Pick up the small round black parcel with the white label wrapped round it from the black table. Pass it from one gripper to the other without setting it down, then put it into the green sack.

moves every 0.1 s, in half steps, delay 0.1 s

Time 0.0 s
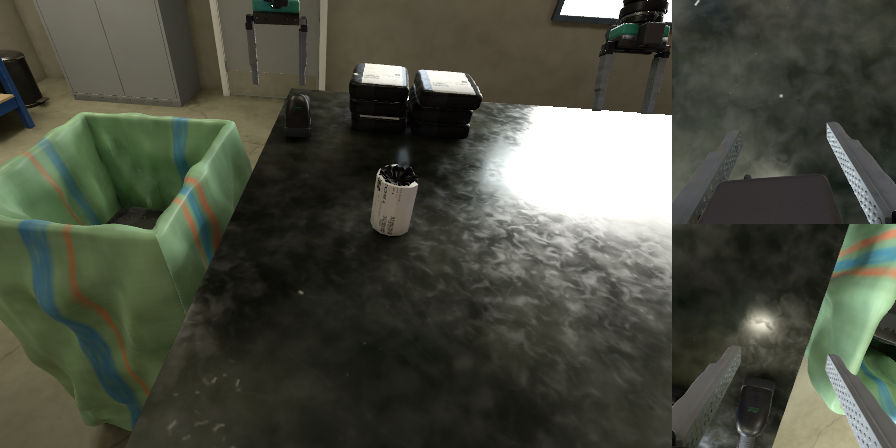C541 R472566433499600498401499489080e500457461 L637565412496588452400500507080e643486497

hold
B502496500
B506486500
B511471500
B516458500
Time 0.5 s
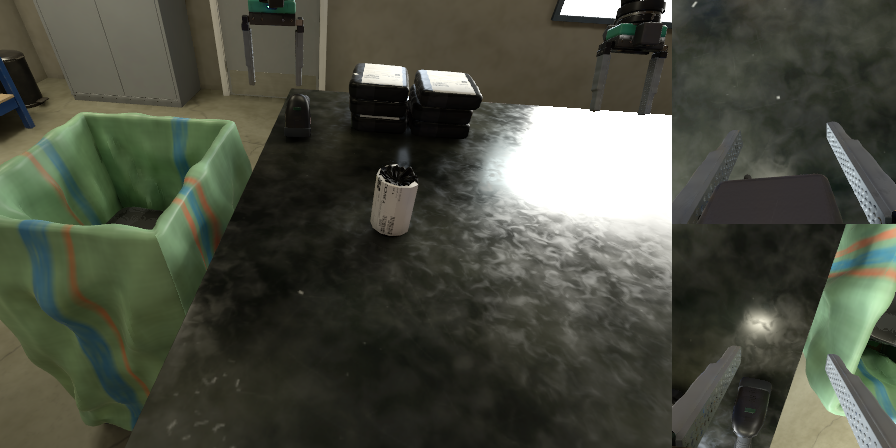C541 R469566432499600498401499489080e498457460 L633565411496588452400500508080e641486496

B520449500
B522445500
B521444501
B520448501
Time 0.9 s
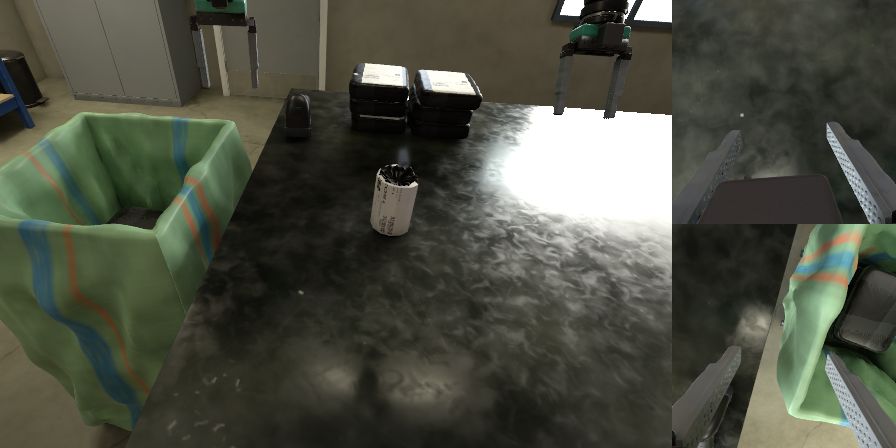C541 R447566425499600498401499489080e478457454 L611565404496588452400500507080e620486490

B517456500
B512469500
B506484500
hold
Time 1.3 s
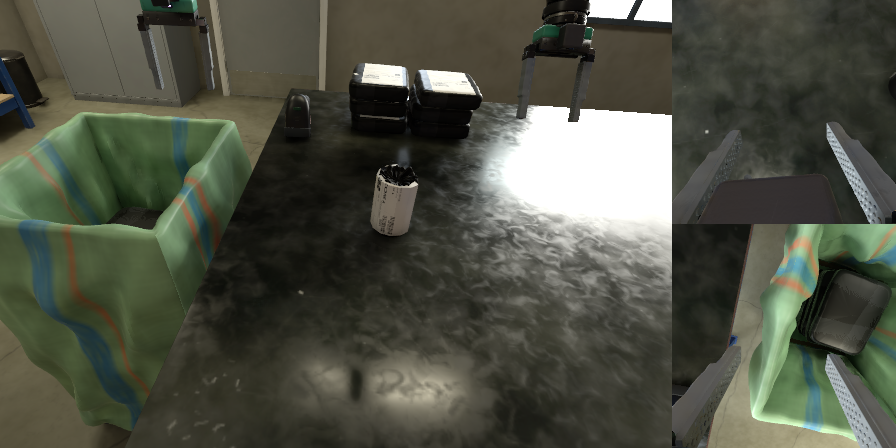C541 R430566420499600498401499489080e459457448 L594565399496588452400500507080e601486484

hold
hold
hold
hold
R492496480494498505500 L488500492500504500500
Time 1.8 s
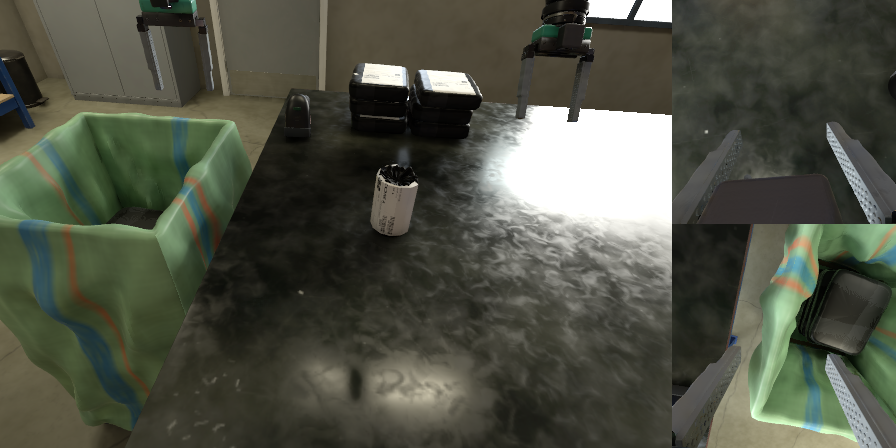C541 R430566420499600498401499489080e458457448 L594565399496588452400500507080e600486484

R488492457487494509500 L472500485500508500500
R494484419481484512500 L452500471503514500500
R506476388477476513500 L435498465503520500500
R525468371475468512500 L420496460504524499500
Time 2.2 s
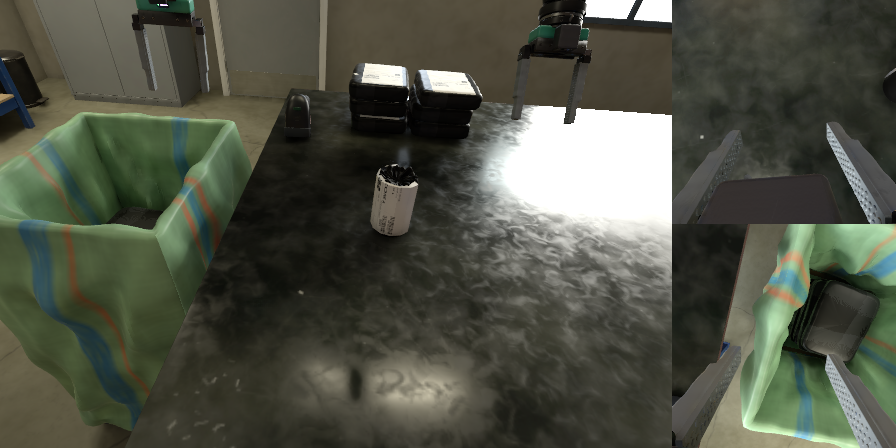C541 R428565414495600493401494486080e458456446 L590565397495588453401500511080e600486481

R541462364476466509500 L410494461504526499500
R555458368476464506500 L402492465504528499500
R566458374479464503500 L402490470503526500500
R567462392480466502500e547526492 L410490476503524500500
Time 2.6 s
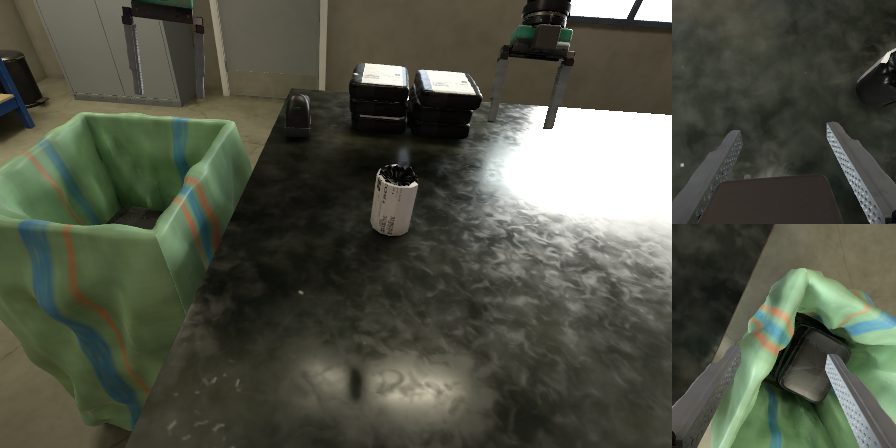C541 R434560393492597479406486469080e464456441 L577565390490589456403501524080e597485472

R563466412484470501500e546538506 L423490484503520500500
R561470428486474499500 L431490487503518500500
R568466427486472499500 L425490490503518500500
R583460419485468498500 L413486491503522500500
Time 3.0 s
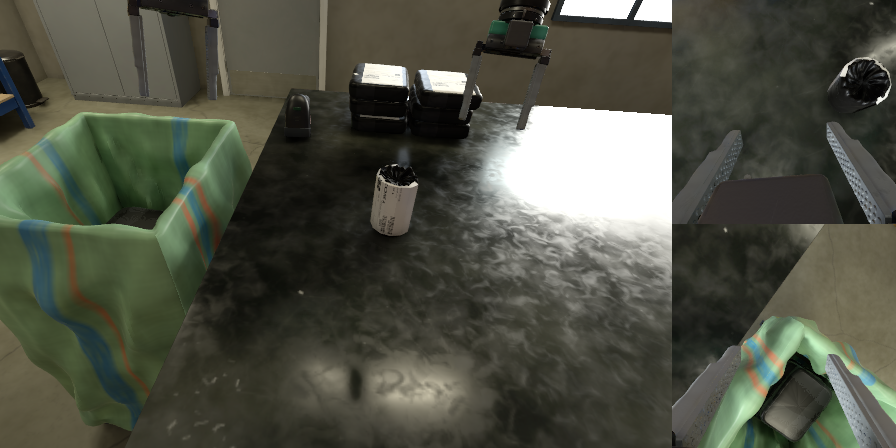C541 R444554377496595468413481455080e471460440 L563563387485590459407501536080e593484465

R599456412483464499500 L403484494503524500500
R608452414482462498500 L398480498503524500500
R614450420482462498500 L402480503503522500500
R615450430483462496500 L411480506503520500500
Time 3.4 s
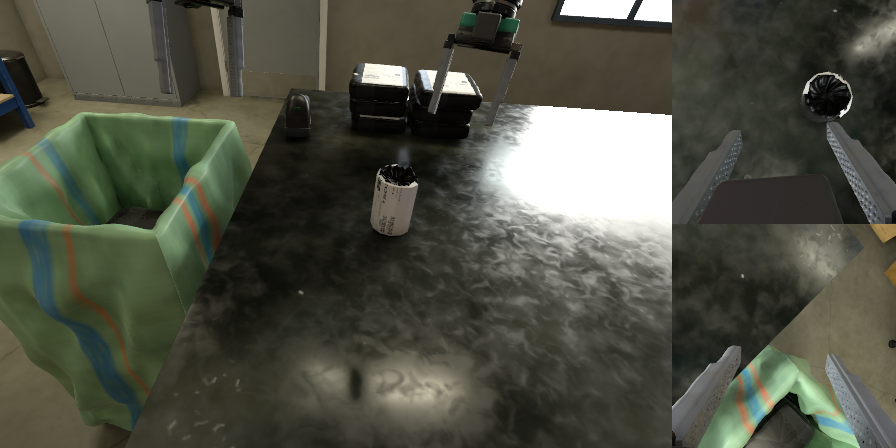C541 R456548365502592461421477443080e478460437 L550561386481590461411501546080e587481459

R603456444486468497500 L426484508503518500500
R583464457489474497500 L443488506503514500500
R555476474493482498500 L464492506
hold
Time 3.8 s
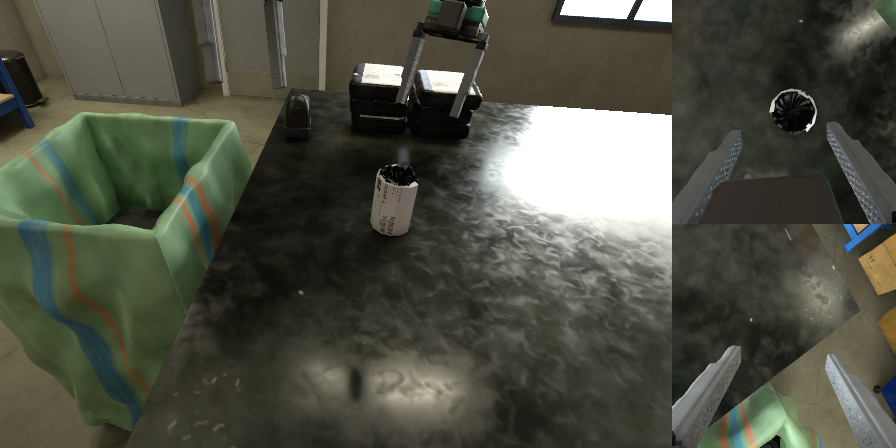C541 R475539353512588454435472430080e484461435 L535558387477591465417500556080e581479455

R512494495497496500500 L494498503500502500500
hold
hold
hold
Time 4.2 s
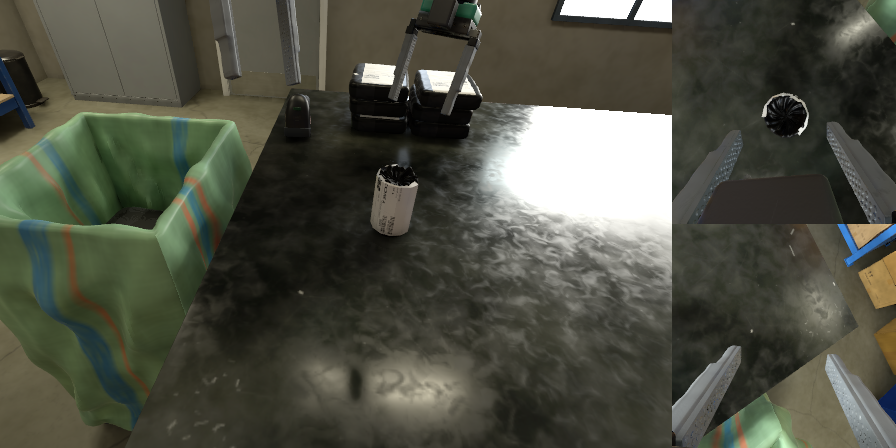C541 R479538352514587453438471427080e485461435 L533557388476591466418500558080e580478454

R500504500 L500502500
R500512500e499510499 L500512500e499510499
R500526500e499526499 L500526500e499526499
R500544500e499540499 L500544500e499540499
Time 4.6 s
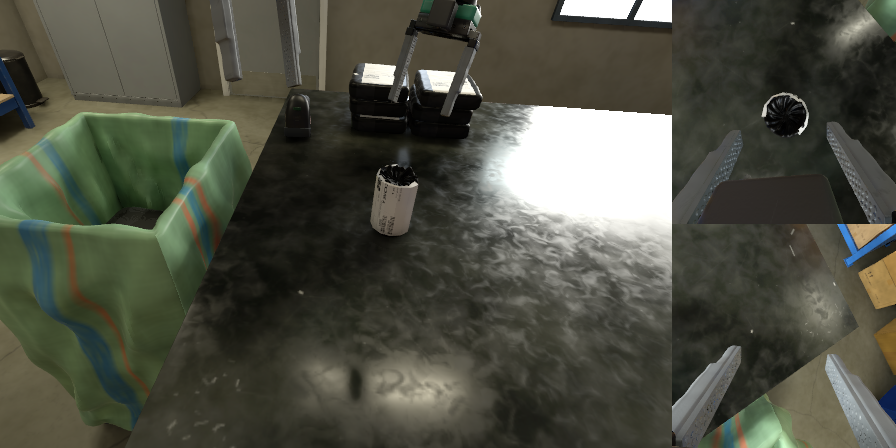C541 R479539352514587453438471427080e485461435 L533558388476591466418500558080e580478454

R500562500e496538490 L500560500e496548496
R499564499e496540490 L499564499e496550493
R499560499e497546494 L499560499e497552497
R500556500e499552499 L499556499e499554499
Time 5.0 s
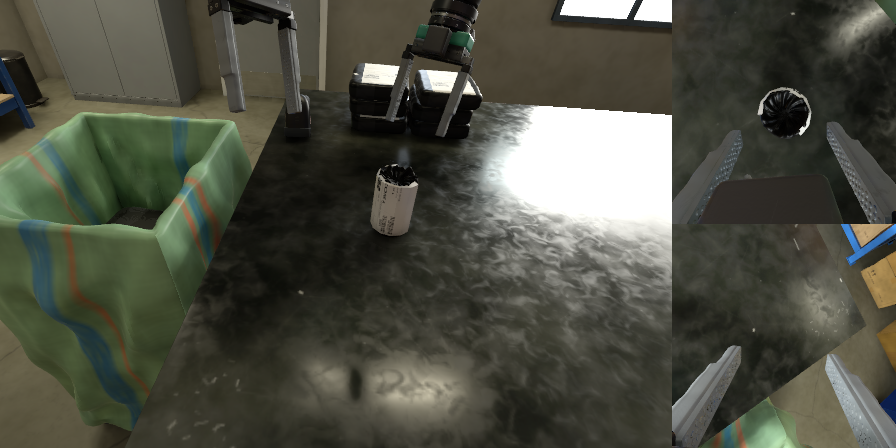C541 R479547352514587453438471427080e485467434 L533566388476591466418500558080e580485454

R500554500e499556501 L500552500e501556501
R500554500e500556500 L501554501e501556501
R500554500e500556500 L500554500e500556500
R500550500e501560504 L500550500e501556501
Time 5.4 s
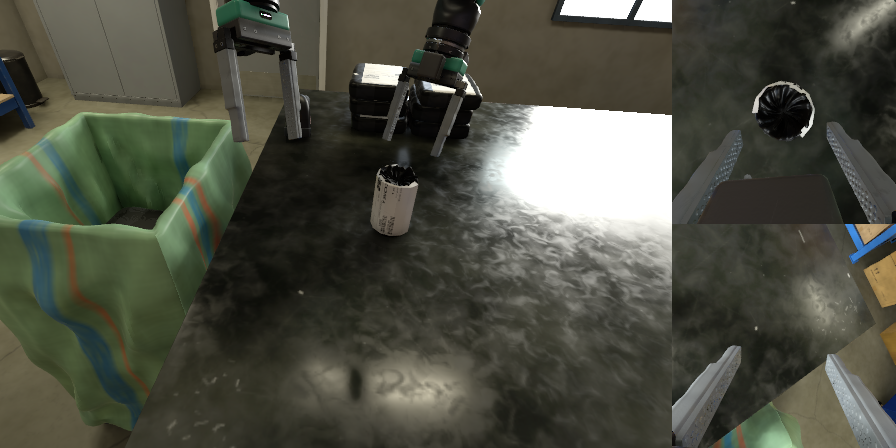C541 R479557351514587453438471427080e485476434 L533576388476591466418500558080e580494454

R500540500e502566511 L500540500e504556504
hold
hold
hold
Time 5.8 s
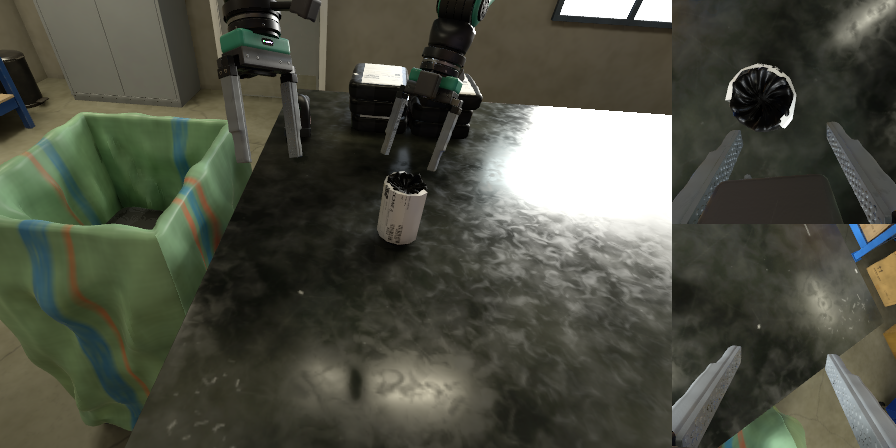C541 R479563352514587453438471427080e485485435 L533582388476591466418500558080e580503454

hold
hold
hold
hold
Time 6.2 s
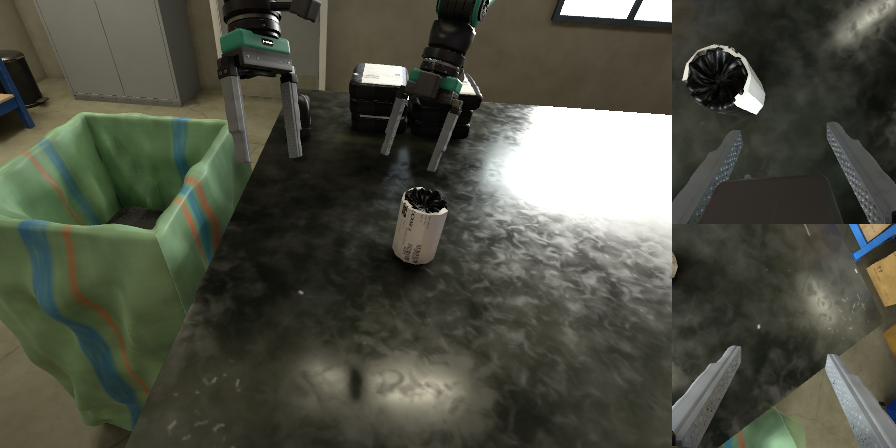C541 R479563352514587453438471427080e485486435 L533583388476591466418500558080e580503454

L500498497
L503490486499498501500
L508480471496494504500
L515466451491490505500
L520454436490488507500
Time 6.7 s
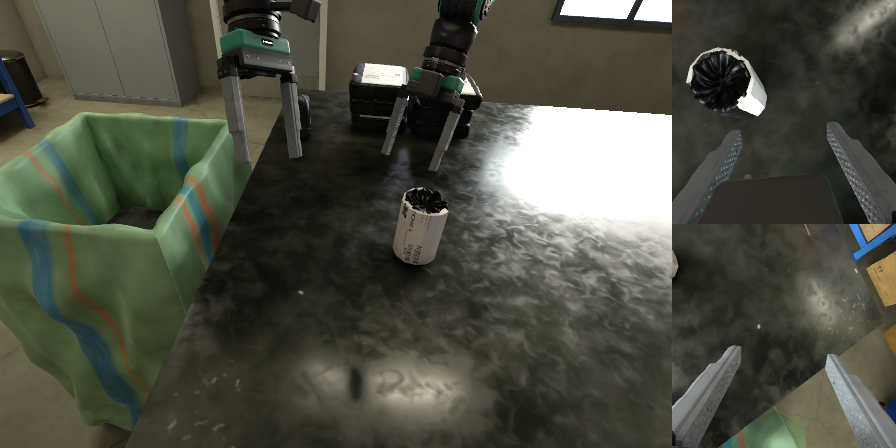C541 R479563352514587453438471427080e485486435 L533582387476591466418500557080e580503454

L524446426487486507500
L527446426487486507500
L525456439487488507500
L520466454491490505500
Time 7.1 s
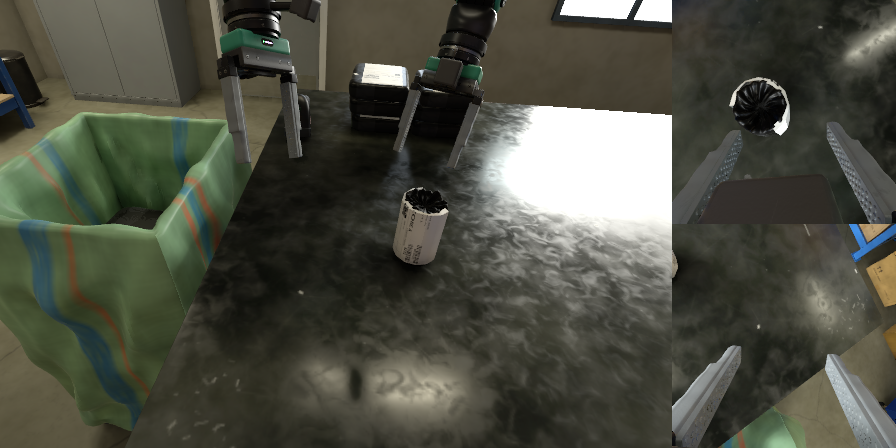C541 R479563351514587453438471427080e485486435 L537573375475587458414500551080e582502451

L513480472
hold
L502496496
hold
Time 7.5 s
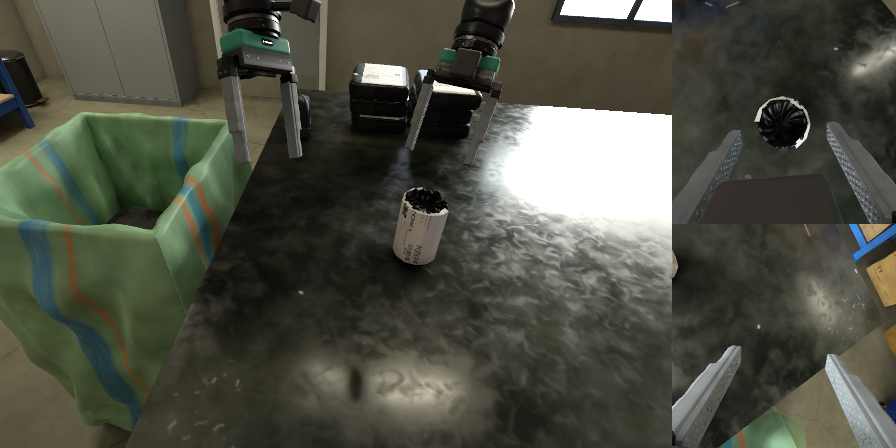C541 R479563351514587453438471427080e485486435 L539569369475585454412500547080e583502450

hold
hold
R500504500 L500504500
R500514500e500514500 L500516500e501516501
R500530500e500532500 L500532500e501532501
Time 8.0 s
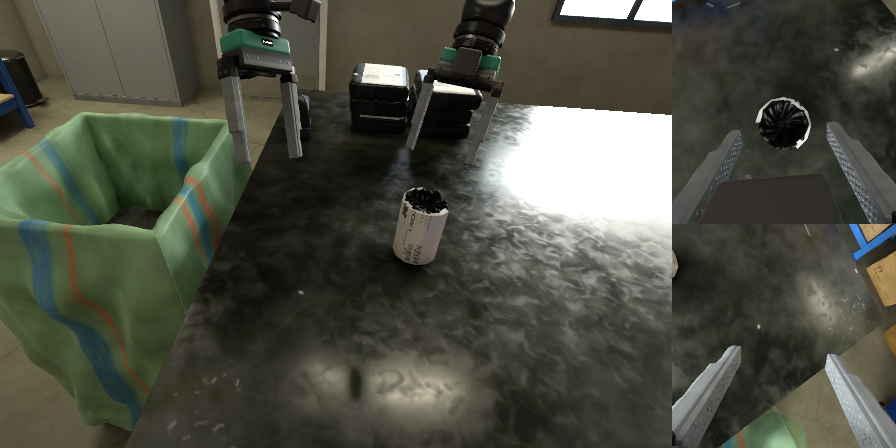C541 R479563352514587453438471427080e485486435 L539569369475585453412500547080e583502450

R500548500e499546499 L501550501e501548501
R500564500e498544491 L501564501e500554500
R500566500e498546491 L500566500e499556499
R500562500e499550496 L499560499e499556499
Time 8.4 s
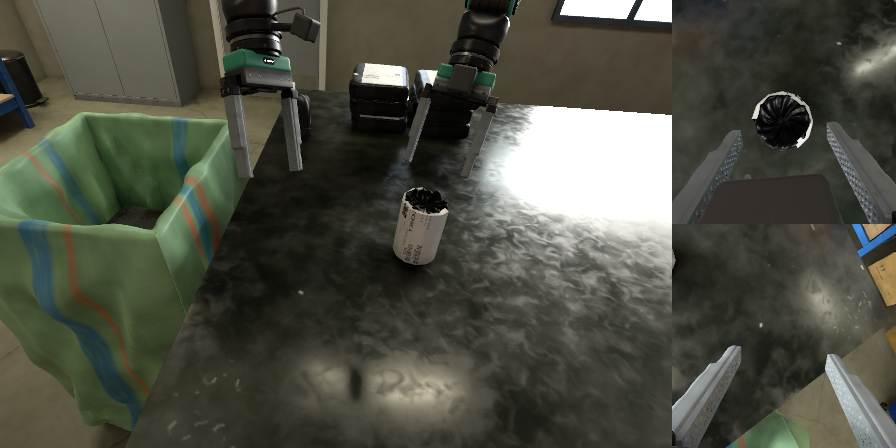C541 R479570352514587453438471427080e485491434 L540576369475585454412500547080e583508450

R500558500e499554499 L499558499e500556500
R500558500e499554499 L500558500e500556500
R500558500e499554499 L500558500e501556501
R500556500e500556500 L500556500e501556501
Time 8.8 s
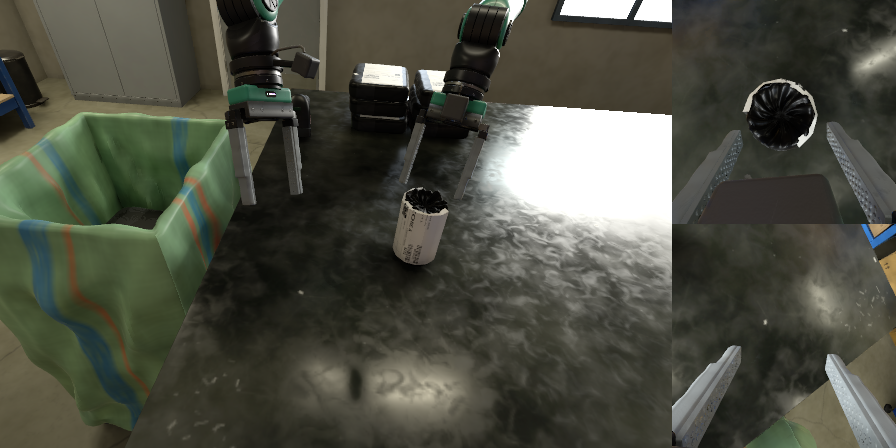C541 R479580351514587453438471427080e485500434 L539586369475585453412500547080e582517449

R500554500e500556500 L500554500e501558501
R500548500e501564507 L500548500e501558504
R500536500e502562511 L500536500e503552506
hold
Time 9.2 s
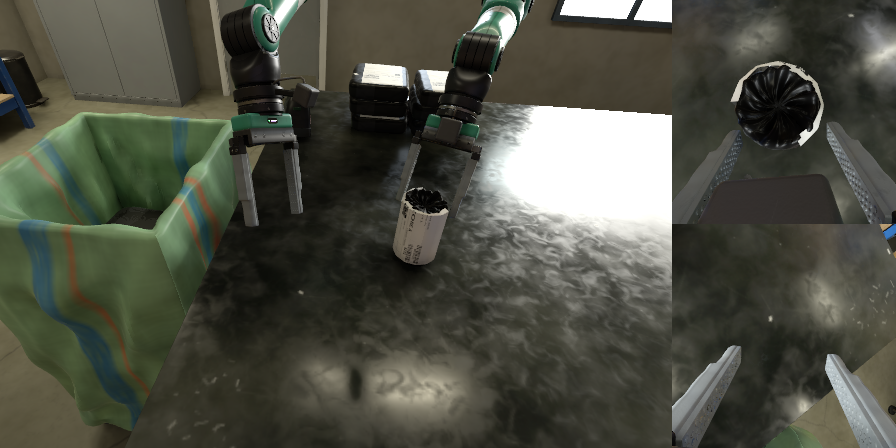C541 R479588351514587453438471427080e485509434 L539594369475585453412500547080e582526449

L500506500
hold
hold
hold
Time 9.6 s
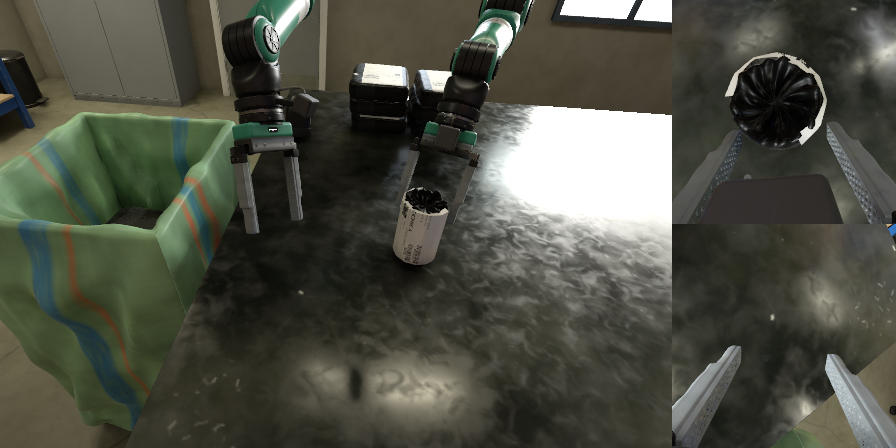C541 R479591351514587453438471428080e485514435 L540597369475585453412500547080e583530450

L495504486503500497500
L490504471509500495500
L486504461512500492500
L483502461513498493500
L484502468
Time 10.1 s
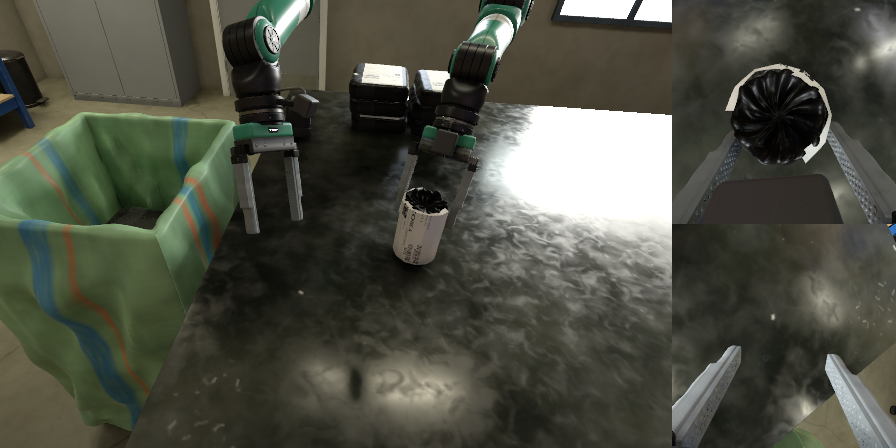C541 R479591352514587453438471427080e485514435 L539598366476586456412500547080e580526444

L488500475507500496500
hold
hold
L499500499
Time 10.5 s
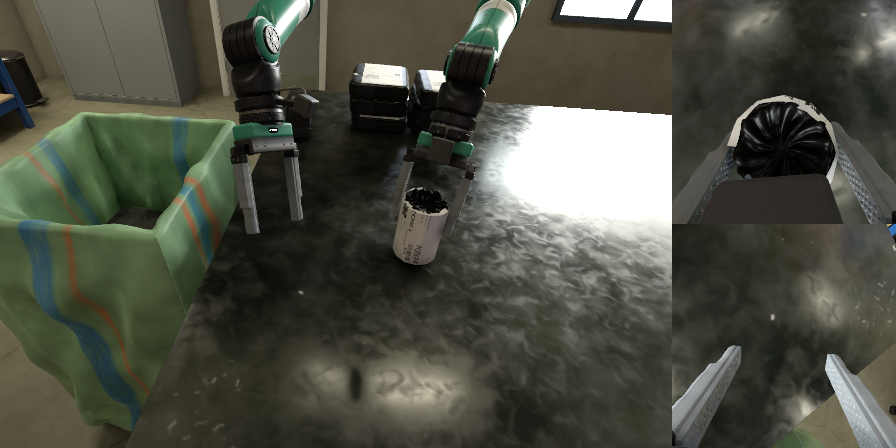C541 R479591351514587453438471428080e485514435 L536598361479589460412500547080e575517434

L500500500500500500495
hold
hold
L500502500500500500495
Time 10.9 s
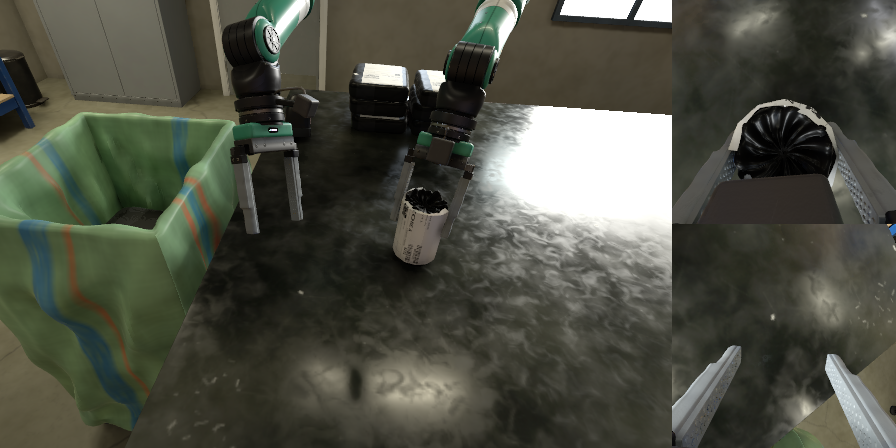C541 R479591351514587453438471427080e485514435 L536598361479590461412500547075e574516434

hold
hold
hold
hold
R506500500500498500500 L500488500496498504500
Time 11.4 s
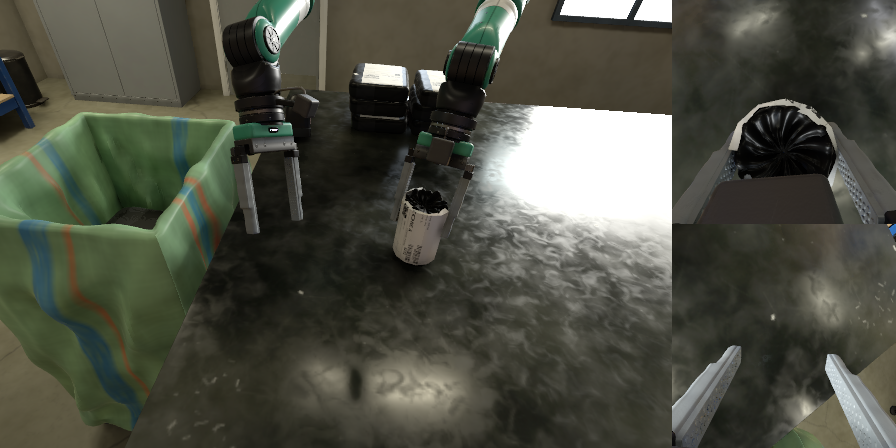C541 R479591352514587453438471427080e485514435 L536598361479590461412500547075e574516434

R514500498499494501500 L499474499490498509500
R524498497499488501500 L502456496484494518500
R533498494497482503500 L504444496480490526500
R541496492496478501500 L510440499484486533500
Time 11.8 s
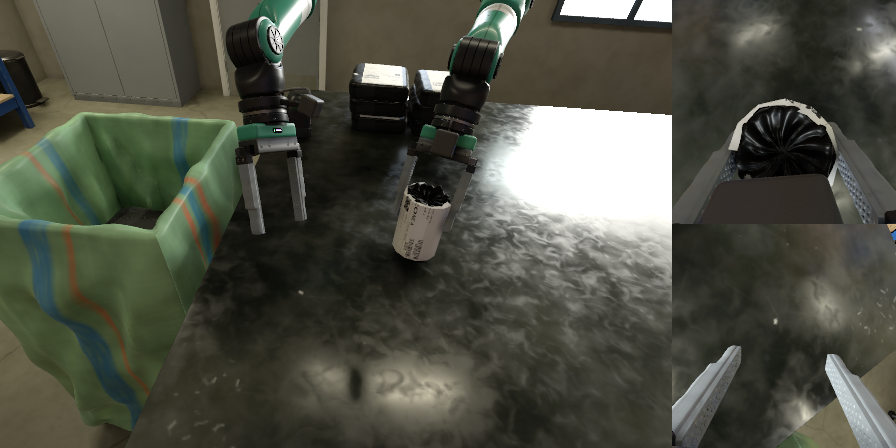C541 R482591351515587453441470425080e486515435 L536594360475586455411498545075e577521438

R547496492494474503500 L514446501490482539500
R551496494494472503500 L518454502495480542500
R554494494494472503500 L520464501501480543500
R554494494494472503500 L521472502504478543500
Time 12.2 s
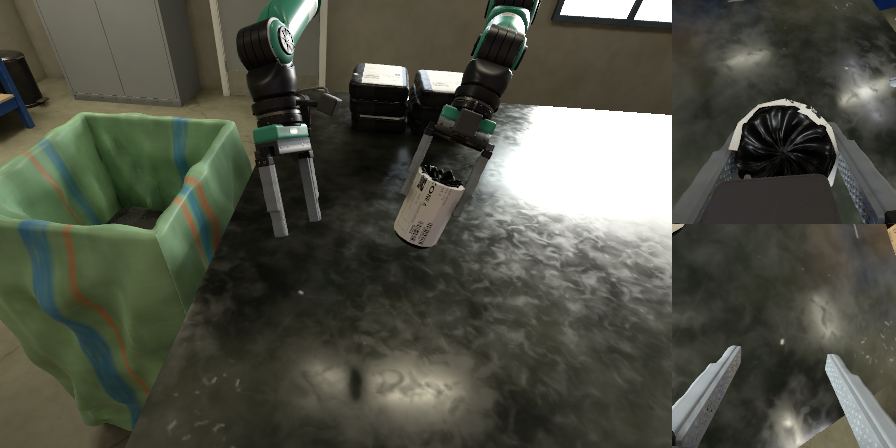C541 R488591350520586453451467419080e488514434 L538586361464578448409483538075e585530447

R554494494494472503500 L522478504507478543500
R555494495494472503500 L522484504508478541500
R554494497493472504500 L522488504511478542500
R555494498493472504500 L522490504512478540500
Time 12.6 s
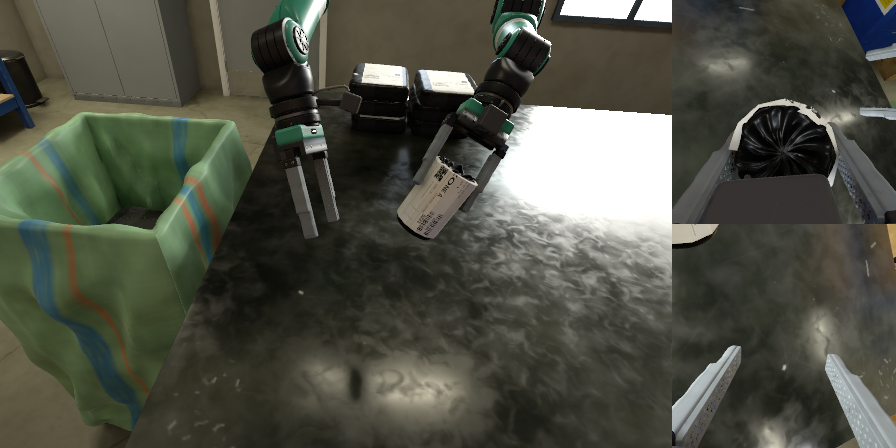C541 R498590349527585454467463413080e490513432 L542582361452568445413458524075e590533452

R554494500493472504500 L524492505514478542500
R554494500493472504500 L524494505514480542500
R554494500493472501500 L524496505514480542500
R554494500491472502500 L525498504515480540500
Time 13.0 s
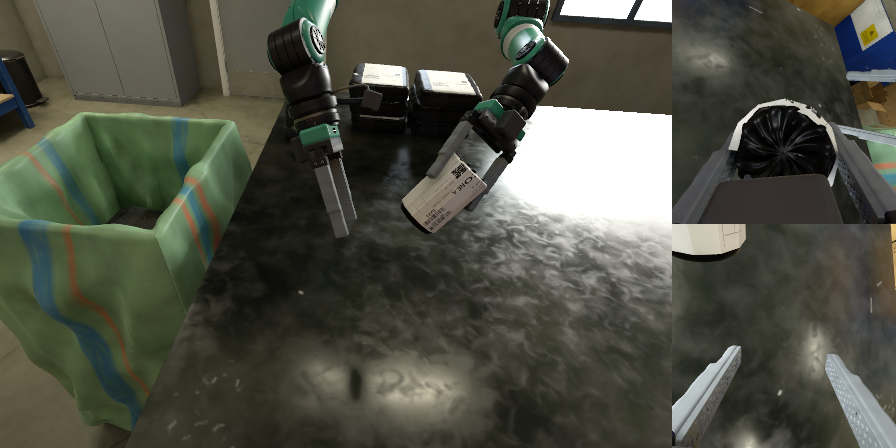C541 R506589349531584455480460411080e493513432 L545581362444561444421439512075e594534455

R554494500491472502500 L525498504515478540500
R555492501491472502500 L527500505515480540500
R554492502491474502500 L525500504515480540500
R555492504491474502500 L525500504517480542500
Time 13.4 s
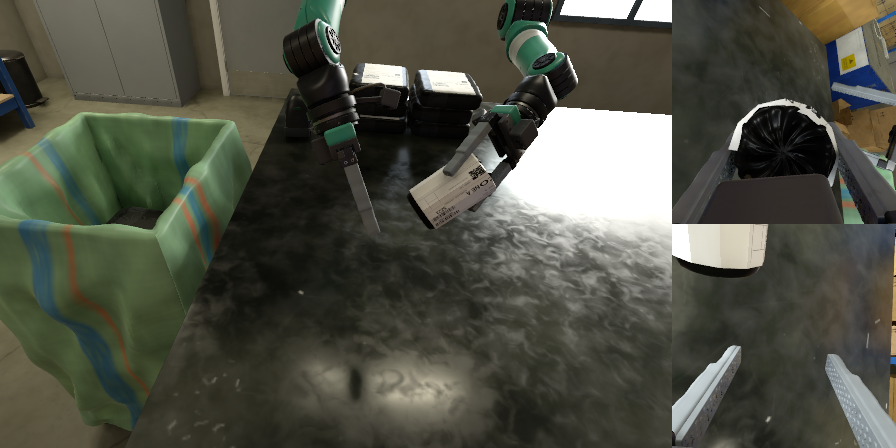C541 R516588349538582457496455411080e496512431 L550581363437551442439421496075e597535457

R554492505491472502500 L525502504517480542500
R554492505490472501500 L527504505518480540500
R554492505490472501500 L528504504518480540500
R555492507490474501500 L528504504518480540500
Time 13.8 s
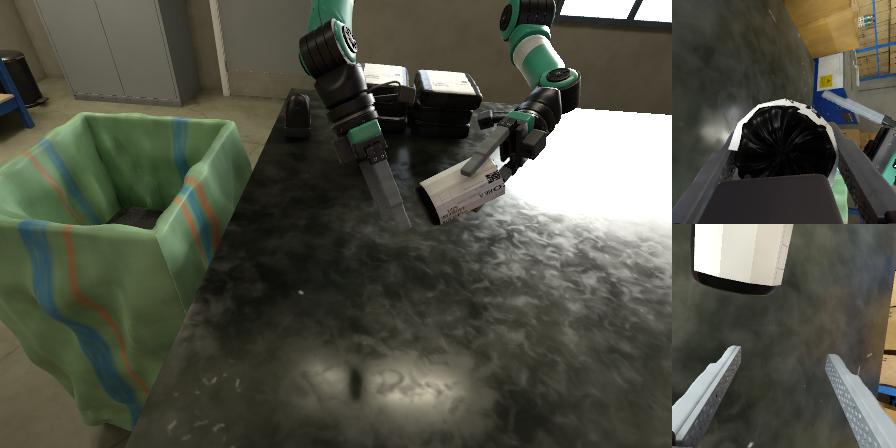C541 R525586350543580459511450414080e498511430 L554581364433542439460410482075e599536459

R555492507490474501500 L527504505518480540500
R553492508489472502500 L527504503518480540500
R553492508489472502500 L527506503517482542500
R553490508489472502500 L527506503517482542500
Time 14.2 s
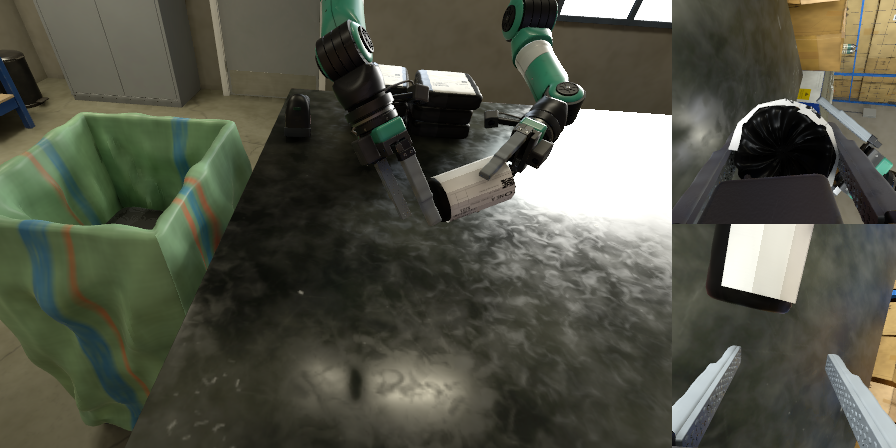C541 R533585351548578461524445420080e501510429 L558582364431533435484406469075e600536459

R555490509489474502500 L528506504517482542500
R552490512490474501500 L530506503518480540500
R550492514489476500500 L528508504518480540500
R545492510489478500500 L527508503517482539500
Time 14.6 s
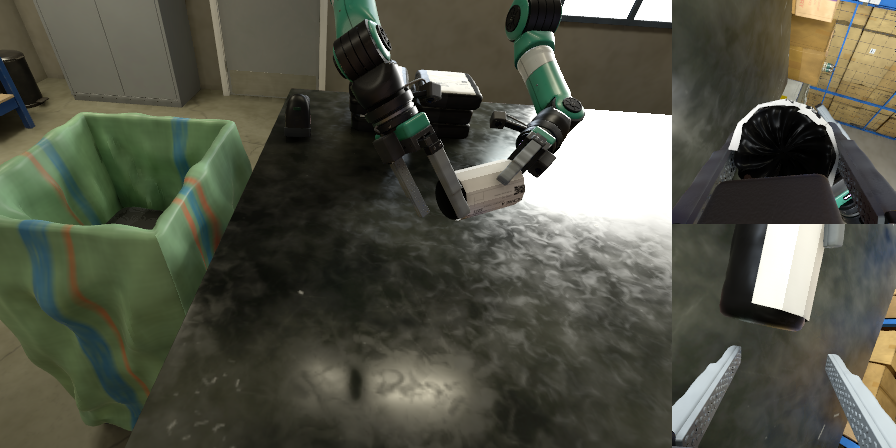C541 R541584352552577463535441427080e504510429 L562583365431524432507408461075e602536458

R539492510490480501500 L527508503517484536500
R531494507493484501500 L523506501514486530500
R522496507494488500500 L518504502510488523500
R514498503 L510502502506492516500
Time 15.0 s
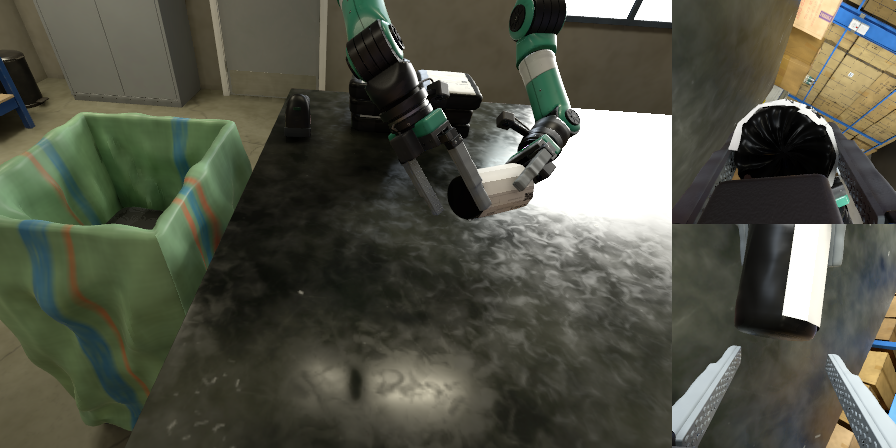C541 R548583354557575466544437435080e507510429 L567585365434517427531417453075e603535457

hold
hold
hold
hold
R514508509504502502500
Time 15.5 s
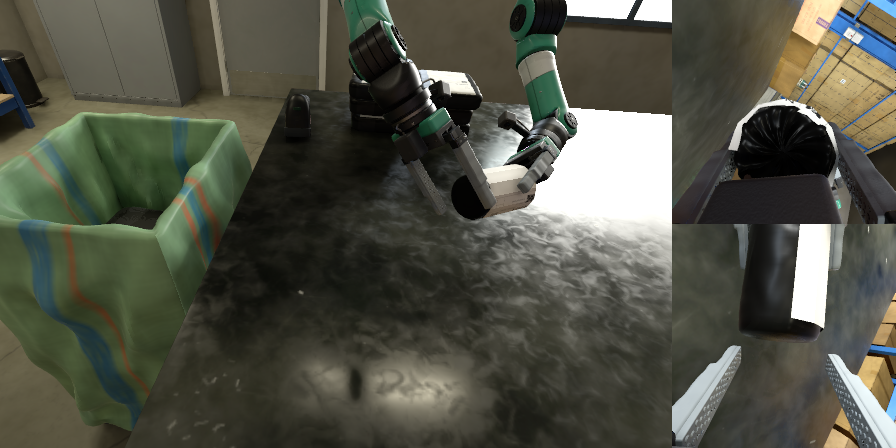C541 R550582354558574466545437437080e507509429 L568585366436515425536420453075e603535457

R532518520507504505500
R550524530510506505500
R557522535
R552514531504504502500
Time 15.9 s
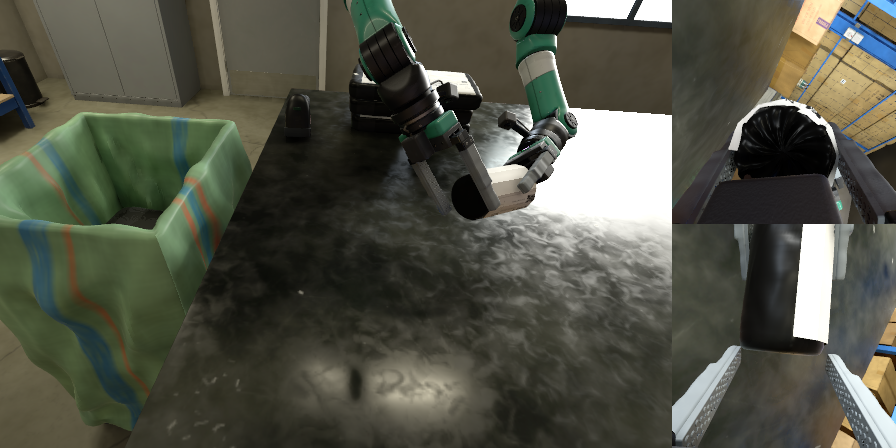C541 R552584356556576467545439435080e510511431 L568585365436515425536420452075e603535457

R541510524
R525506515
hold
hold
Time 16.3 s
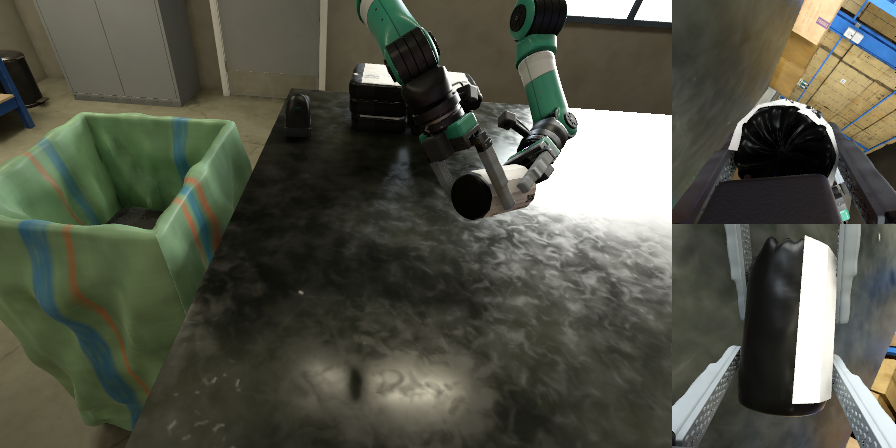C541 R561587361554577468544441432080e513515435 L568585366435515425536420452075e603535457

R500500500500500500495
hold
R501500499500500500495
R501500499500500500495
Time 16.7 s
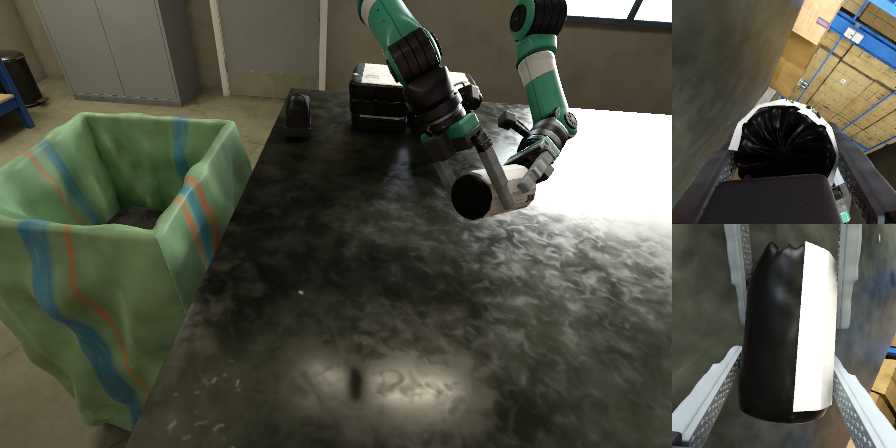C541 R561587361554577468544441432075e514516435 L568585366435515425536420452075e603535457

hold
R500498500500500500495
hold
R500500500
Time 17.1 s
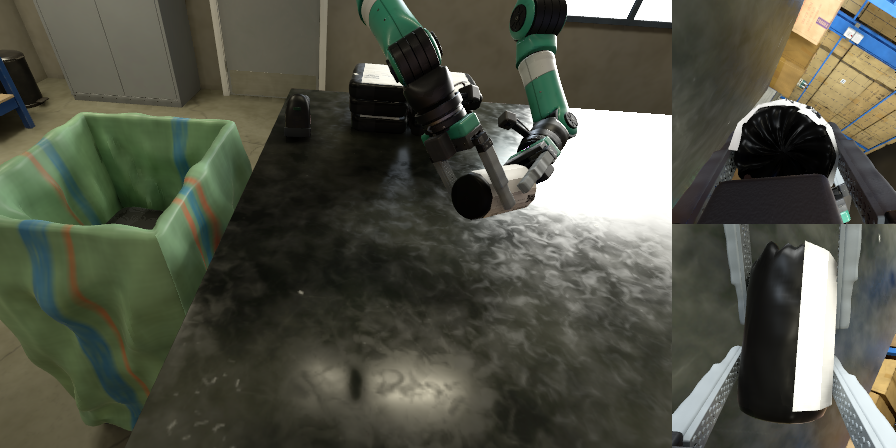C541 R561587361554578468544441433074e514515435 L568585366435515425536420453075e603535457

hold
hold
hold
L499500499500500500510
hold
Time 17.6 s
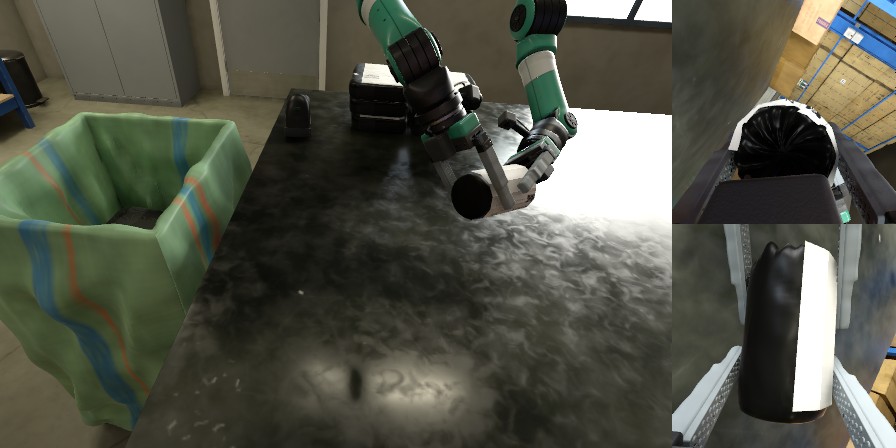C541 R561587361554578468544441433074e514515435 L568585366435515425536420452075e603535457

hold
hold
R497496497 L504500502
R482490486496504498500 L520496507500500497500
R460480471490510498500 L535492511505500493500
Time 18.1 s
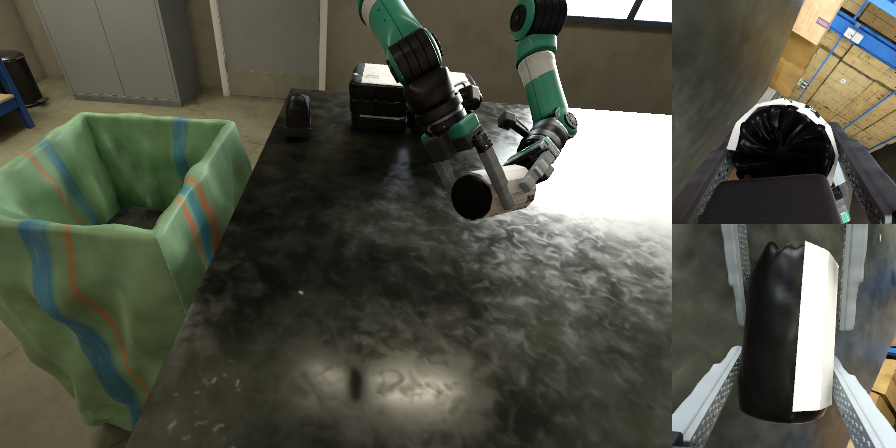C541 R561587361554578468544441433074e514515435 L568585365435515425536420452080e603535457

R428474457486522497500 L532486503509506483500
R400470450486532497500 L520482490515514475500
R382474451492542494500 L500482467517518468500
R372480455496546493500 L488484451519516464500
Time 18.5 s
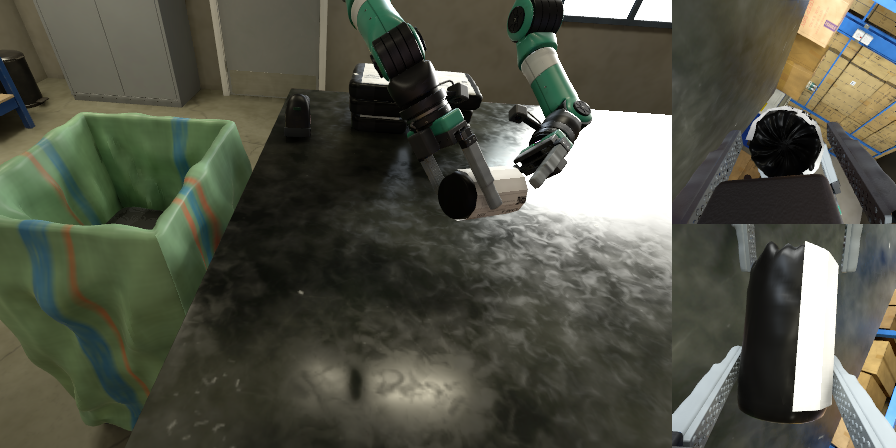C541 R552584356552575458537436432074e509519438 L572583366434523428529419448080e604537461

R371488463502548490500 L476482438517514460500
R370494470505548490500 L468476426516510458500
R372496476506548489500 L463464418512506457500
R373498480507548490500 L459452410506500456500
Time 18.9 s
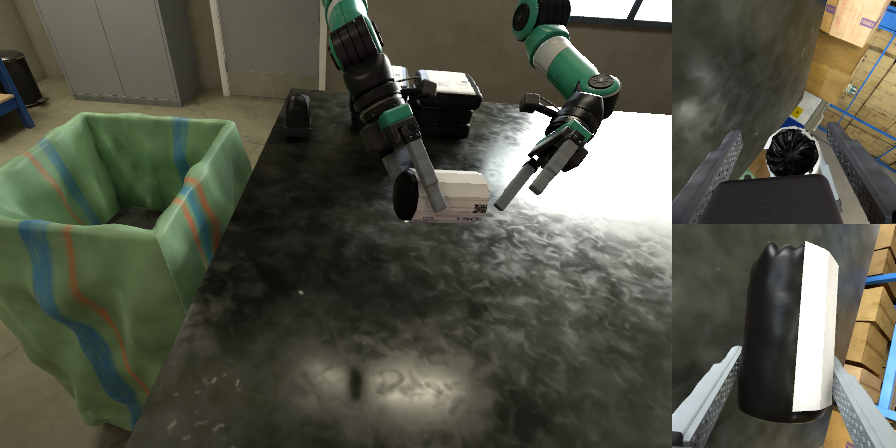C541 R531581349542572445515435426074e502523442 L569580357435543437507421439080e604534453

R375502487509548489500 L456440410502496460500
R374502490508548488500 L454428412496494466500
R374504496508546488500 L454418417491492470500
R374504502508546488500 L451410423490490474500
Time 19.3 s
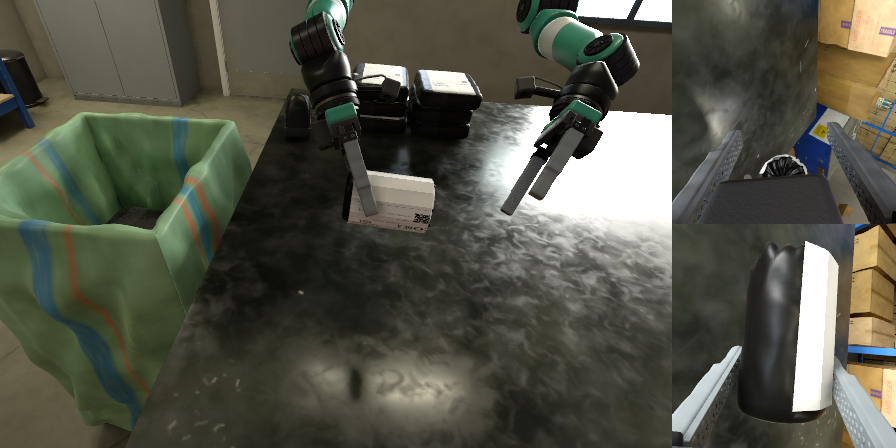C541 R511581347531573439491438422074e496525444 L562571343447558438489423437080e598528441

R375506506508546488500 L449404430485488478500
R376506510508548488500 L449400433484488482500
R378508515506548486500 L449398441482488486500
R379508519506548486500 L451400447484488488500
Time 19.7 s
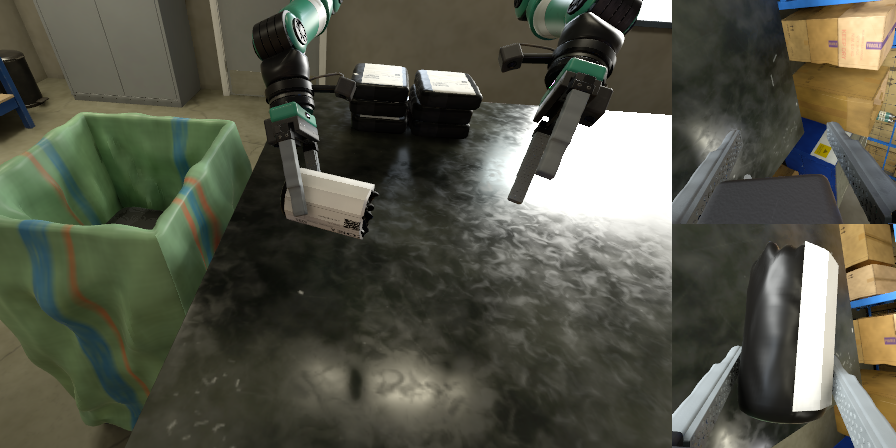C541 R490582348520574435466443425074e491525446 L554556331459560431482421442080e591521433

R379510524506546486500 L458414460485488492500
R380510529506546486500 L469434472487492495500
R381512533505546485500 L481460485
R384512536505546485500 L490480493496498498500
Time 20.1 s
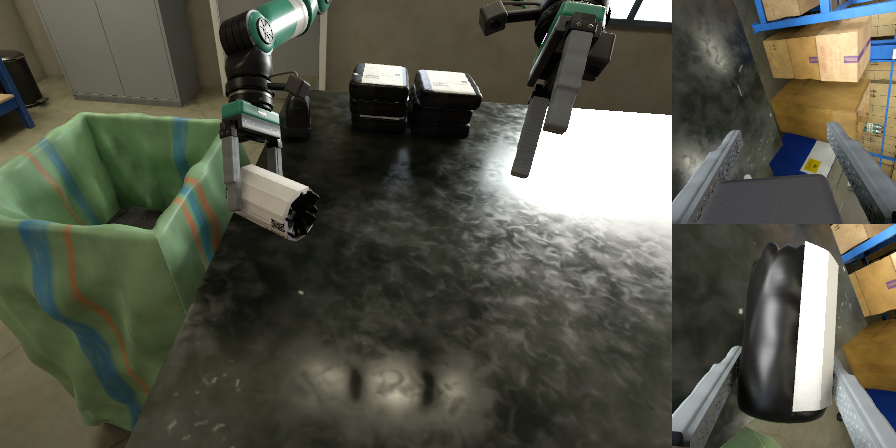C541 R470584351508575434443449435074e485525448 L547542324467556424482417447080e584515429

R385514540505548485500
R386514545505548485500
R387516549505548485500
R390516552505546485500
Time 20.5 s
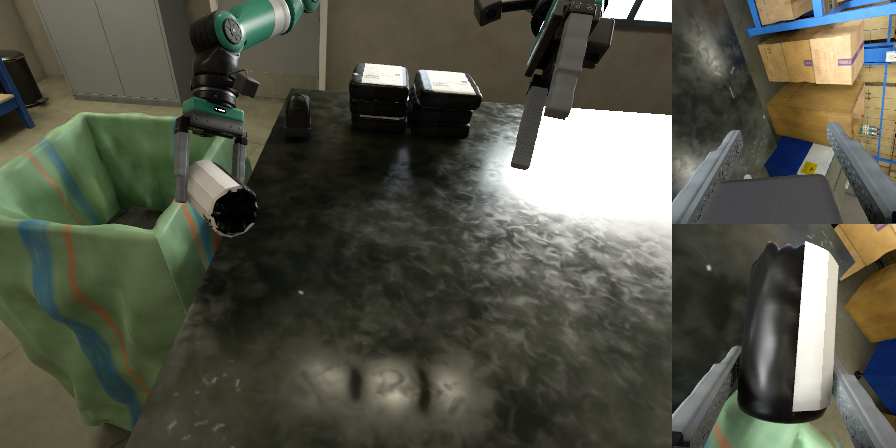C541 R452587358498577436424457452074e480525450 L546539323468555423481416449080e583514428

R391516556505546485500
R395516561505546485500
R397518565503546486500
R401520569502546485500
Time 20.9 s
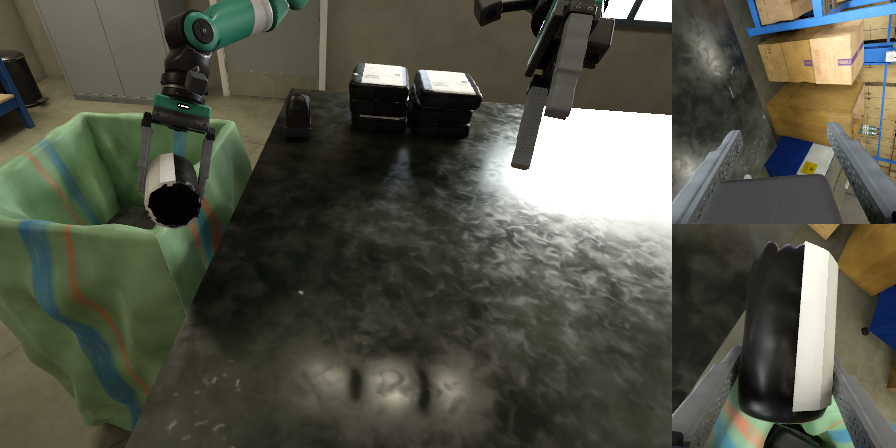C541 R436589365489579439411465470074e474524452 L546539323468555423481416449080e583514428

R403520572502546485500
R407520577502546485500
R410520580502546485500
R414522584504548483500
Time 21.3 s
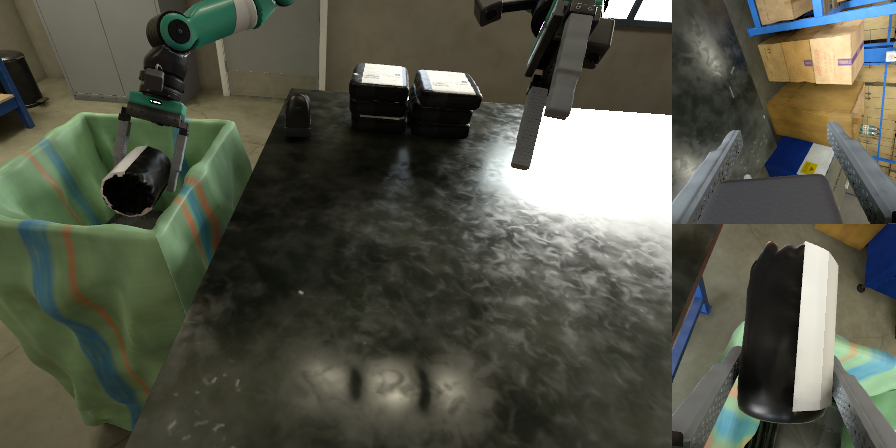C541 R420593377481581444404474493074e469524455 L546540323468555423481416449080e583514428

R420524587504548483500
R422524590504546483500
R428524593502546485500
R432524595502546485500
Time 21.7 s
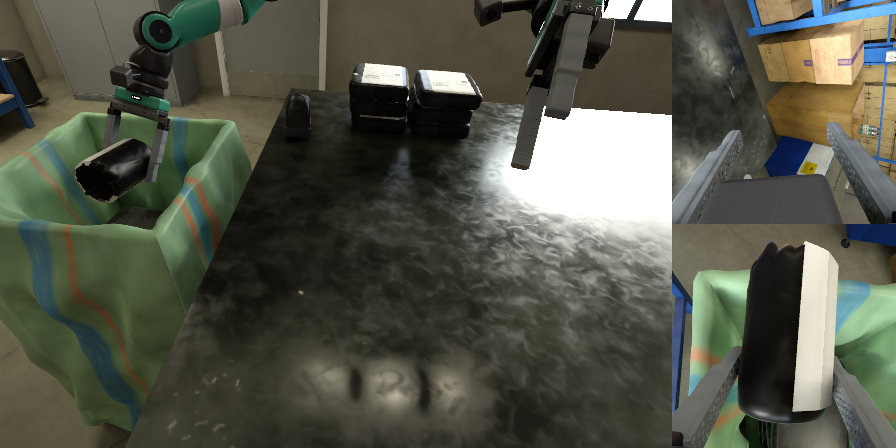C541 R405597392475584453404484522074e463522458 L546540323468555423481416449080e583514428

R439526599504546483500
R443524601504546483500
R449522598501544483500
R458522593502540485500
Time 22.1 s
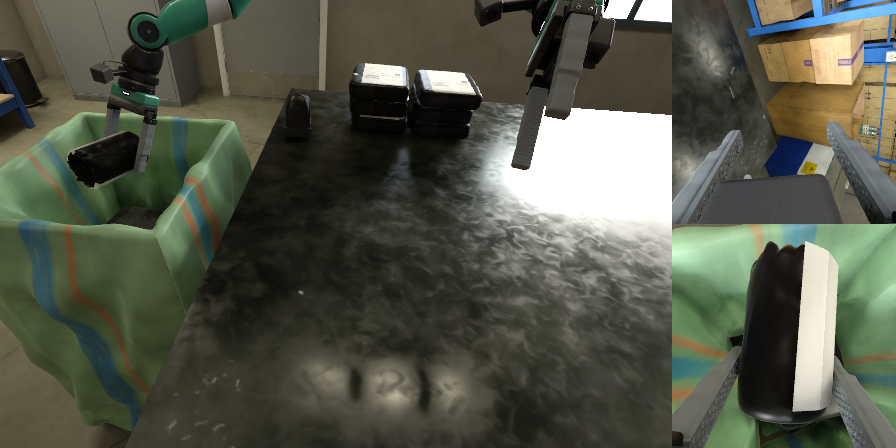C541 R394601408472588461412492546074e457520462 L546540323468555423481416449080e583514428

R468520581501534486500
R476514563502526490500
R487508539502516493500
hold
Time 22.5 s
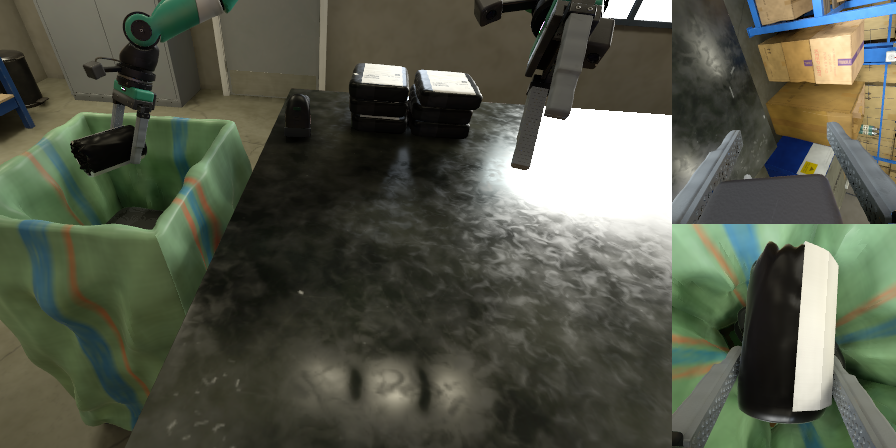C541 R388605422472590467423499563074e452518466 L546540323468555423481416449080e583514428

R497500506
hold
R497500500499502501500
hold
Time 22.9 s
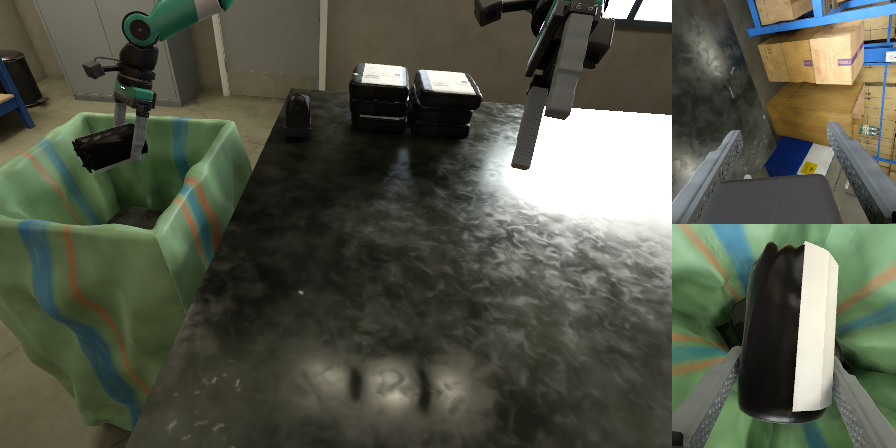C541 R388605425473591469425500566074e451517466 L546540323468555423481416449080e583514428

hold
R499498499
hold
hold
hold
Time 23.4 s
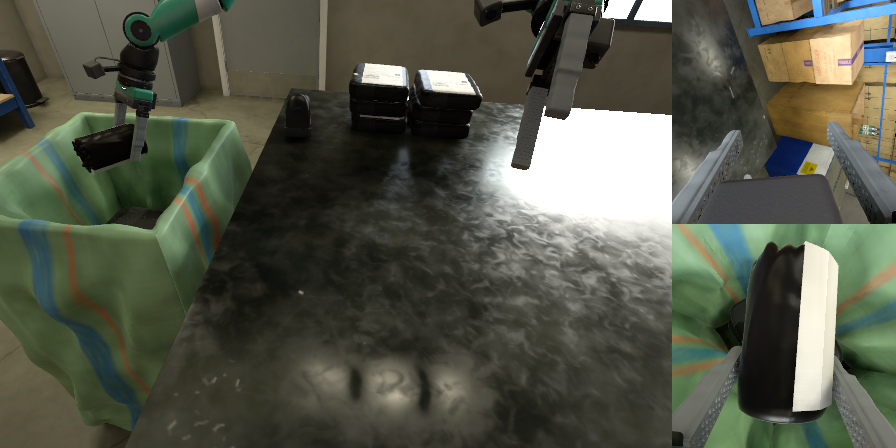C541 R388605425472591469425500567074e452517467 L546540323468555423481416449080e583514428

R499502499 L500502500
R499510499e500510500 L500510500e500510500
R499520499e500524500 L500522500e500524500
R500536500e501542501 L500538500e500538500
R499550501e493542498 L500550500e500548500
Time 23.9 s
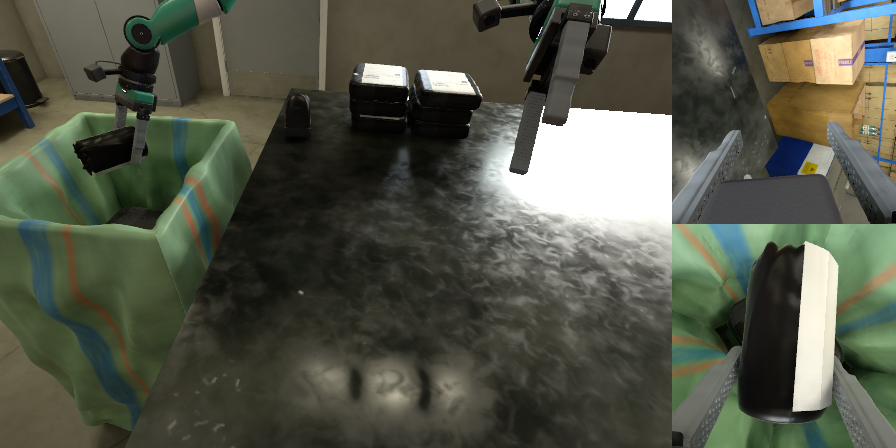C541 R388607425472591469425500567074e451518466 L546542323468555423481416449080e583516428

R497562500e476524489 L500564500e501554501
R497562500e481530491 L500562500e500556500
R497560500e479528489 L500562500e500556500
R500556500e490542495 L500558500e500556500
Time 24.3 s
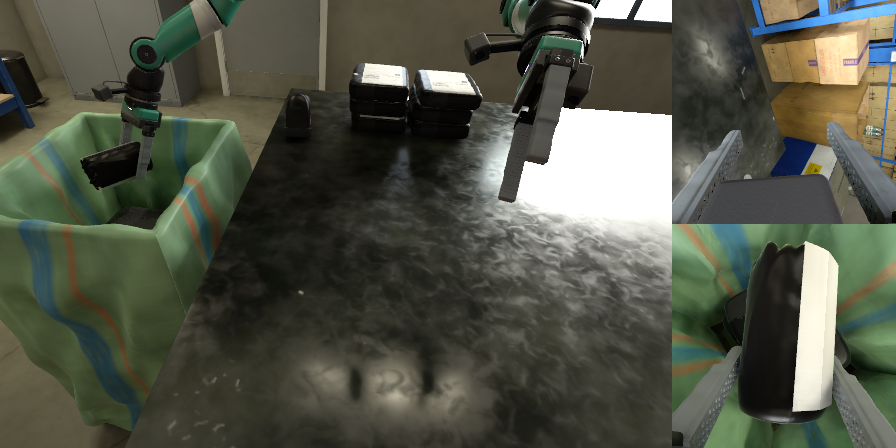C541 R388616425472591469425500567074e449524465 L546550323468555423481416449080e583524428

R499552499e496550498 L500554500e500554500
R499550499e507562505 L499550499e500552500
R499552499e501556501 L499550499e500552500
R499554499e496550498 L500554500e500554500
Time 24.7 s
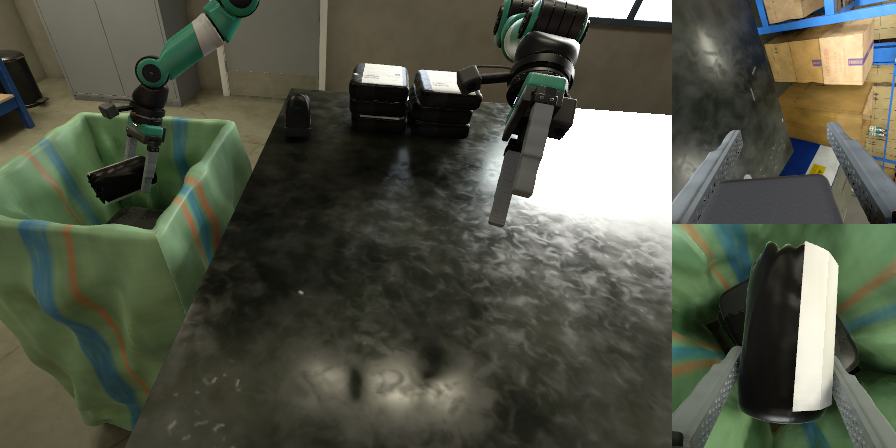C541 R388626425472591469425500567074e448531465 L546560323468555423481416449080e583533428

R497552500e503560503 L500554500e500556500
R497552500e506562503 L499554501e500556500
R499552501e506562503 L500552500e500554500
R499552499e501556501 L500552500e500554500
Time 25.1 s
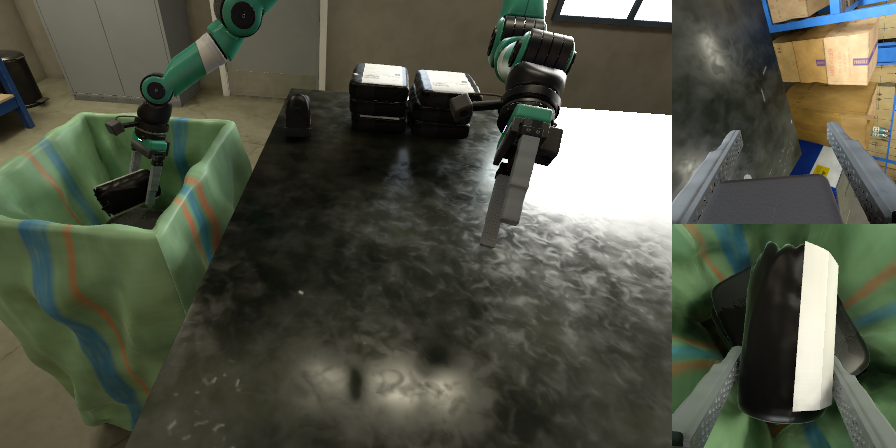C541 R388635425472591469425500567074e449541465 L546569323468555423481416449080e583542428

R497552500e497552500 L499554499e500554500
R499552499e500554500 L499554499e500554500
R499552499e500552500 L500552500e500554500
R499552499e499552499 L500552500e500554500
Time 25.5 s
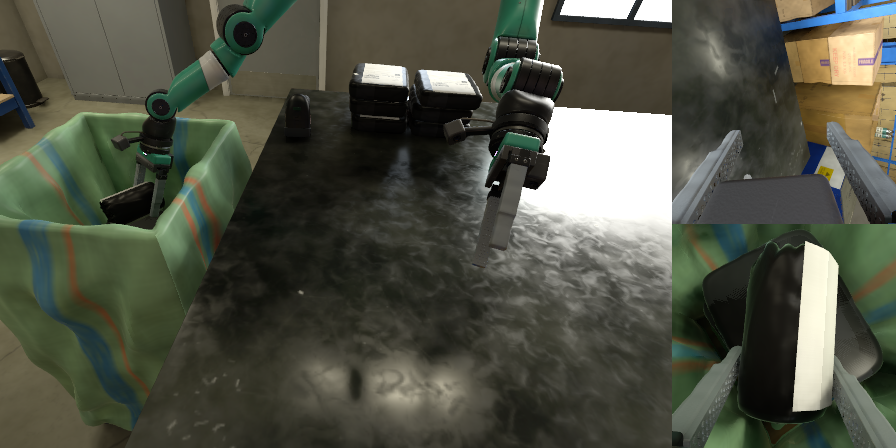C541 R388644425472591469425500567074e449549465 L546578323468555423481416449080e583550428

R497548500e511568506 L500548500e500554500
R497538500e525582512 L500540500e499552499
R497524500e521564511 L500524500e499536499
Re511534506
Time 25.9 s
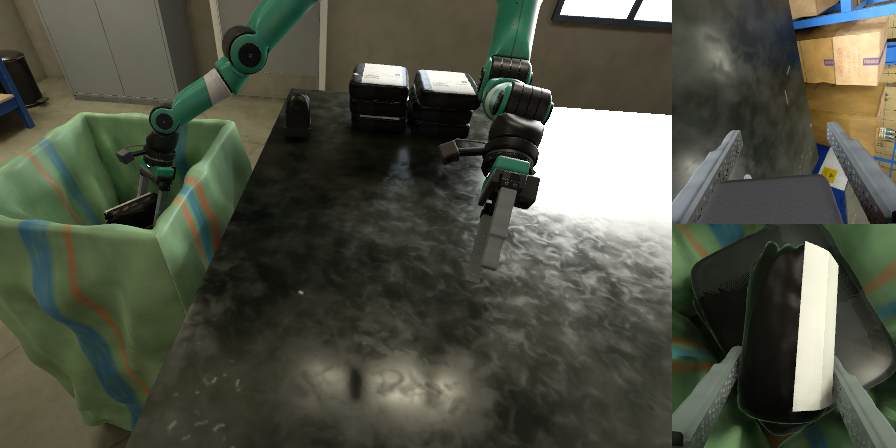C541 R388651425472591469425500567074e450560466 L546585323468555423481416449080e583559428

R499502499 L499502499
hold
hold
hold
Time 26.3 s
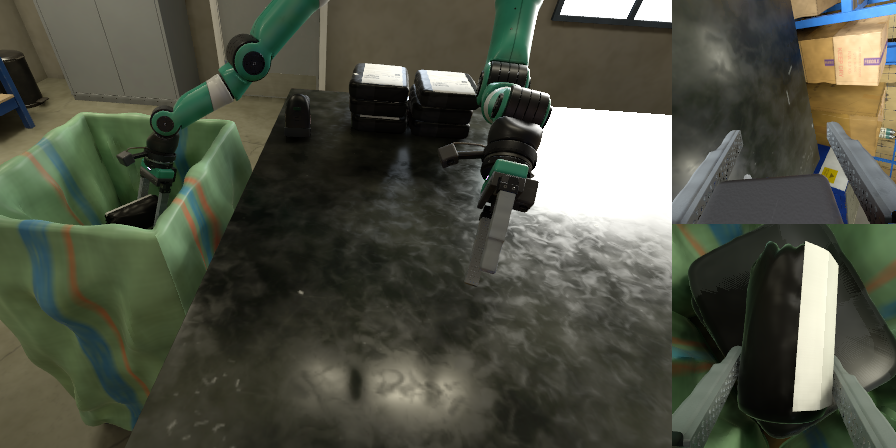C541 R388652425472591469425500567074e451564466 L546586323468555423481416449080e583561428

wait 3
Re500504500 L500502500
R500502500e500506500 L500504500
R500506500e500508500 L500506500
R500508500e497510500 L500508500
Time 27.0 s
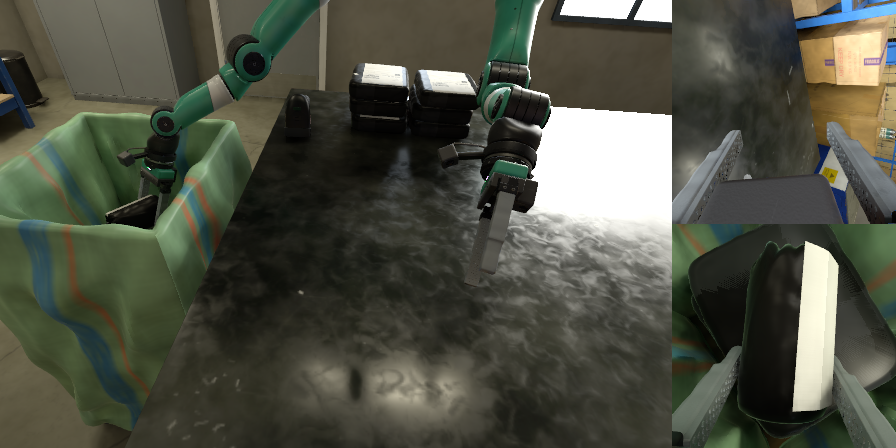C541 R388652425472591469425500567074e452564466 L546586323468555423481416449080e583561428

R497508500e497510500 L500510500
R497508500e497512500 L497510500
R497510500e501516501 L497512500e500512500
R500510500e500516500 L497512500e500516500
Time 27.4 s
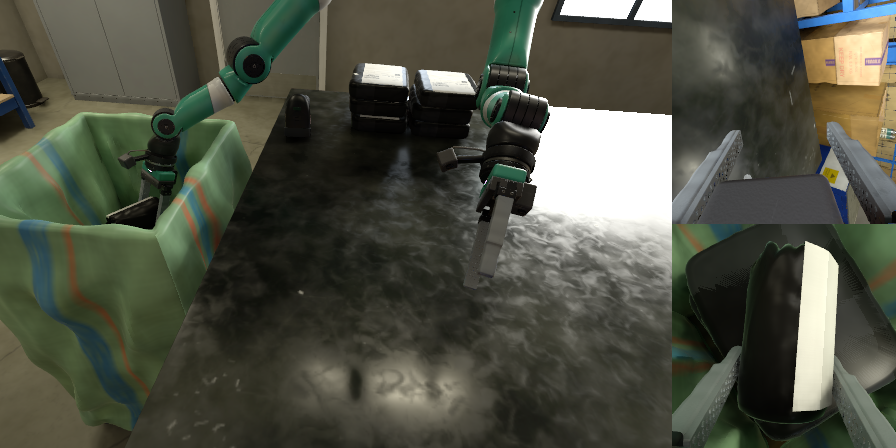C541 R388654425472591469425500567074e451565466 L546588323468555423481416449080e583563428

R500512500e500514500 L500512500e500516500
R500498500e503502500 L500500500e500500500
Re500498500
hold
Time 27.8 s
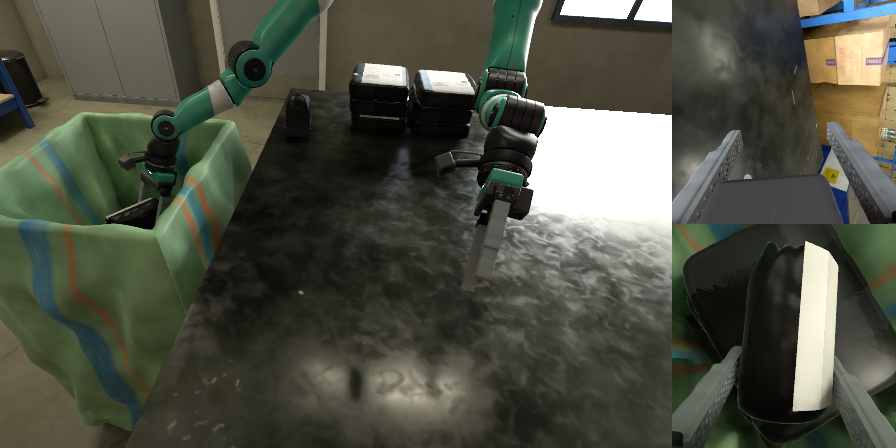C541 R387654425472591468425500567074e452567467 L546589323468555423481416449080e583564428

hold
hold
R500500500500500500510
hold
hold
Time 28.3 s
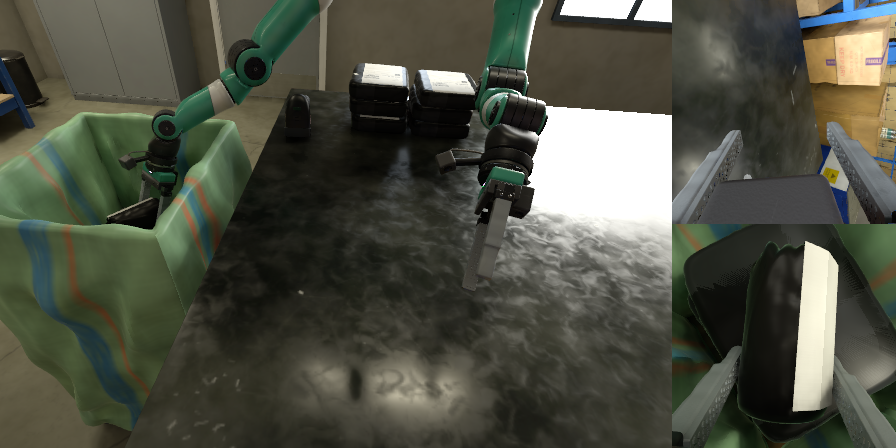C541 R388654425472591469425500567074e452567467 L546589323468555423481416449080e583564428

hold
hold
hold
hold
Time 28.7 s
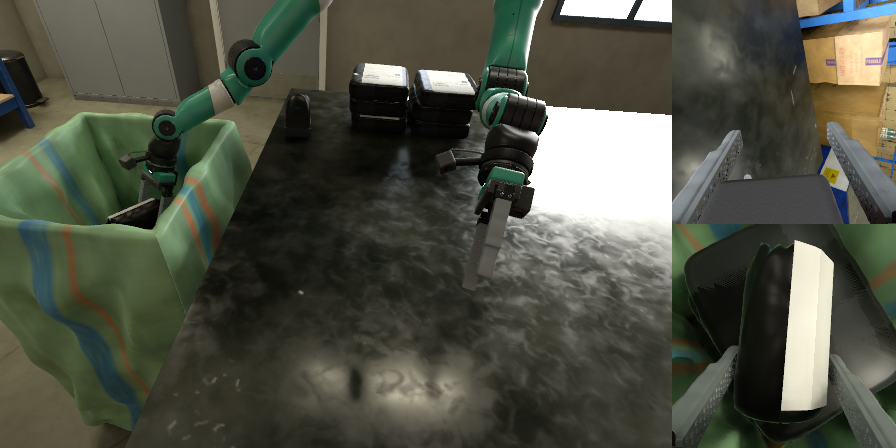C541 R388654425472591468425500567080e452567467 L546589323468555423481416449080e583564428

hold
R500494500e496492498 L500494500
R500484500e496480498 L500482500e500484500
R500468500e497466500 L500468500e500468500
R500454500e499454499 L500454500e500454500
R500442500e504450502 L500442500e500444500
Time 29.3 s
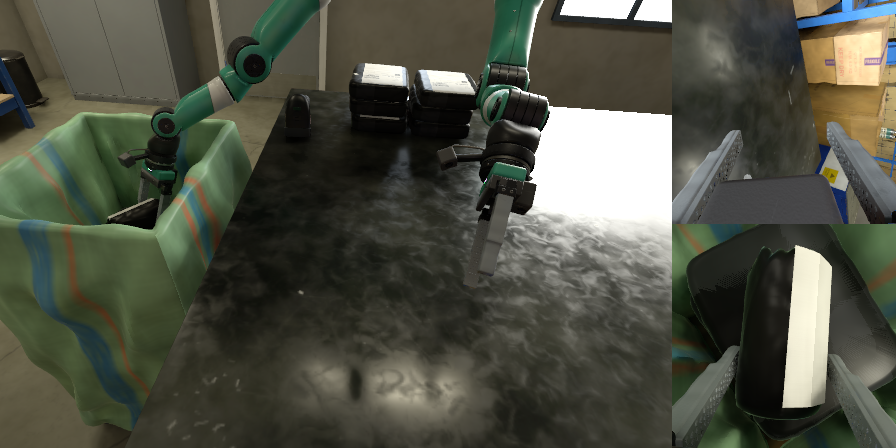C541 R388652425472591469425500567080e452564467 L546586323468555423481416449080e583561428

R500430500e511454506 L500432500e499440499
R500430500e511454506 L500432500e499440499
R501436501e506450503 L500436500e499442499
R501442501e501444501 L500442500e500442500
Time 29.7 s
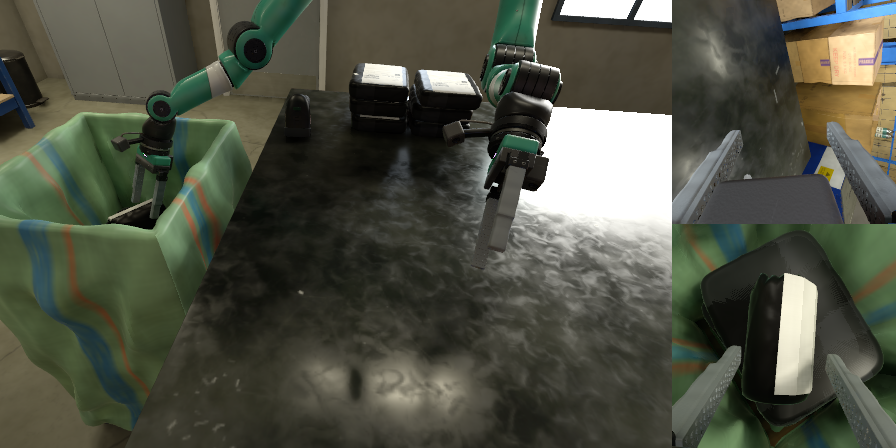C541 R387642425472591469425500567080e453557467 L546576323468555423481416449080e583552428

R500440500e501444501 L500440500e500442500
R500440500e501444501 L500440500e500442500
R500440500e501444501 L500440500e500442500
R500442500e500442500 L500442500e500442500
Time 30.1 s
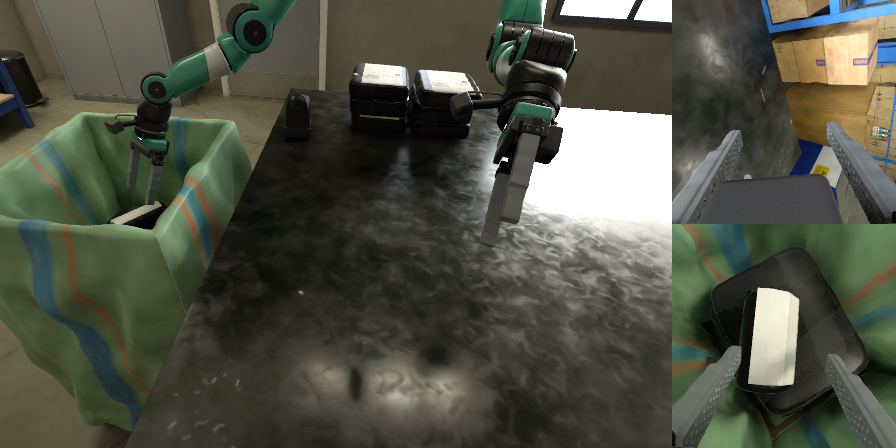C541 R387632425472591469425500567080e454548467 L546566323468555423481416449080e583543428

R500444500e499442499 L500442500e500442500
R500444500e499442499 L500444500e500444500
R500444500e499444499 L500444500e500444500
R500446500e499442499 L500446500e500444500
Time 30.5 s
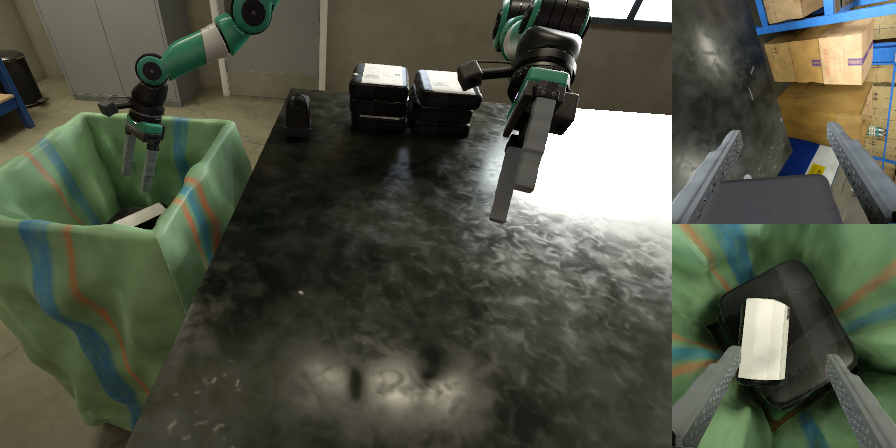C541 R387624425472591469425500567080e454538467 L546558323468555423481416449080e583533428

R500446500e499442499 L500446500e500444500
R500446500e499442499 L500446500e500444500
R500446500e499442499 L500446500e500444500
R500452500e490434495 L500452500e500446500
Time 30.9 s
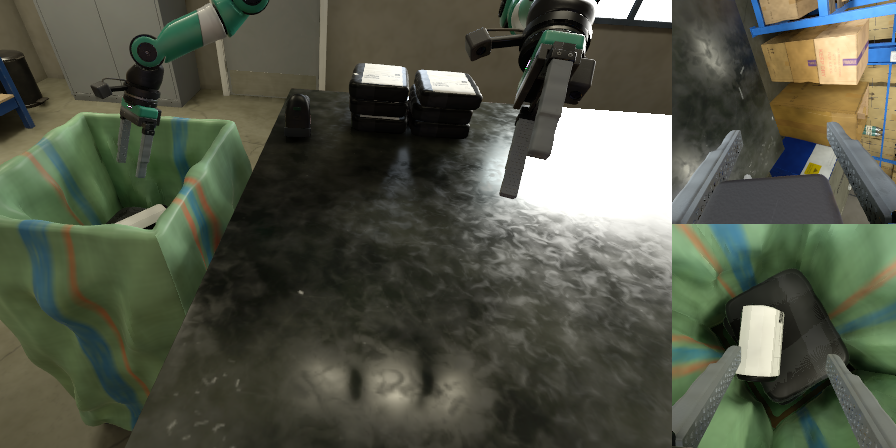C541 R387615425472591469425500567080e453529467 L546549323468555423481416449080e583524428

R500462500e486436494 L500464500e501454501
Re489456494 L500480500
hold
hold
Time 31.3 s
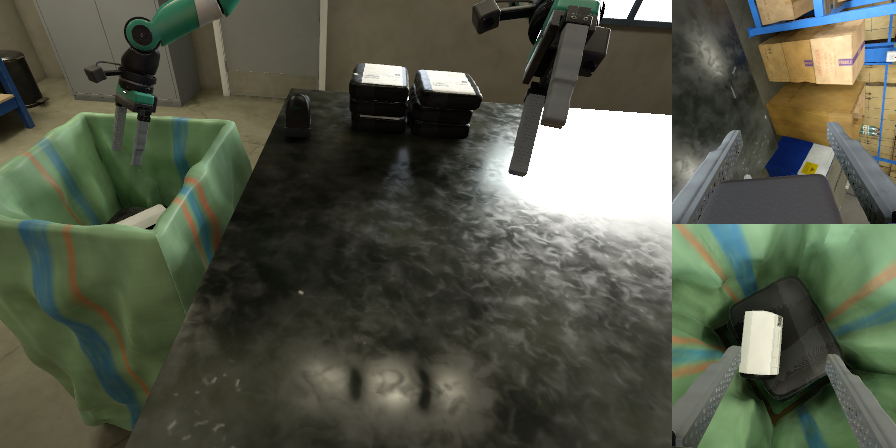C541 R387607425472591468425500567080e452519467 L546541323468555423481416449080e583516428

R500498500
hold
hold
hold
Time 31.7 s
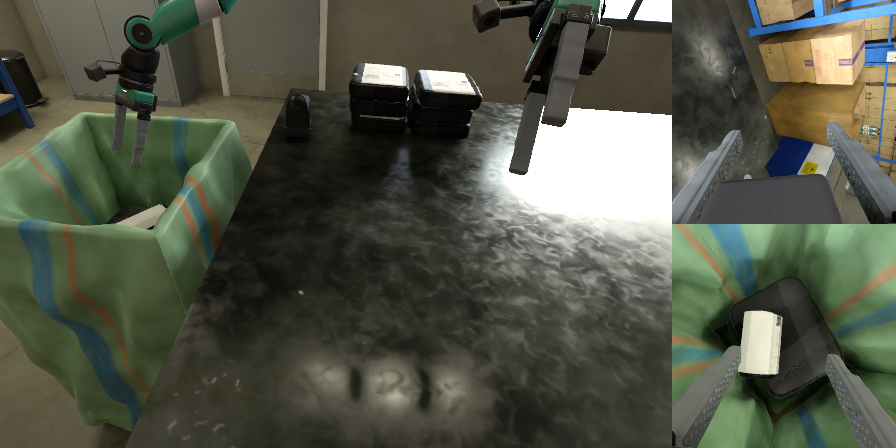C541 R388607425472591469425500567080e452519467 L546541323468555423481416449080e583516428

hold
hold
hold
hold
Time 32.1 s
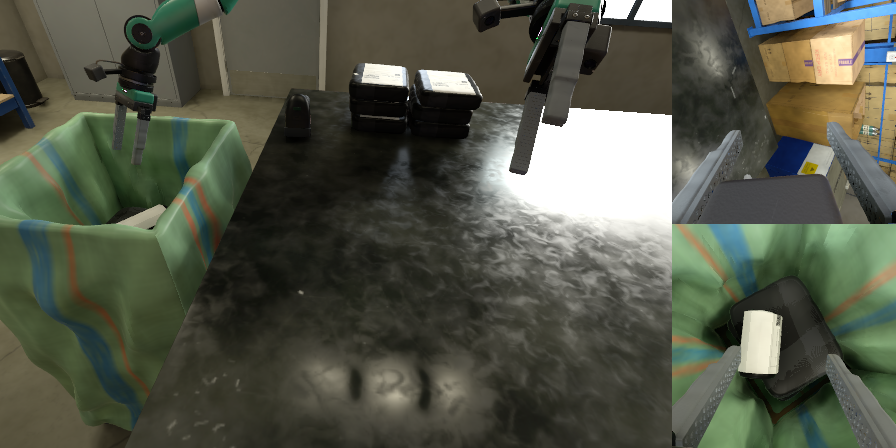C541 R388607425472591469425500567080e452519467 L546541323468555423481416449080e583516428

hold
hold
hold
hold
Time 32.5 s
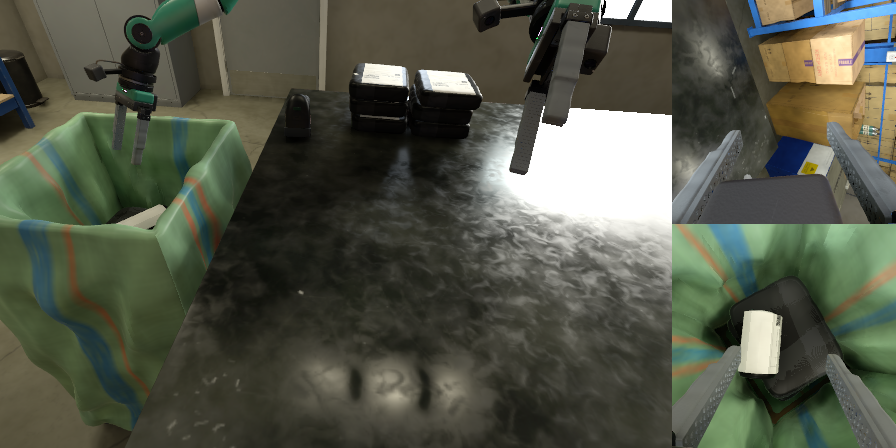C541 R388607425472591469425500567080e452519467 L546541323468555423481416449080e583516428

hold
hold
hold
hold
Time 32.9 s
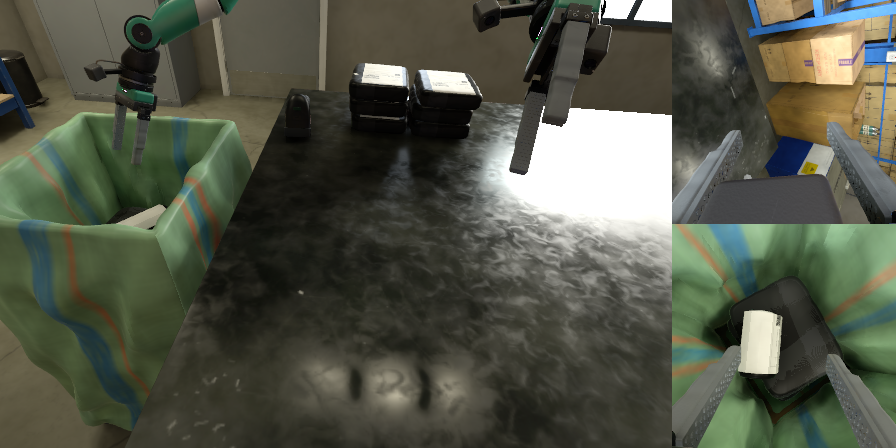C541 R388607425472591469425500567080e452519467 L546541323468555423481416449080e583516428

done
